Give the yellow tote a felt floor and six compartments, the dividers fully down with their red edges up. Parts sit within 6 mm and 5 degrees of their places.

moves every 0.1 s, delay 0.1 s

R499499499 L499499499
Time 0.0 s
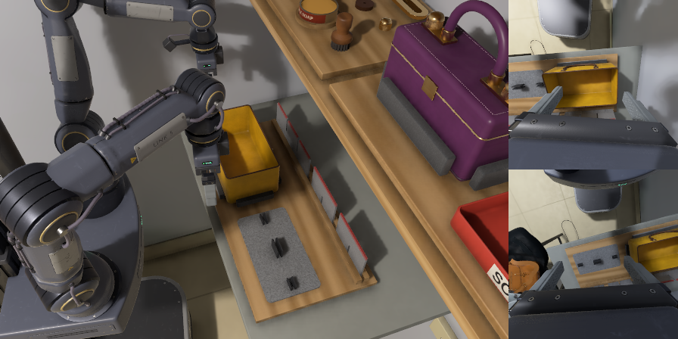C549 R477686404500600500484500599110e425628344 L469701496500600500484500599110e392630490

B500497495
B502489484
B503479467
B504468451
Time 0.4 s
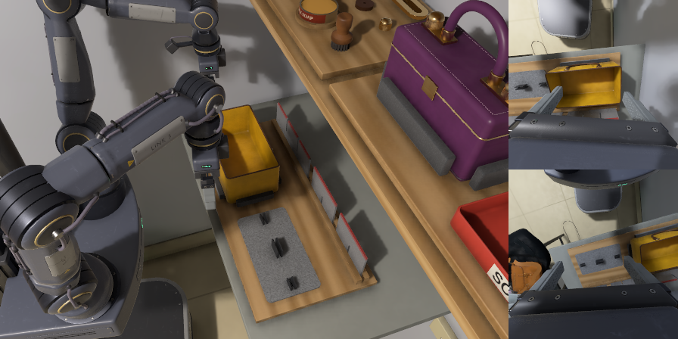C549 R477686396500600500489500599110e424628339 L474701489500600500489500599110e397630485

B504460438
B504455432
B504453426
B504454427
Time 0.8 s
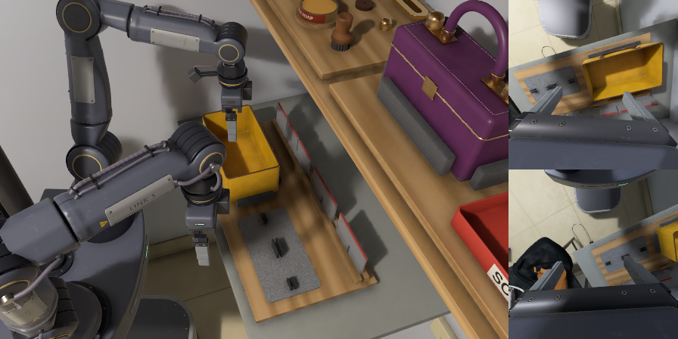C549 R477686361500600500508500600110e414628315 L492701453500600500508500600110e415630464

B504456431
R499500500 B504463443
B503470453
B502481469
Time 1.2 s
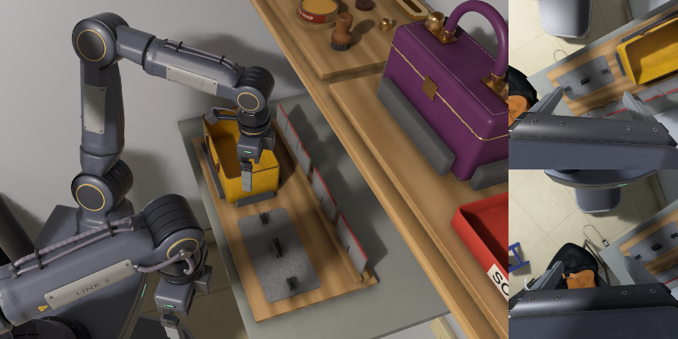C549 R471686329500600500525500597110e401628295 L501701417500600500525500597110e428630442

B501492487
hold
hold
hold
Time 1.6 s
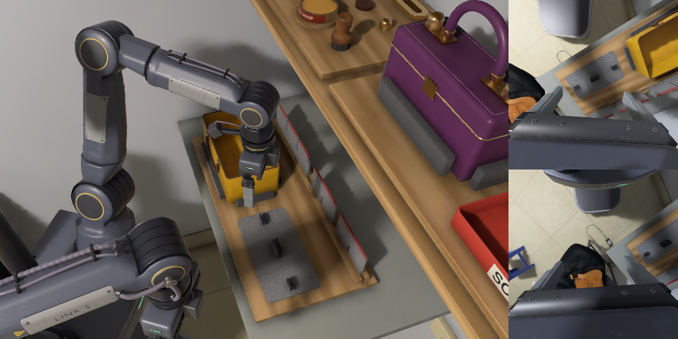C549 R470686326500600500527500596110e399628293 L502701413500600500527500596110e429630439

hold
L501508499500504500460
L503519500500509500460
L506530500500515500460
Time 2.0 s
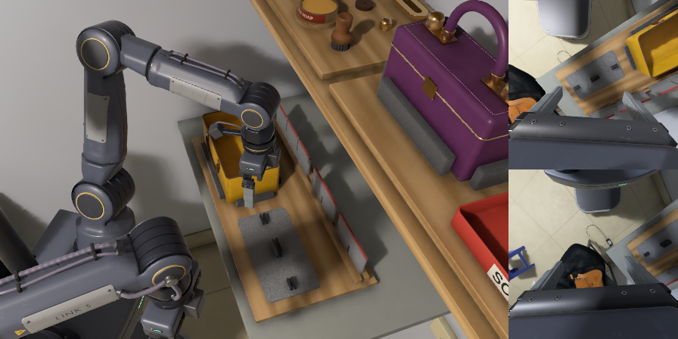C549 R470686326500600500527500596110e399628293 L503704413500600500532500595110e431630439

L507536499500518500500
L508539499500519500460
L509540499500519499460
L509539500500519499464
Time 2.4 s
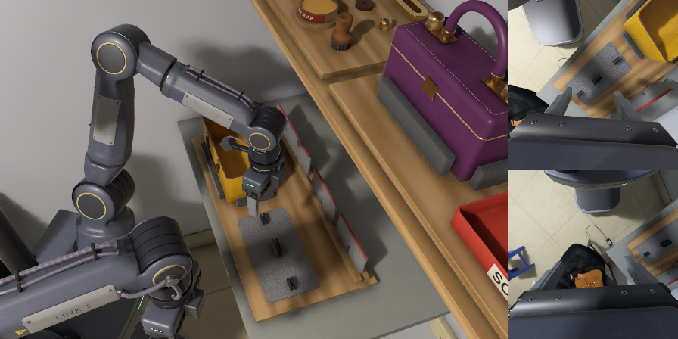C549 R470686326500600500527500596110e399628293 L507720413499600500556500583070e439631437

L508538499500519499500
L508539499500519500500
L509538499500519500500
L509538499500519500500
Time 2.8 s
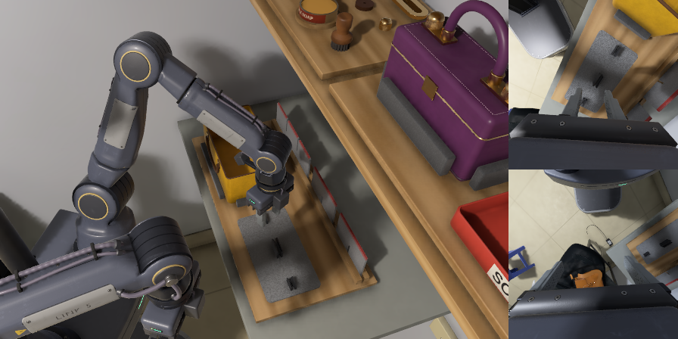C549 R470686326500600500527500596110e399628293 L511737412499600500576500565040e449635436

L508538499500519499500
L508539499500519499500
L508537499500518499500
L507531499500515500500
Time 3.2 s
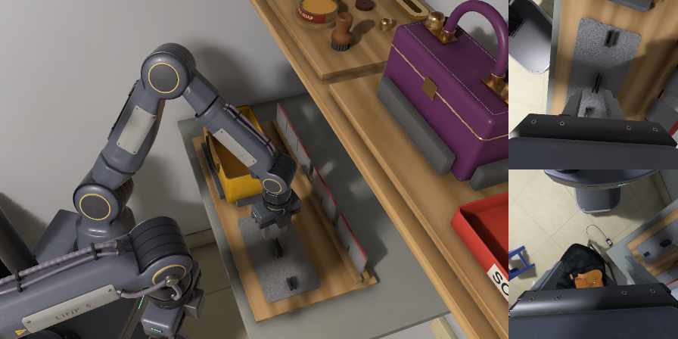C549 R470686326500600500527500596110e399628293 L514753412500600500591500542040e461641435

L505523500500512500500
L502511500
L500503500500502499500
hold
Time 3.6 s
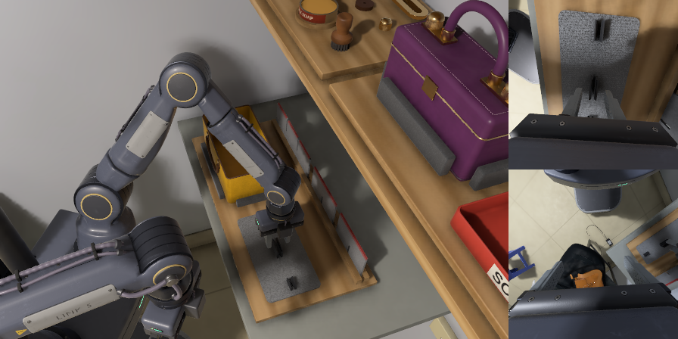C549 R470686326500600500527500596110e399628293 L516759412500600500595500532040e465645435

hold
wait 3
L498498500
hold
hold
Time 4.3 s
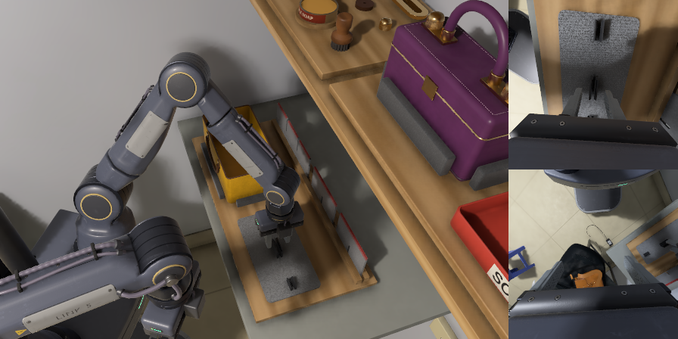C549 R470686326500600500527500596110e399628293 L516759412500600500595500532040e465645435

hold
L499508500
L500517500500500500473
L500521501
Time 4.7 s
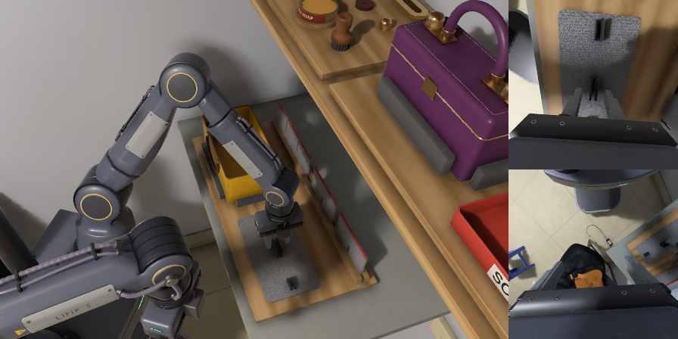C549 R470686326500600500527500596110e399628293 L516762412500600500595500532040e467646434

L500518500
L499511500
hold
hold
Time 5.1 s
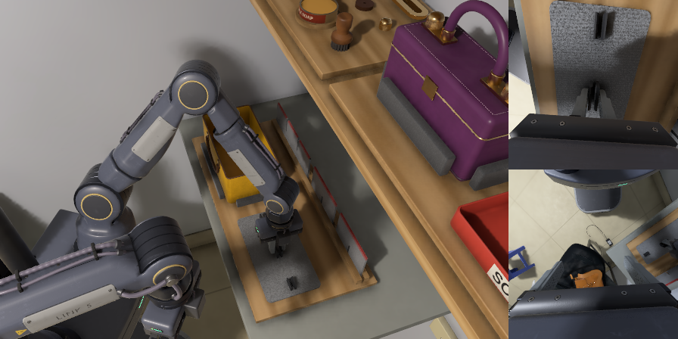C549 R470686326500600500527500596110e399628293 L516767412500600500595500532016e470649434

L499499500500500500495
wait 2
L499489500
L499478500
L499462499
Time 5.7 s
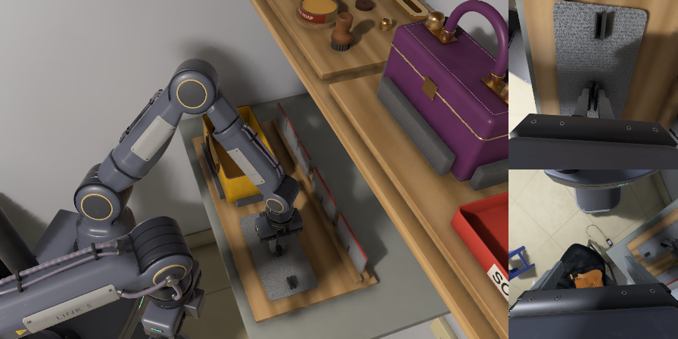C549 R470686326500600500527500596110e399628293 L516764412500600500595500532014e468647434

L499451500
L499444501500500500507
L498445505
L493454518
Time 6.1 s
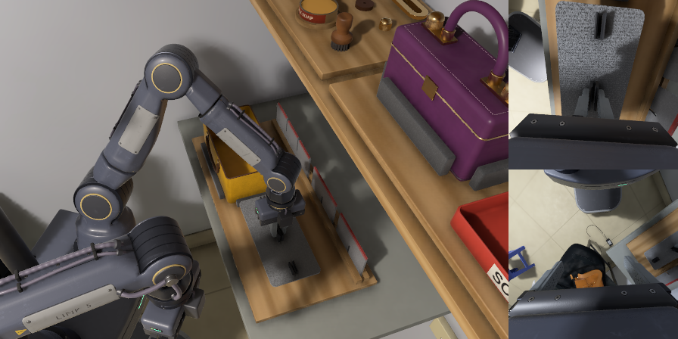C549 R470686326500600500527500596110e399628293 L516743413500600500595500532014e456639436

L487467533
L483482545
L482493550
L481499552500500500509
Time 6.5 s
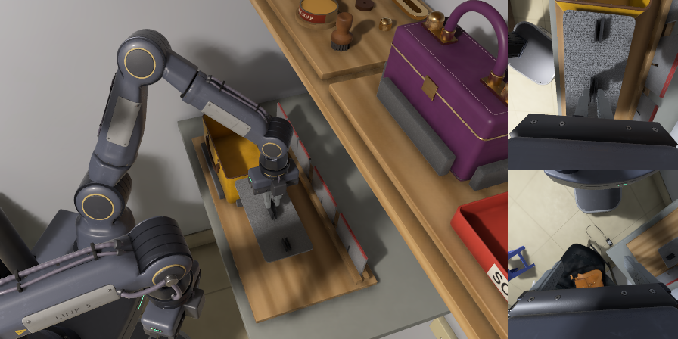C549 R470686326500600500527500596110e399628293 L510734430500600500595500532011e444635441

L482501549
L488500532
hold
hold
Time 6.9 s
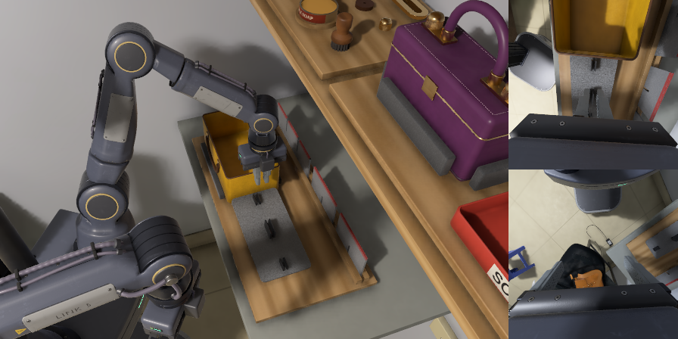C549 R470686326500600500527500596110e399628293 L506734443500600499595500532012e439634443

L501506494501500500528
L503514488
L506525478502499501500
L508531472504499501500
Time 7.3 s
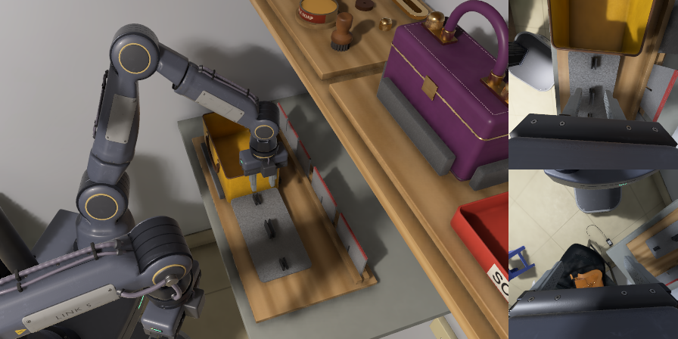C549 R470686326500600500527500596110e399628293 L507740439500600501595500532040e444635443

L509535469505499501500
L509534470504500501500
L507528476503500501500
L504518483
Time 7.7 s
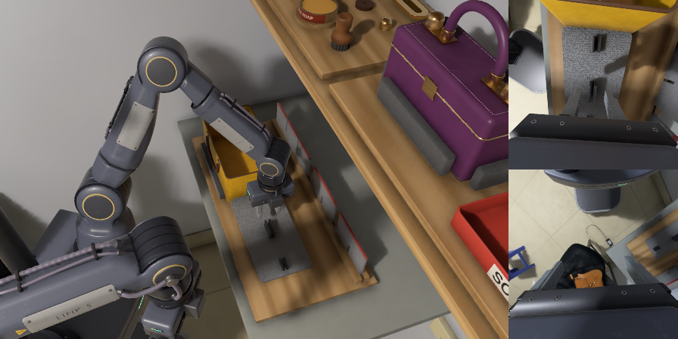C549 R470686326500600500527500596110e399628293 L511753427497600507595500533040e458641439

L501508492
L500502497
hold
hold
L499508500501500500500
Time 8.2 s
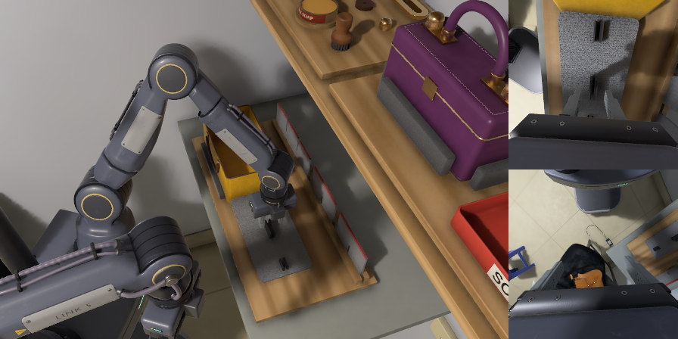C549 R470686326500600500527500596110e399628293 L512756425497600507594500533040e460642437

L498517501501499500472
L498521501
L499518502
L499512501
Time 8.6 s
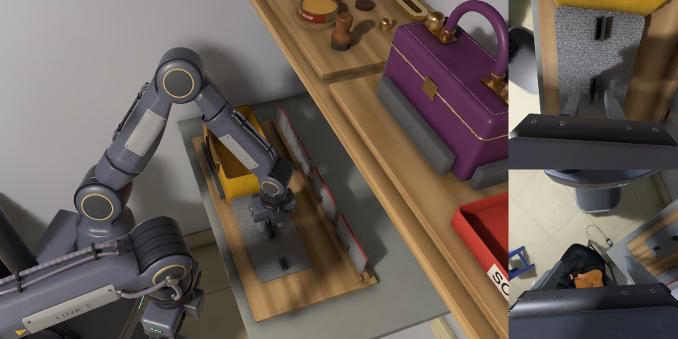C549 R470686326500600500527500596110e399628293 L511762425497600508594500534035e465645437

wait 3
L498500500500500500496
hold
hold
L499491497
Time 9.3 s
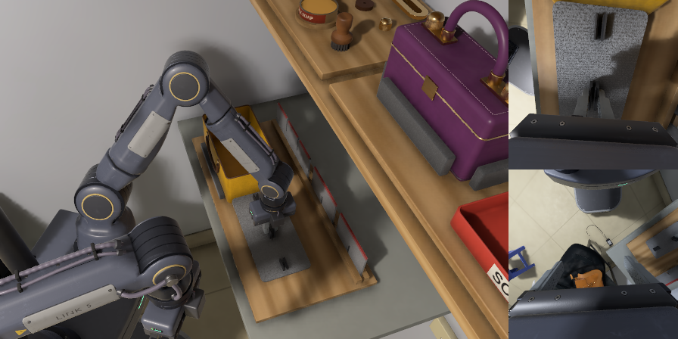C549 R470686326500600500527500596110e399628293 L511764426497600508594500534015e465645437

L500480494499500500500
L503464490498501499500
L504455489497501499500
L504448486496501498500
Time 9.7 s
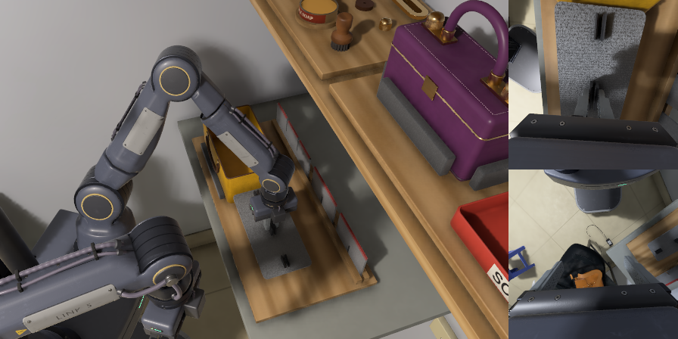C549 R470686326500600500527500596110e399628293 L512752422498600506594500533014e458641437

L503448488496501499500
L498452501497501499500
L493463518497500499500
L487478535
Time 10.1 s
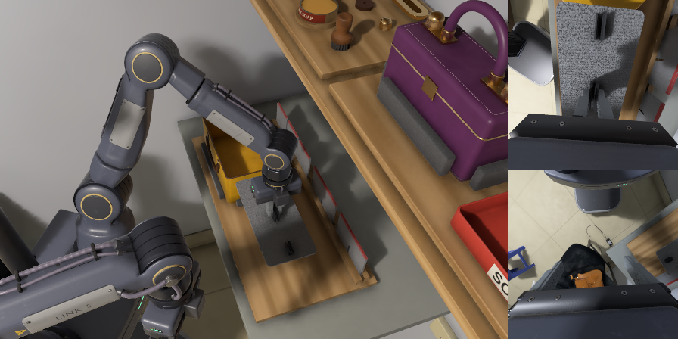C549 R470686326500600500527500596110e399628293 L512734423500600501595500532014e447635439

L484493545
L482501551
L481502551
L481501551
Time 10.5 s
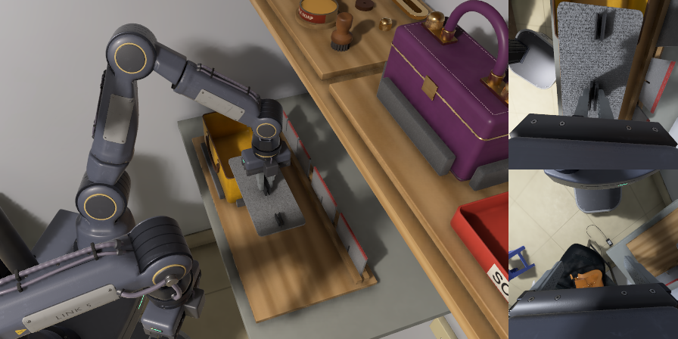C549 R470686326500600500527500596110e399628293 L506732443500600500595500532013e438633443

L481501550
L482501550
L482501551
L481501552
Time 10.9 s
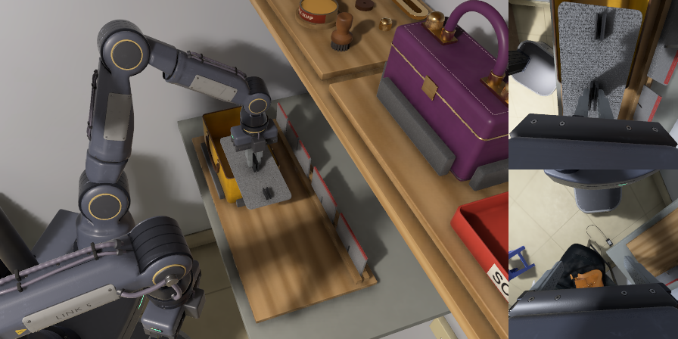C549 R470686326500600500527500596110e399628293 L499733463500600500595500532013e435633445

L481501551
L482501548
L483501546
L486500536
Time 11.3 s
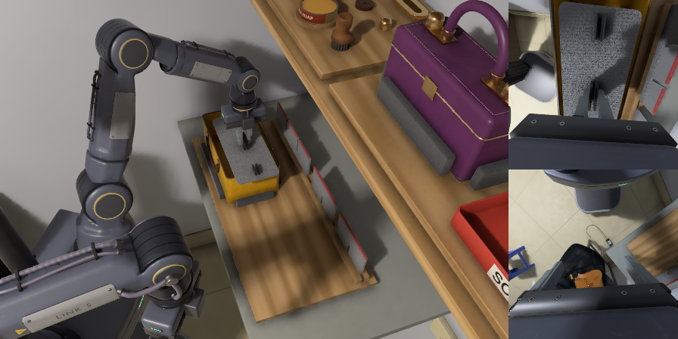C549 R470686326500600500527500596110e399628293 L492734484500600500595500532013e436634448

L490500524
L494499512
hold
hold
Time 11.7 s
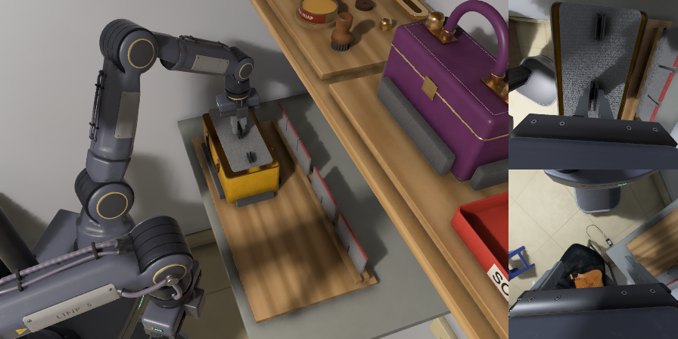C549 R470686326500600500527500596110e399628293 L490734491500600500595500532013e437635449

hold
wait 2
L499498498
hold
hold
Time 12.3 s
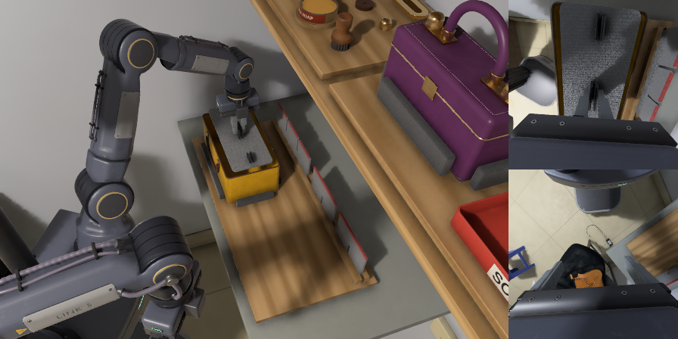C549 R470686326500600500527500596110e399628293 L490734490500600500595500532013e436635449

hold
L498505500
L498511501
L498515501
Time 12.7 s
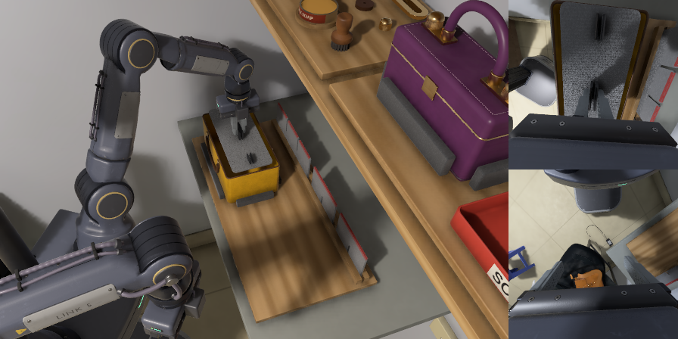C549 R470686326500600500527500596110e399628293 L489737490500600500595500532013e437636449

L499517500
L499524499
L498533499
L498538500
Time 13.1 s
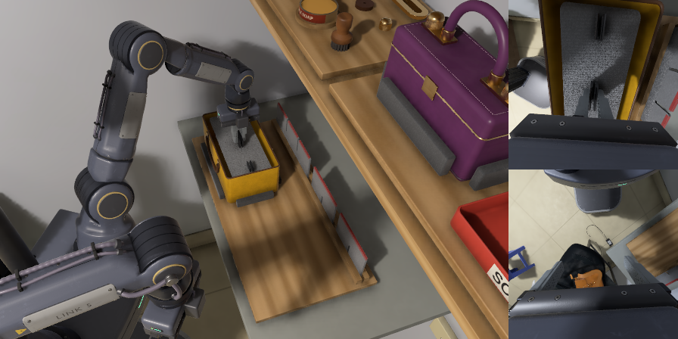C549 R470686326500600500527500596110e399628293 L490747490500600500595500532013e442639452

L499540500
L499535499
L499528499
L499520499
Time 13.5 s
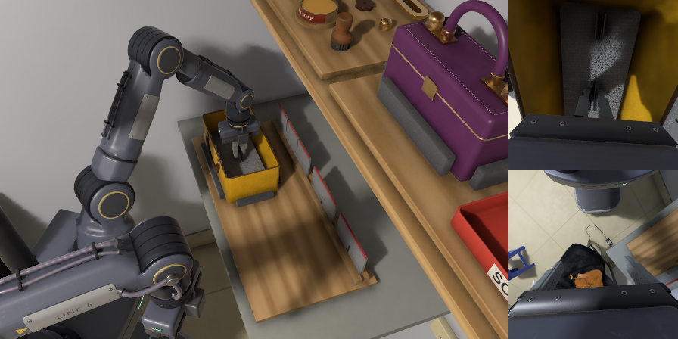C549 R470686326500600500527500596110e399628293 L489762491500600500595500532013e449645457

L499515499
L499507499
hold
hold
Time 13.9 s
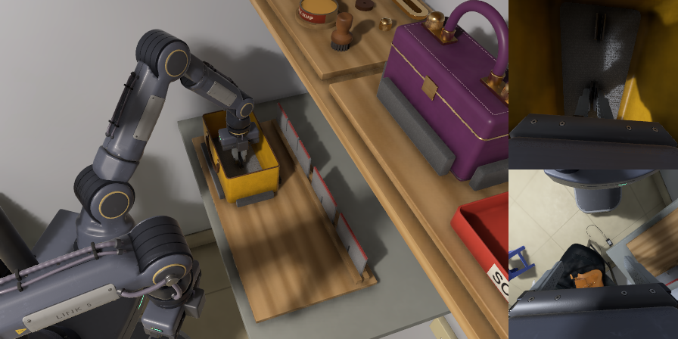C549 R470686326500600500527500596110e399628293 L490766490500600500595500532013e451647458

L499499499500500500527
hold
hold
hold
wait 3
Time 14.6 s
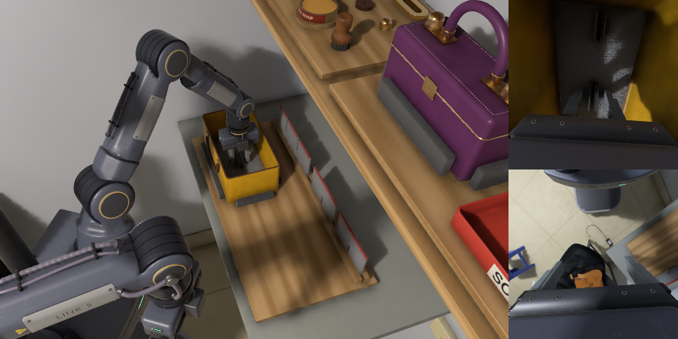C549 R470686326500600500527500596110e399628293 L490766490500600500595500532040e451647458

hold
L499494500
L499486500
L499473500
L499461499
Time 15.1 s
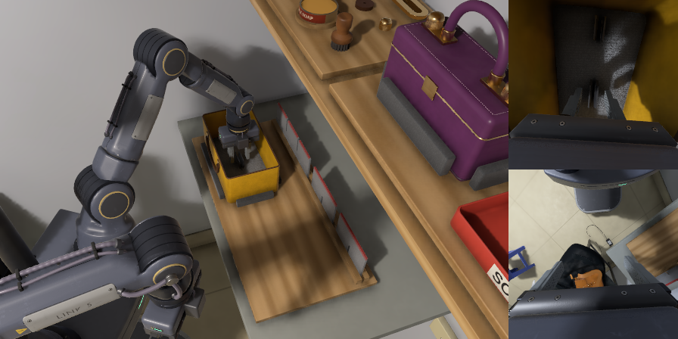C549 R470686326500600500527500596110e399628293 L490761490500600500595500532040e448645457

L500452500
L502447501
L510452504500500500490
L524462508
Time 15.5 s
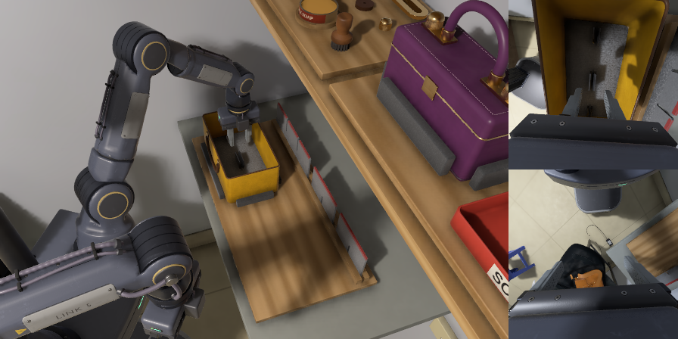C549 R470686326500600500527500596110e399628293 L491741491500600500595500532040e441638451

L536477513
L544491516
L548501517
L547506517
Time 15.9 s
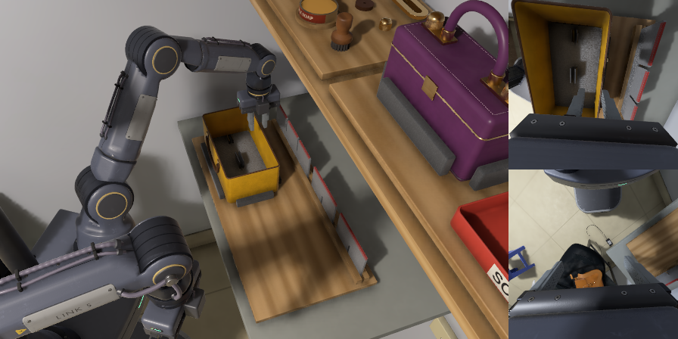C549 R470686326500600500527500596110e399628293 L509736497499600500595501532030e451645455

L546509517
L543513516
L537514514
L526512510
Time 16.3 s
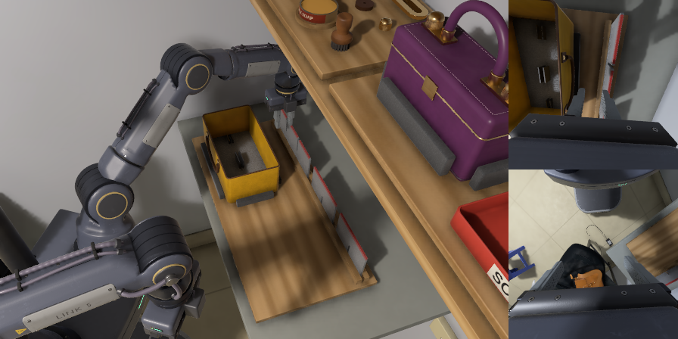C549 R470686326500600500527500596110e399628293 L527741504499600500595501532030e466660460

L514506506
L505501502
L501499500
hold
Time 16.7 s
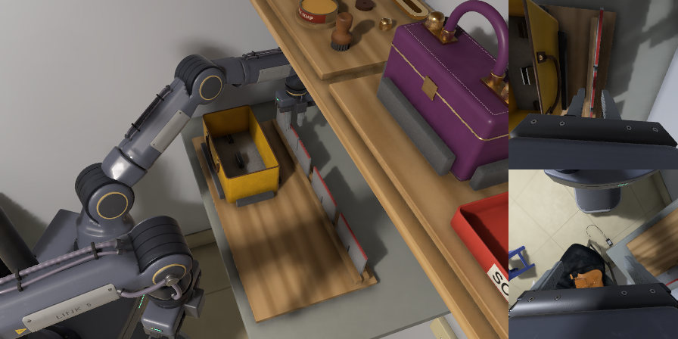C549 R470686326500600500527500596110e399628293 L531743505500600500595500532030e469665461

hold
L499505499
L499512499
L499518500
L499519500500500499470
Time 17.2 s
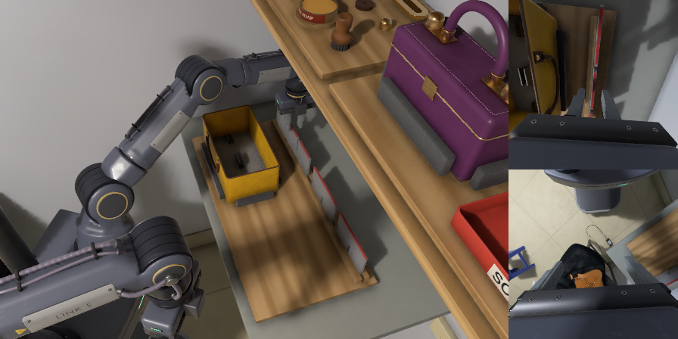C549 R470686326500600500527500596110e399628293 L531747505500600500595500532030e469667462

L499518499
L499514499
L499507499
hold
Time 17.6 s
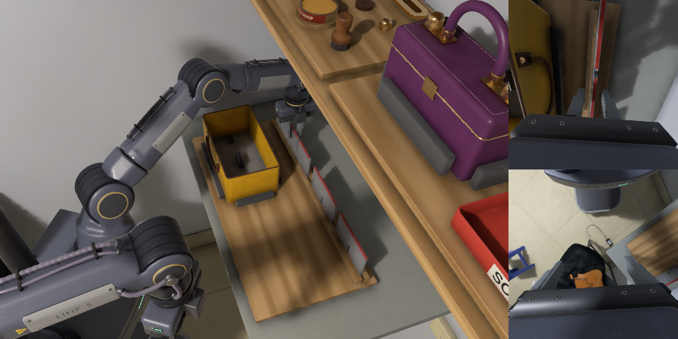C549 R470686326500600500527500596110e399628293 L531754505500600500595500532020e470669462

hold
hold
hold
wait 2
L499489500
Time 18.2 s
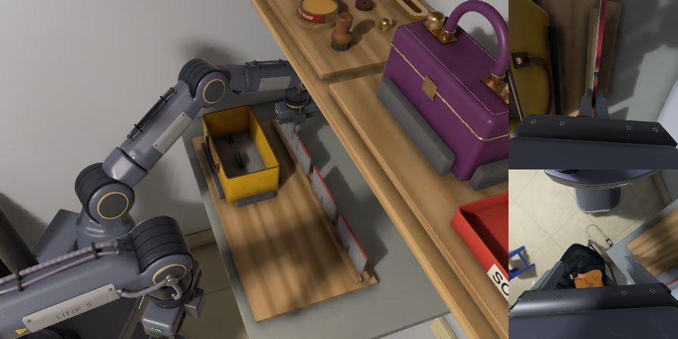C549 R470686326500600500527500596110e399628293 L531754505500600500595500532004e470669462

L498477499
L496461498
L492452497
L485447495
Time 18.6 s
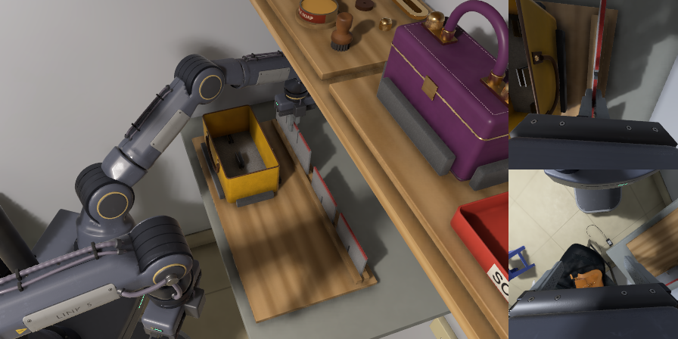C549 R470686326500600500527500596110e399628293 L530741505501600500595499532004e467662461

L477450491
L467456487
L458465484500500501500
L451479482
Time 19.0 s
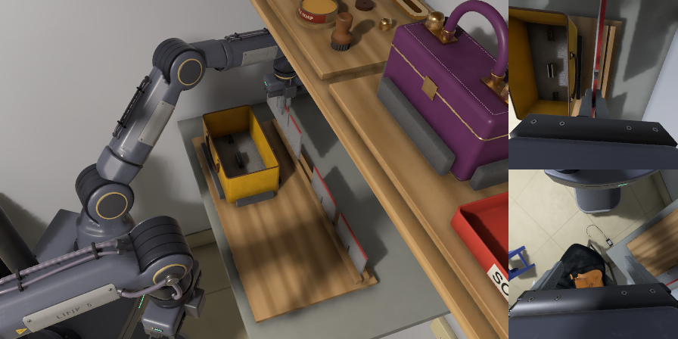C549 R470686326500600500527500596110e399628293 L518723501501600500595499532004e455648456

L447490480
L448497480
L449499481
L459500485
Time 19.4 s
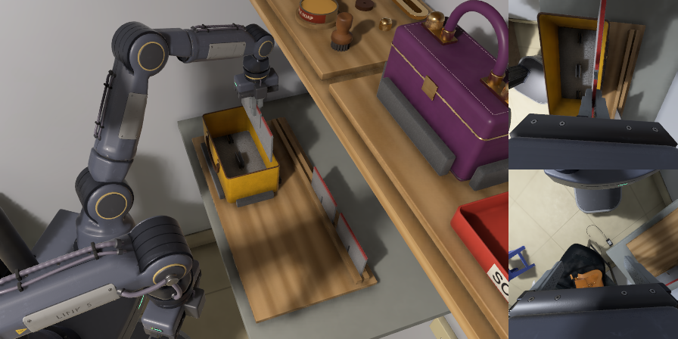C549 R470686326500600500527500596110e399628293 L497721493500600500595500532004e437636449

L472500489
L486499494
L495499498
hold
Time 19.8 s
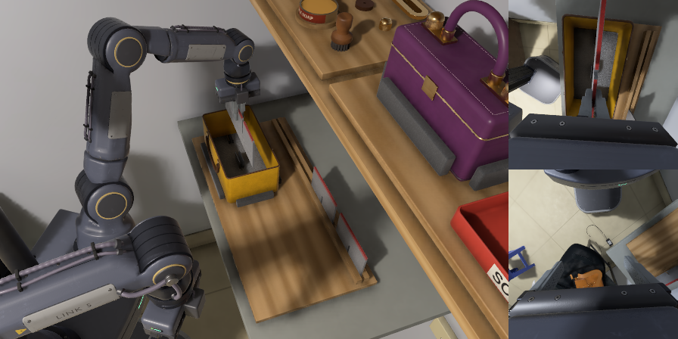C549 R470686326500600500527500596110e399628293 L490721490500600500595500532004e432633446

hold
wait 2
L499504499
L499510499
L499515499
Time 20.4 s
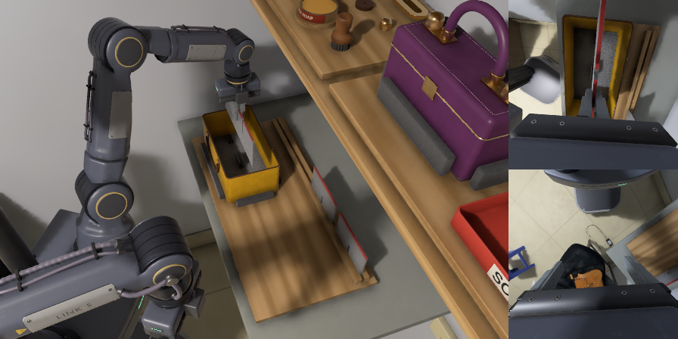C549 R470686326500600500527500596110e399628293 L490723490500600500595500532004e433633447

L498517499
L498523499
L498528499
L499531499
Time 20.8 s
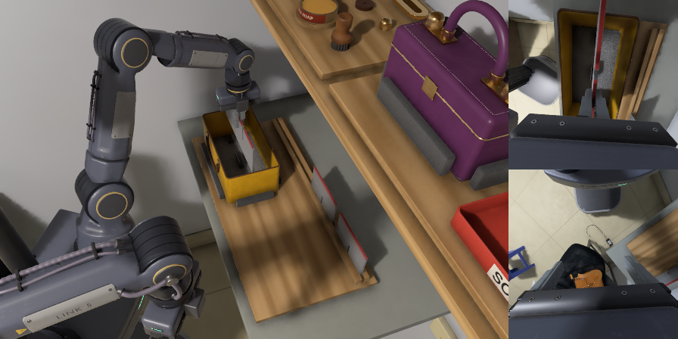C549 R470686326500600500527500596110e399628293 L490731490500600500595500532004e436635449

L499529500
L499522500500500499500
L498516499
L498512499
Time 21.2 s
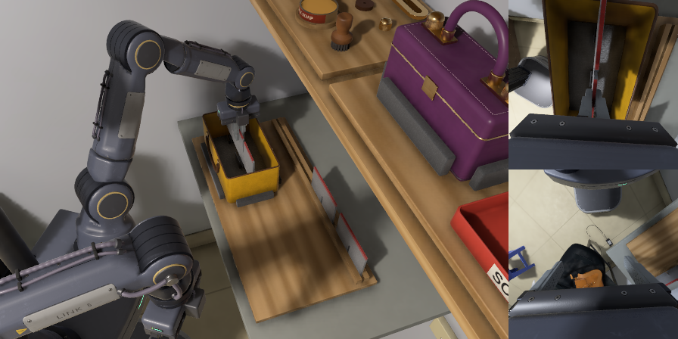C549 R470686326500600500527500596110e399628293 L490743490500600500595500532004e440638451

L499511499
L499512500
L499513500
L499512499
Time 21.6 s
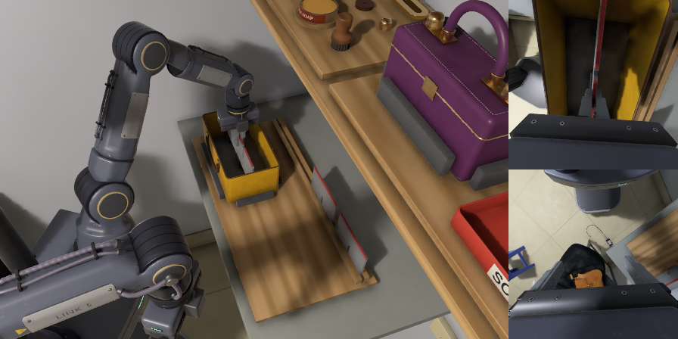C549 R470686326500600500527500596110e399628293 L490748490500600500595500532004e443640453

L499512499
L499506499
hold
hold
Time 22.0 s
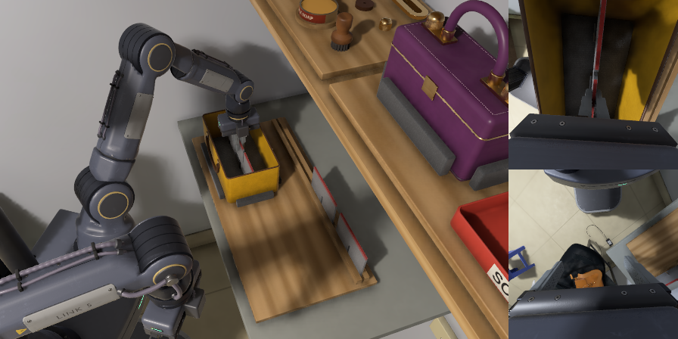C549 R470686326500600500527500596110e399628293 L490752490500600500595500532004e444641454

hold
L499500499500500500526
hold
hold
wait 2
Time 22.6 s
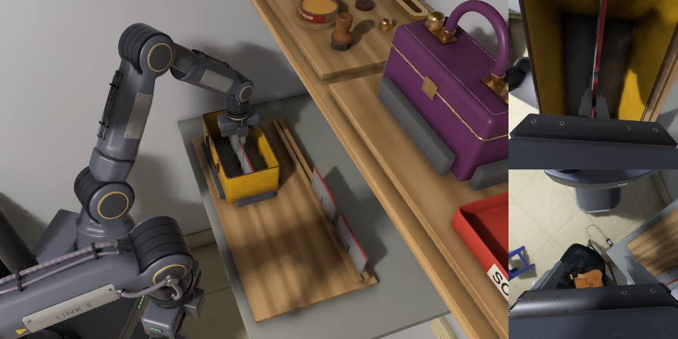C549 R470686326500600500527500596110e399628293 L490752490500600500595500532018e444641454

hold
L499494500
L499485500
L500472499
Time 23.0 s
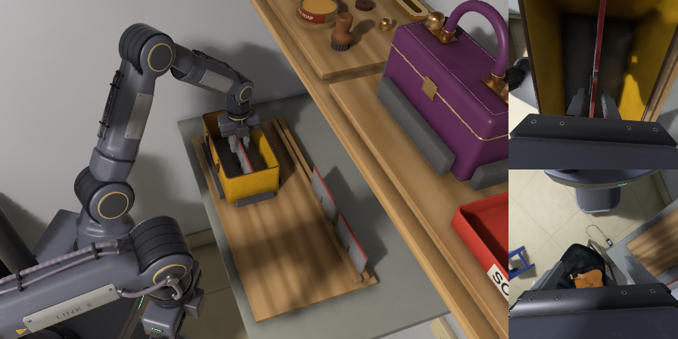C549 R470686326500600500527500596110e399628293 L490751490500600500595500532030e443640453

L501460498
L510460492
L525471484
L538486475
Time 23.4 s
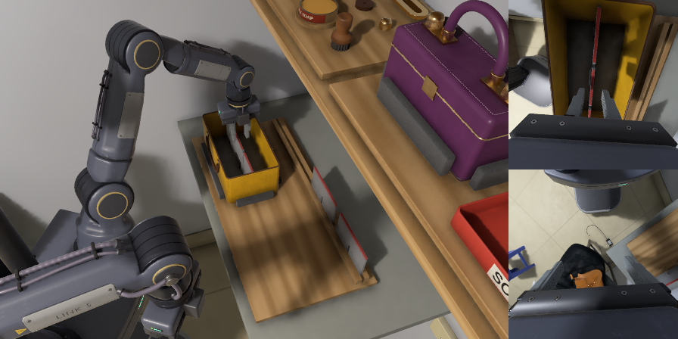C549 R470686326500600500527500596110e399628293 L493737488501600500595499532030e439636449

L544496472
L545500471
L545501472
L544501472
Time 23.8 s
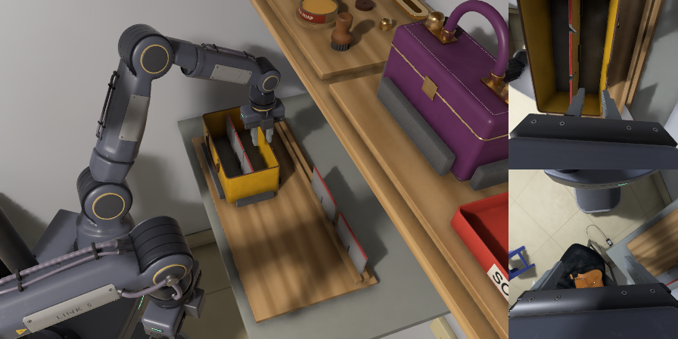C549 R470686326500600500527500596110e399628293 L511735477500600500595500532030e449640449

L544501472
L544502472
L545504471
L543508473
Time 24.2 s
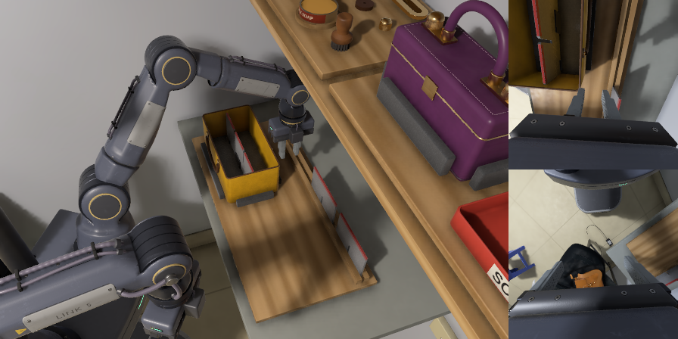C549 R470686326500600500527500596110e399628293 L530736466500600500595500532030e462647446

L540512475
L534513479
L524511484
L513507491
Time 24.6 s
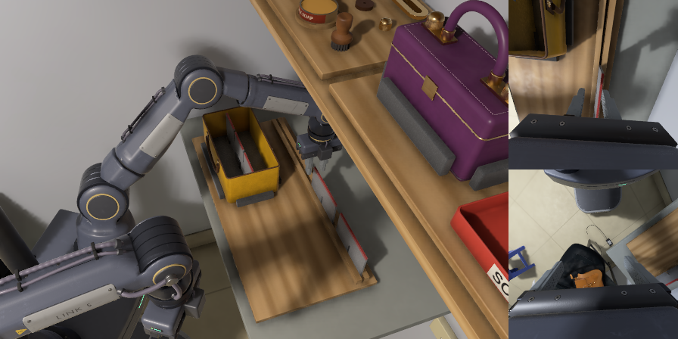C549 R470686326500600500527500596110e399628293 L545741456500600500595500532030e474656443

L505502496
hold
hold
hold
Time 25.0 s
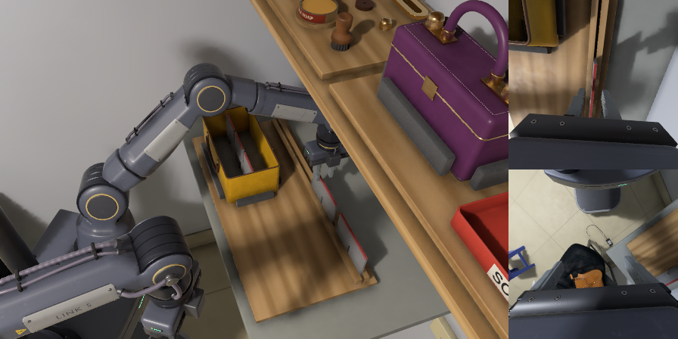C549 R470686326500600500527500596110e399628293 L548743455500600500595500532030e475657442

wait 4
L498505500
L498512500
L498519500500500501500
L499521500500500501470
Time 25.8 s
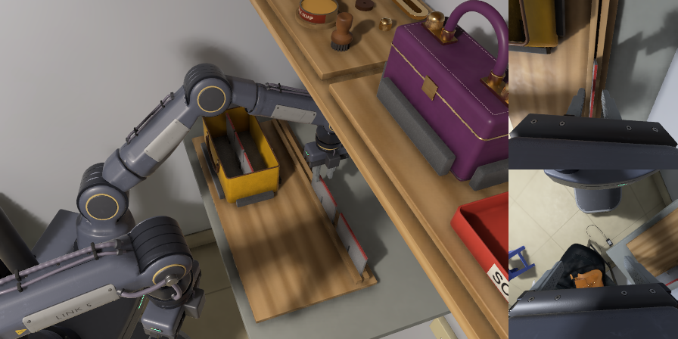C549 R470686326500600500527500596110e399628293 L548746455500600500595500532030e476659443

L499519500500500500500
L499515500
L498508499
hold
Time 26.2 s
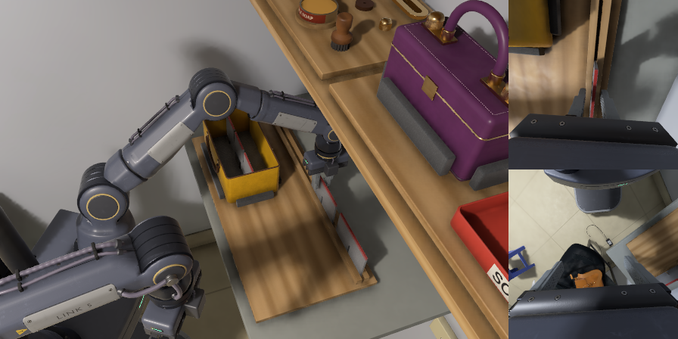C549 R470686326500600500527500596110e399628293 L548754455500600500595500532012e478661443

hold
hold
hold
L499488500
L499477500
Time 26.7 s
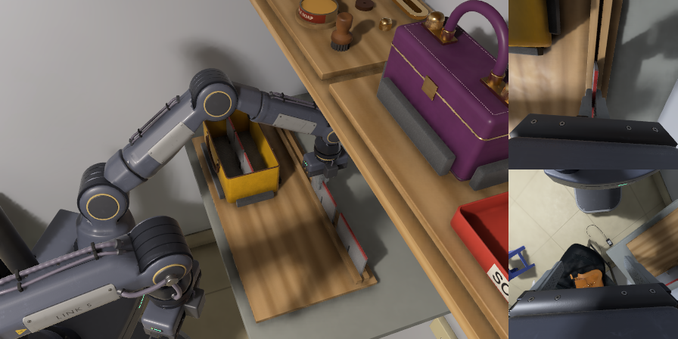C549 R470686326500600500527500596110e399628293 L548753455500600500595500532004e477661443

L498463501500498500500
L495457502500494500500
L491455504500488500500
L487458506500483500500
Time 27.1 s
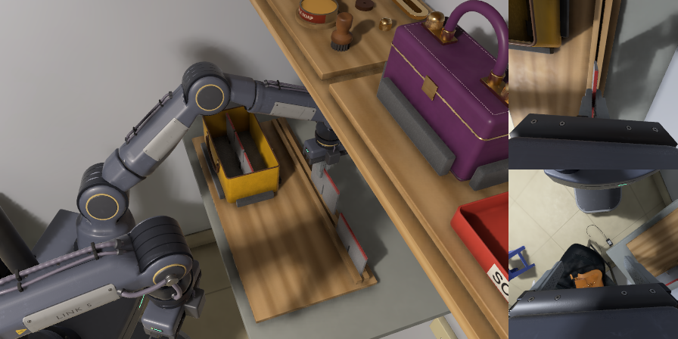C549 R470686326500600500527500596110e399628293 L546737456500600500592500540004e472655442

L484463509500480500500
L481470512500480500500
L477474515500479500500
L474480516500480500500
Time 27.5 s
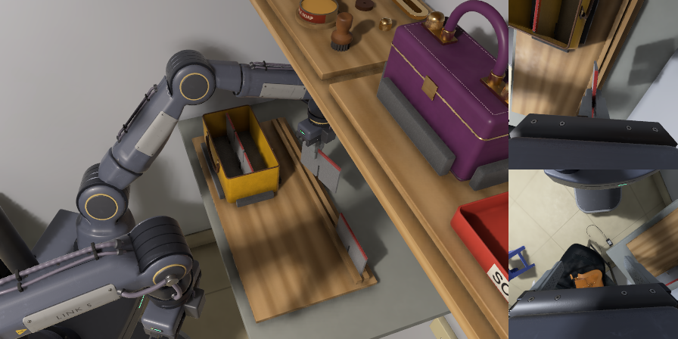C549 R470686326500600500527500596110e399628293 L539724461500600500577500564004e465647442

L471487517500480500500
L469492519500480501500
L466496522500480501500
L464498523500480500500
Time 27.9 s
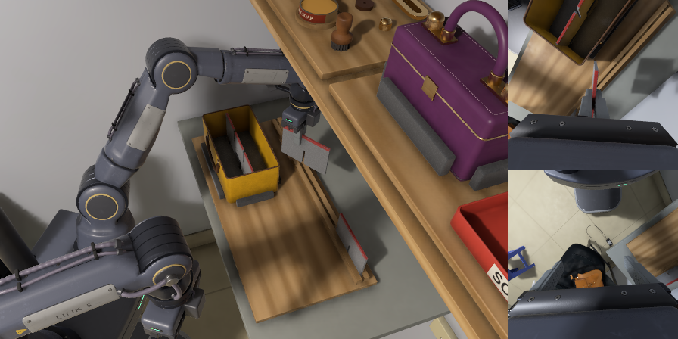C549 R470686326500600500527500596110e399628293 L527721469500600500555500583004e456642444

L463499523500480500500
L463499523500480500500
L463499523500480500500
L463499524500479500500
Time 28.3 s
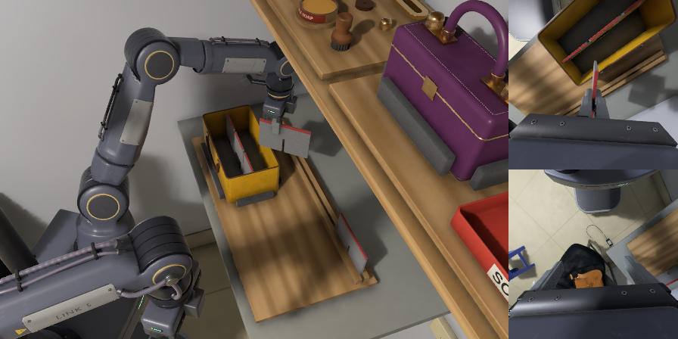C549 R470686326500600500527500596110e399628293 L512721479500600500529500596004e446637445

L464499523500480500500
L464499523501480500500
L463499523501480500500
L464499522500480500500
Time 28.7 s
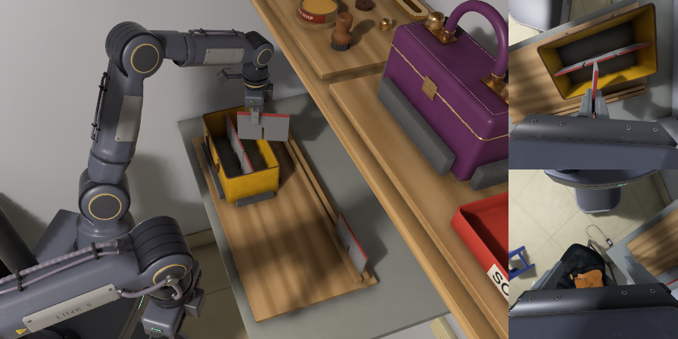C549 R470686326500600500527500596110e399628293 L498721489500600500501500600004e438634445

L464500523500480501500
L465499522500481501500
L469499519500483500500
L476499514500487500500
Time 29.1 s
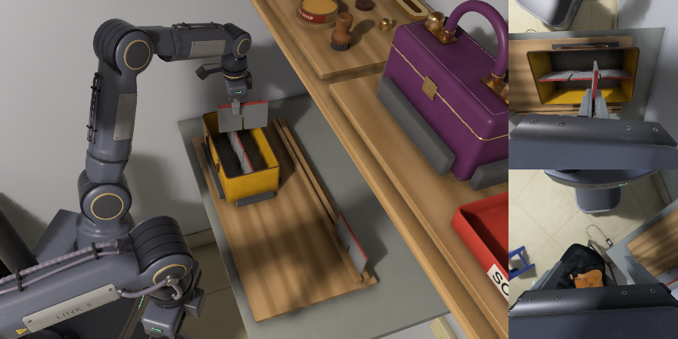C549 R470686326500600500527500596110e399628293 L485721498500600500474500597004e434633445

L486499508500493500500
hold
hold
hold
hold
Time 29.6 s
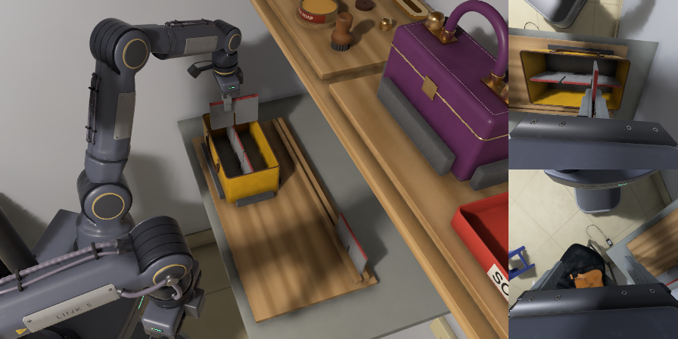C549 R470686326500600500527500596110e399628293 L481721500500600500468500595004e434633445

L499504498
L498510497501499499500
L498514497
L498514498500500499500
L499516499
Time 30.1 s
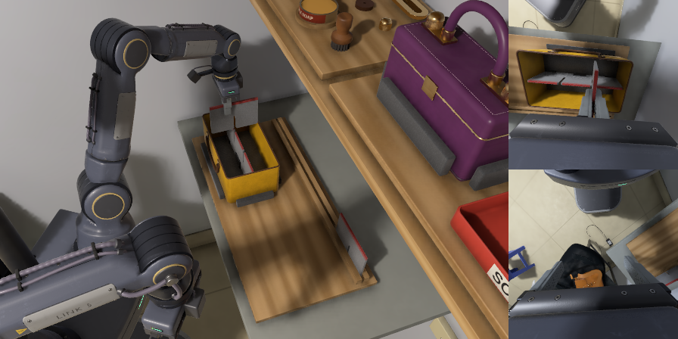C549 R470686326500600500527500596110e399628293 L481726499500600501467500595004e434633446

L499519500
L499522499
L499524499
L499521499
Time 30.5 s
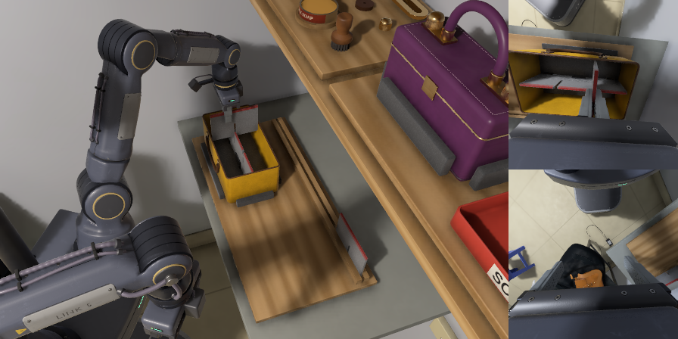C549 R470686326500600500527500596110e399628293 L481734499501600500468500595004e438635448

L499516500
L499513499
L499513499
L499514499
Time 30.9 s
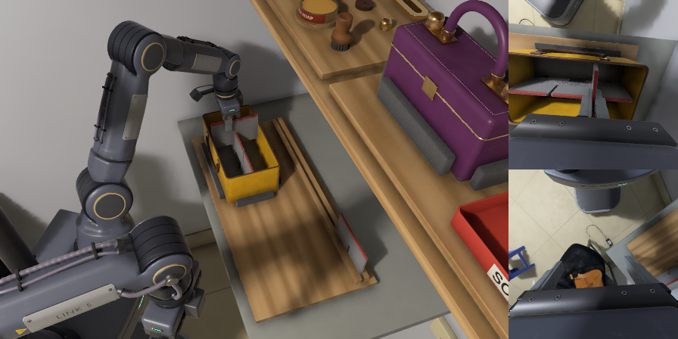C549 R470686326500600500527500596110e399628293 L481741499501600500468500595004e442637449

L499514500
L499515500
L499514500
L499514499
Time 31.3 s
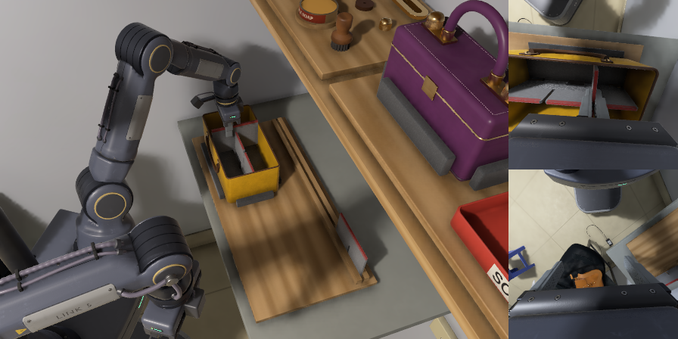C549 R470686326500600500527500596110e399628293 L481748499501600500468500595004e445640451

L499512499
L499507499
hold
hold
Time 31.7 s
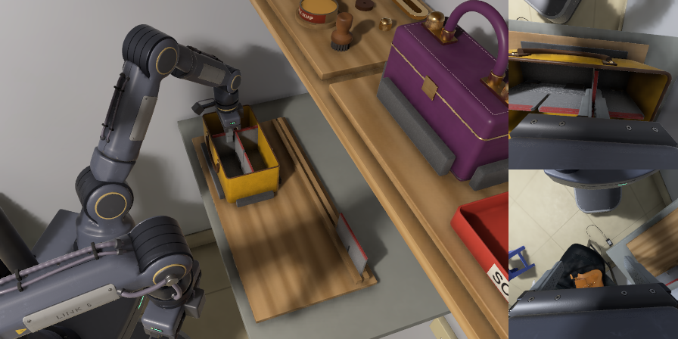C549 R470686326500600500527500596110e399628293 L481752499501600500468500595004e446641452

L498500499500500500526
hold
hold
L499500500
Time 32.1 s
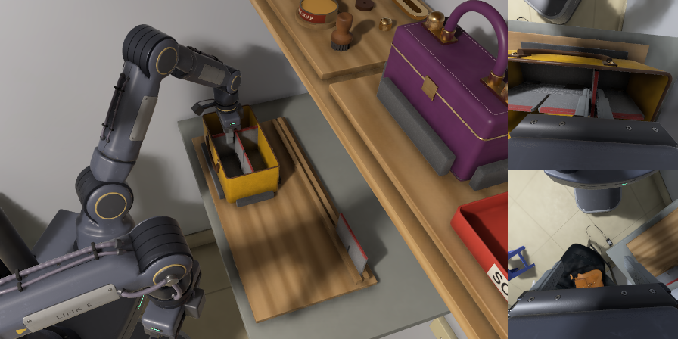C549 R470686326500600500527500596110e399628293 L481752499500600500468500595027e446641452

L499499500
hold
L498493500
L498484499
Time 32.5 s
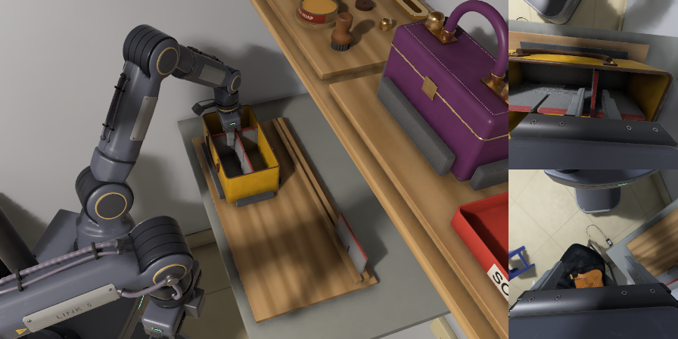C549 R470686326500600500527500596110e399628293 L481752499500600500468500595030e446641452

L500471498
L501460497
L507460491500504500500
L516473480500510500500
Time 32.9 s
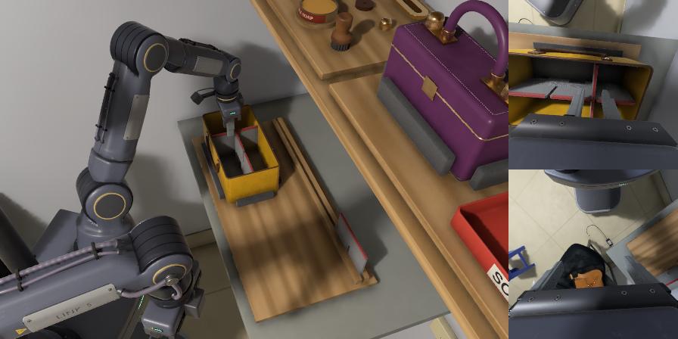C549 R470686326500600500527500596110e399628293 L482738498501600500469500595030e440636448

L526487471500516500500
L532495466500518500500
L534499463500520500500
L535500462500520500500
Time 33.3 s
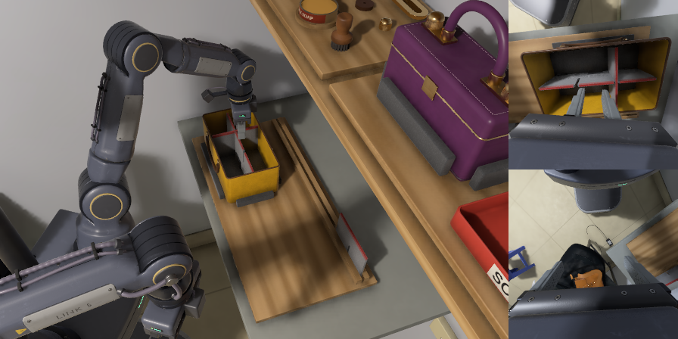C549 R470686326500600500527500596110e399628293 L495735485500600500493500600030e440635445

L534500463500519500500
L534500462500519500500
L534501462500520500500
L535501462500520500500
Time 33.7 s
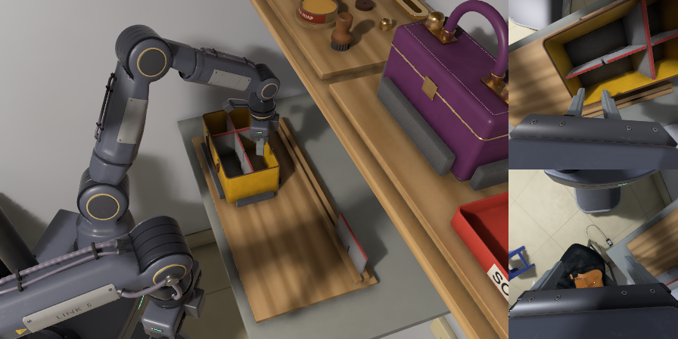C549 R470686326500600500527500596110e399628293 L509735470500600500521500598030e446637444

L535500462500520500500
L535500462500519499500
L535500462500519499500
L534500463500520500500
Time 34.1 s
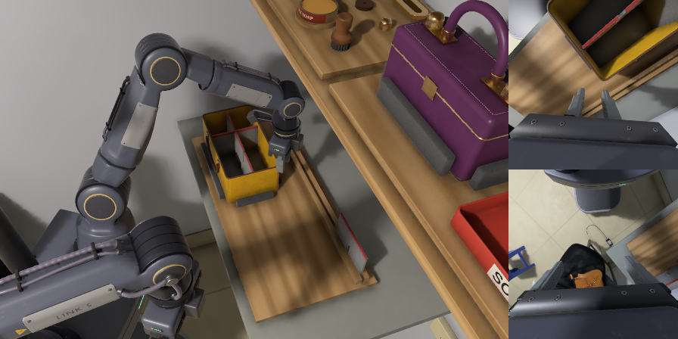C549 R470686326500600500527500596110e399628293 L524736454500600500547499588030e455640441

L535500462500520500500
L534500463500519500500
L534500463500519499500
L534500463500520499500
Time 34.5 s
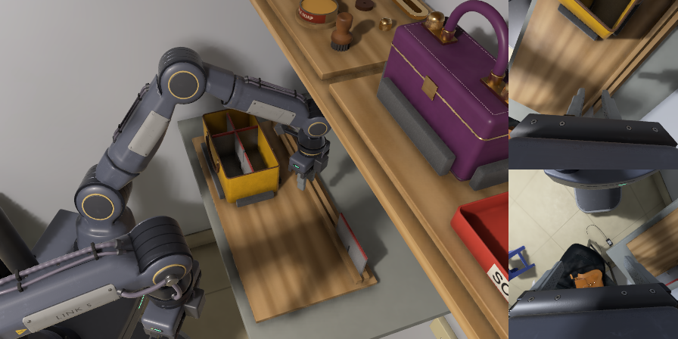C549 R470686326500600500527500596110e399628293 L538736439500600500570500572030e466646436

L533501464500519500500
L534503463500519500500
L534508463500519500500
L532512465500519499500
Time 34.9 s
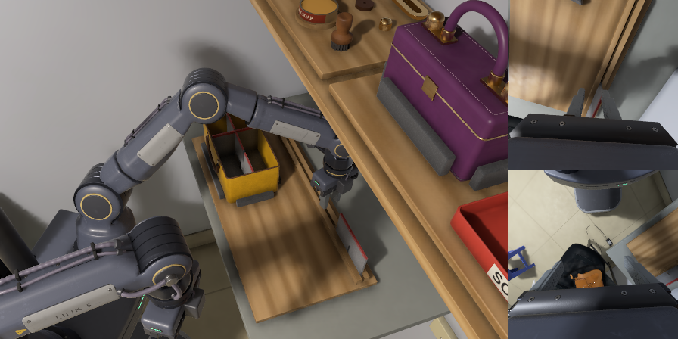C549 R470686326500600500527500596110e399628293 L553738424500600500587500550030e478655430

L526513471500517499500
L520511478500513499500
L512507487500508500500
L504503495
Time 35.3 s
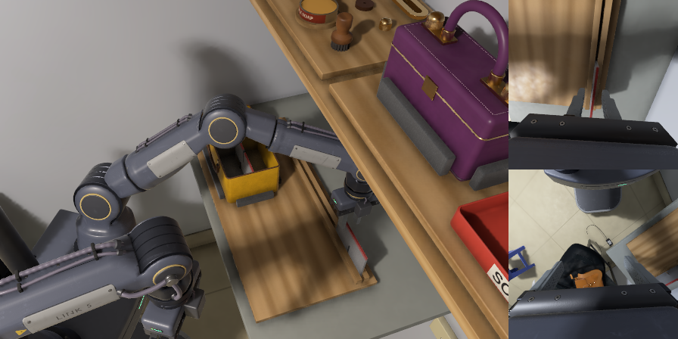C549 R470686326500600500527500596110e399628293 L561743414500600500594500533030e486665424

L500500499
hold
hold
L499505500
L498512500499500499500
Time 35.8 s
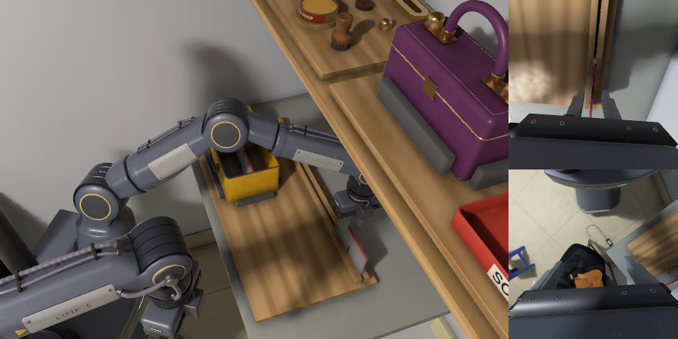C549 R470686326500600500527500596110e399628293 L562744414500600500595500532030e486665424

L498519500
L499519500500500500470
L499519500
L499514501
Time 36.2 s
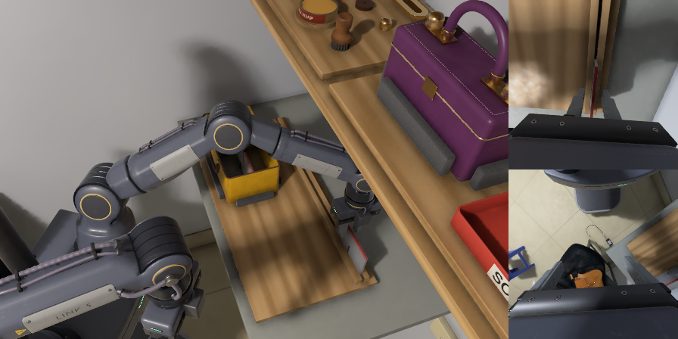C549 R470686326500600500527500596110e399628293 L562752414500600500595500532030e488668424

L498508500
hold
L499500500
hold
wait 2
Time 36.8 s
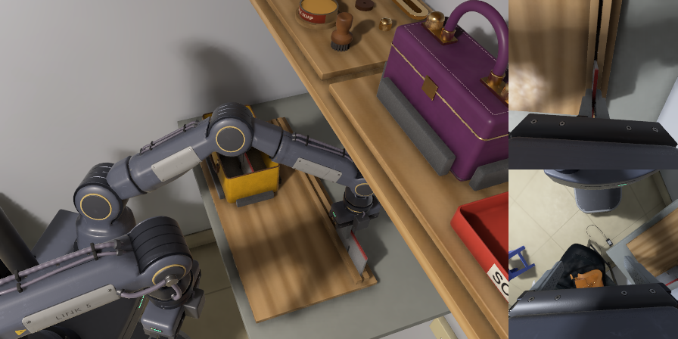C549 R470686326500600500527500596110e399628293 L561754414500600500595500532004e488669424

L499489500
L498478500
L495466503500497499500
L489463508500494500500
L480467517500488500500
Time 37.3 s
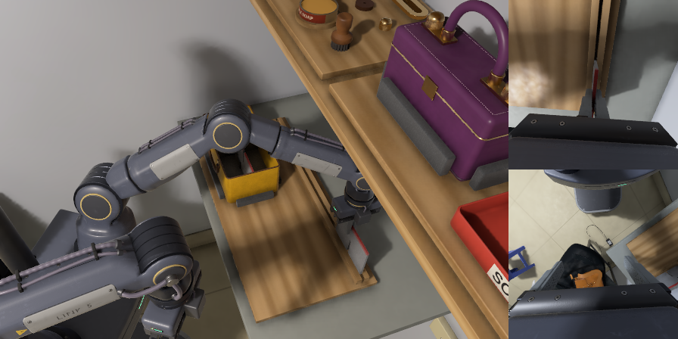C549 R470686326500600500527500596110e399628293 L560745415501600500594499535004e484663425

L471476523499483500500
L467481527499480500500
L467483527500480501500
L467483527500480501500
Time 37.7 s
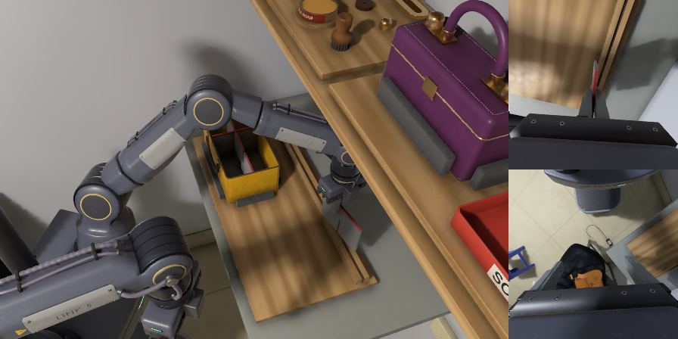C549 R470686326500600500527500596110e399628293 L550735425501600499583500556004e473651431

L467483528500479500500
L467483527500479500500
L467483527500480501500
L467483527500480501500
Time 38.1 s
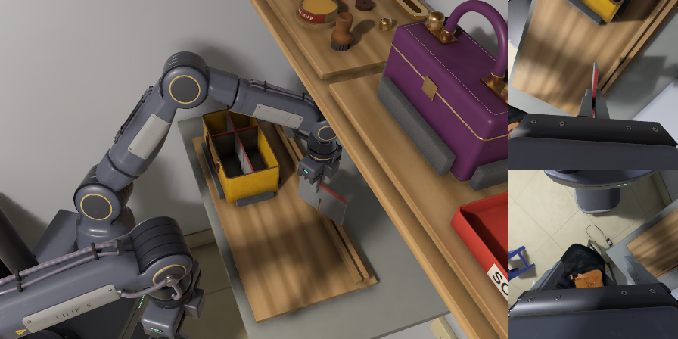C549 R470686326500600500527500596110e399628293 L537729436501600500563500578004e461642436

L467484528500480500500
L466486528500480500500
L466489527500480500500
L465491528500479501500
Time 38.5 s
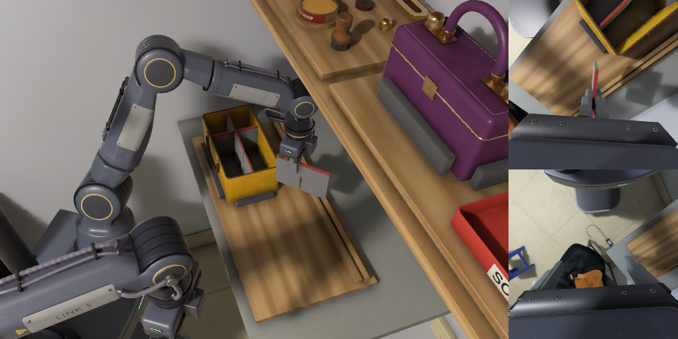C549 R470686326500600500527500596110e399628293 L523723448501600500539500592004e449636439

L465493528500479501500
L465497529500480501500
L465499529500480500500
L465500529500480500500
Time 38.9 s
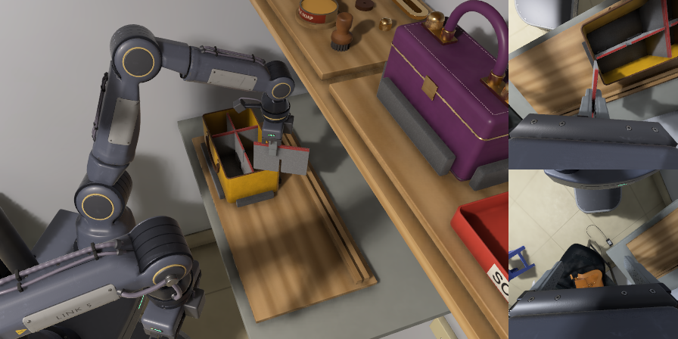C549 R470686326500600500527500596110e399628293 L510721460500600499511501599004e438633441

L464499530500480500500
L465500529500480500500
L466500527500481500500
L470500524500483500500
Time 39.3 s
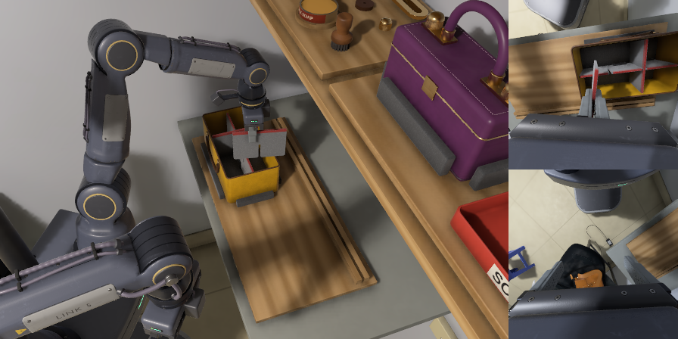C549 R470686326500600500527500596110e399628293 L496722472500600499482501598004e430631442

L479499517500488500500
L488499508501494501500
L495499503
L499499500500500500500
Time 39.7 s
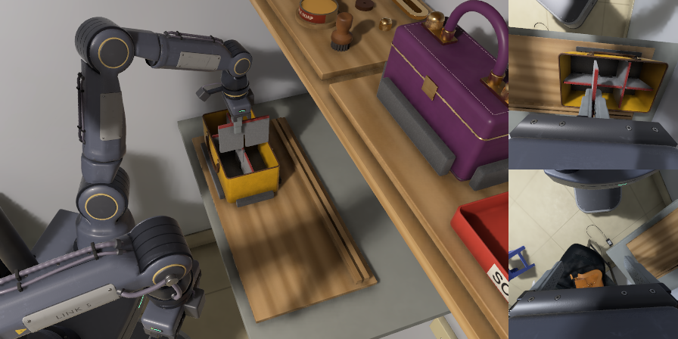C549 R470686326500600500527500596110e399628293 L488722478500600500468500595004e427630442

hold
hold
L499504499
L499510499
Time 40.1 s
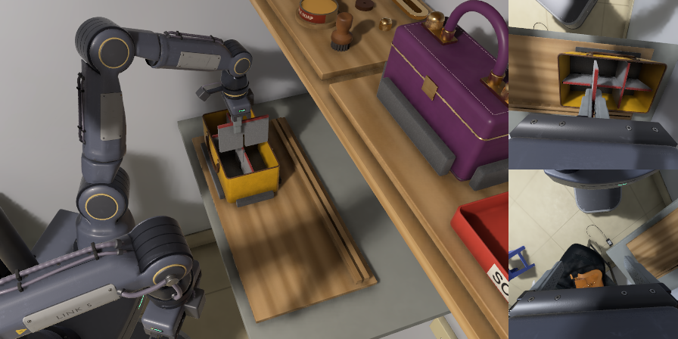C549 R470686326500600500527500596110e399628293 L489722478500600499468501595004e428630442

L499514499
L499515499
L499517499
L499520499501500499500
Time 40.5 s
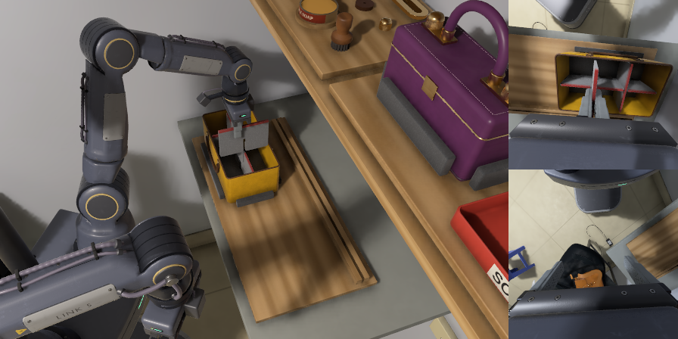C549 R470686326500600500527500596110e399628293 L489728478500600499468501595004e431631442

L499522500
L498522499
L499517500
L499514499
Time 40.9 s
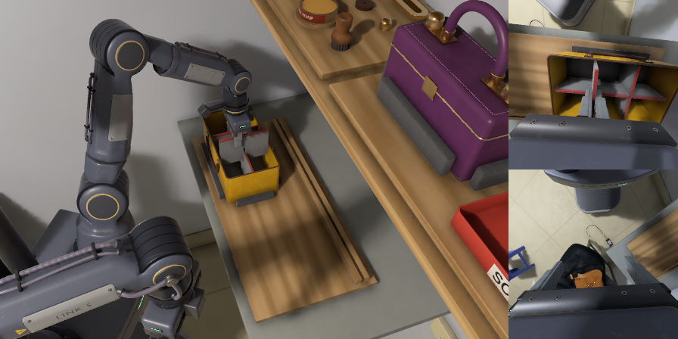C549 R470686326500600500527500596110e399628293 L489737478501600500468500595004e435633443

L499513500
L499513499
L499514500
L499514500
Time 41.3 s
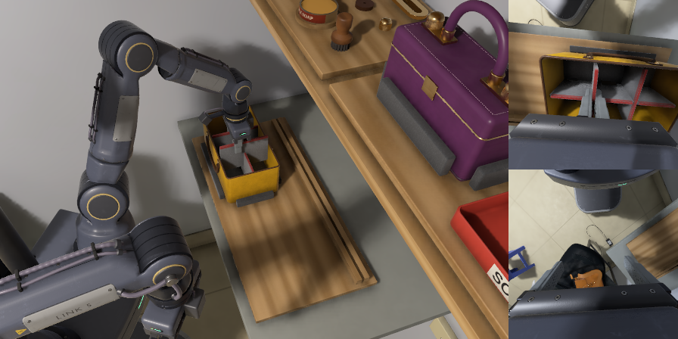C549 R470686326500600500527500596110e399628293 L489743478501600500468500595004e439634444

L499514500
L499513499
L499513499
L498512499
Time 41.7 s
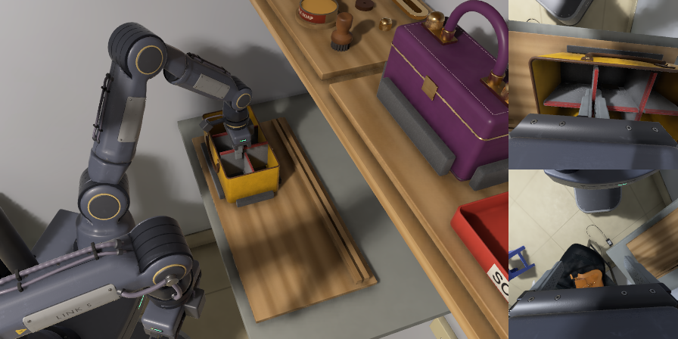C549 R470686326500600500527500596110e399628293 L489749478501600500468500595004e443636445

L498507499
L499502499
hold
hold
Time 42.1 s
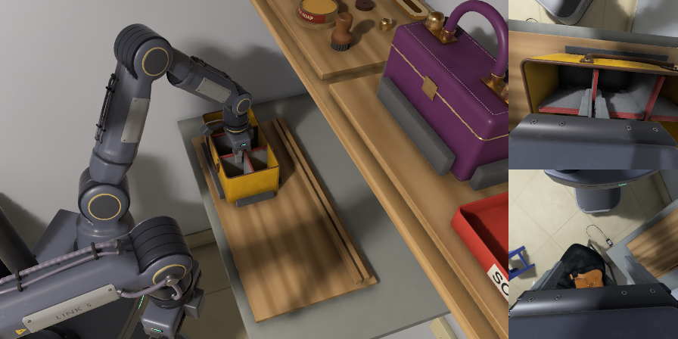C549 R470686326500600500527500596110e399628293 L489752478500600500468500595004e444637446

L499500500500500500526
hold
hold
hold
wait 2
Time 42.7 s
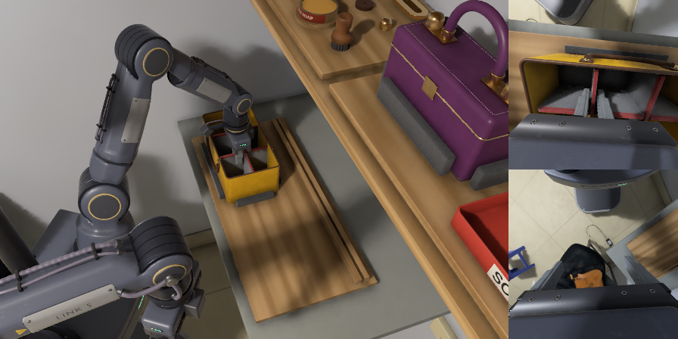C549 R470686326500600500527500596110e399628293 L489752478500600500468500595028e445637446

hold
hold
L499494499
L499486499
L499473499
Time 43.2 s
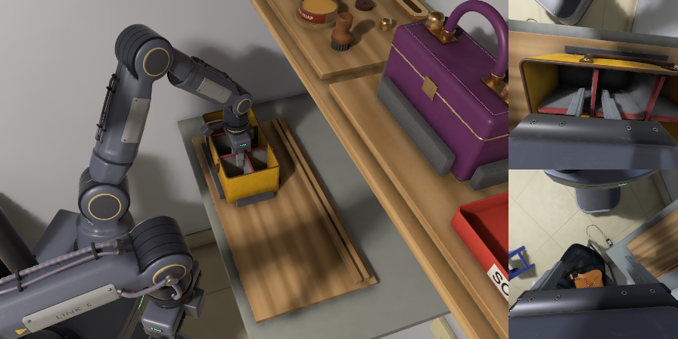C549 R470686326500600500527500596110e399628293 L489751478500600500468500595030e443636445

L498460499
L493452495
L485452488
L476459479500500500540
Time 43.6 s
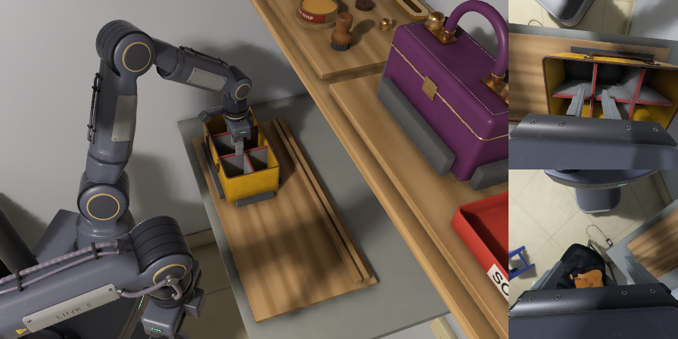C549 R470686326500600500527500596110e399628293 L487735477500600500468500595030e430631442

L468469472500500500540
L463477468499500500540
L462482468499500500540
L467486472500500500531
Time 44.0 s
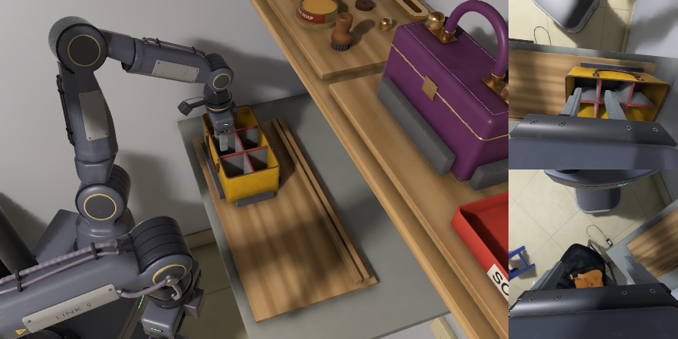C549 R470686326500600500527500596110e399628293 L474723466501600500468500595056e406629439

L476490479
L486494487
L494497494
hold
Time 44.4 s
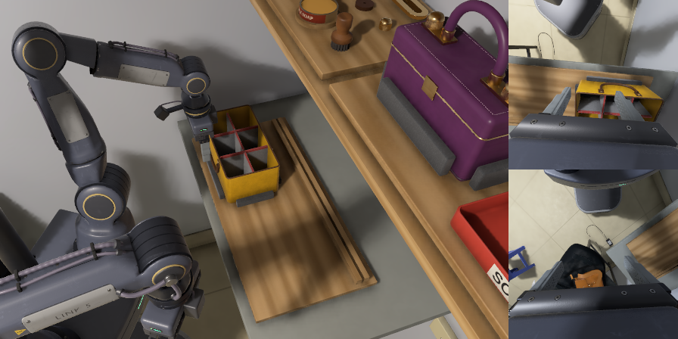C549 R470686326500600500527500596110e399628293 L466719458501600500467500595079e396630438

hold
hold
hold
hold
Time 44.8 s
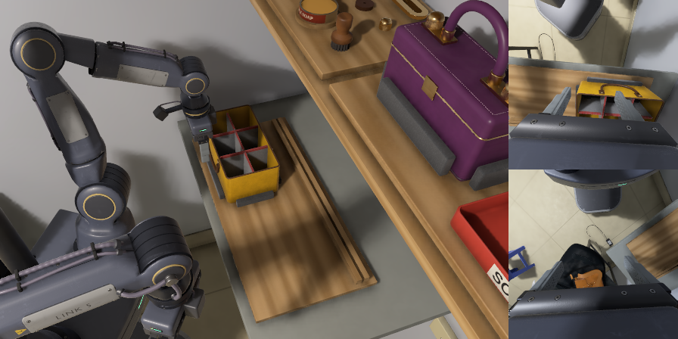C549 R470686326500600500527500596110e399628293 L466719458501600500467500595079e396630438

hold
hold
hold
hold
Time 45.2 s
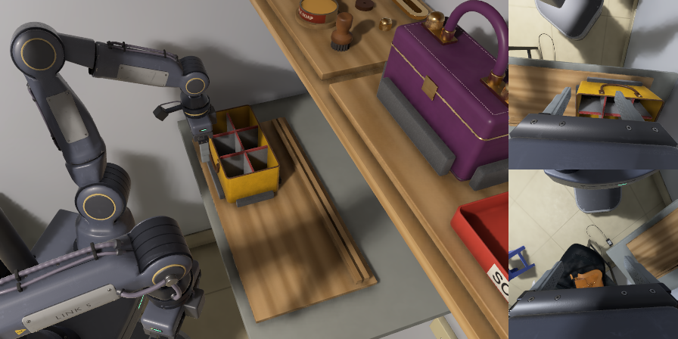C549 R470686326500600500527500596110e399628293 L466719458501600500467500595079e396630438

hold
hold
hold
hold
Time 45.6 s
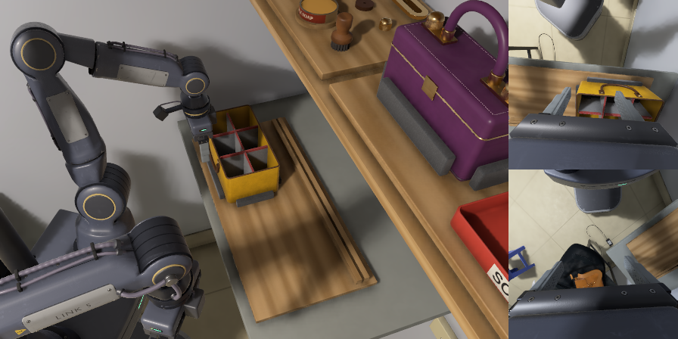C549 R470686326500600500527500596110e399628293 L466719458501600500467500595079e396630438

done
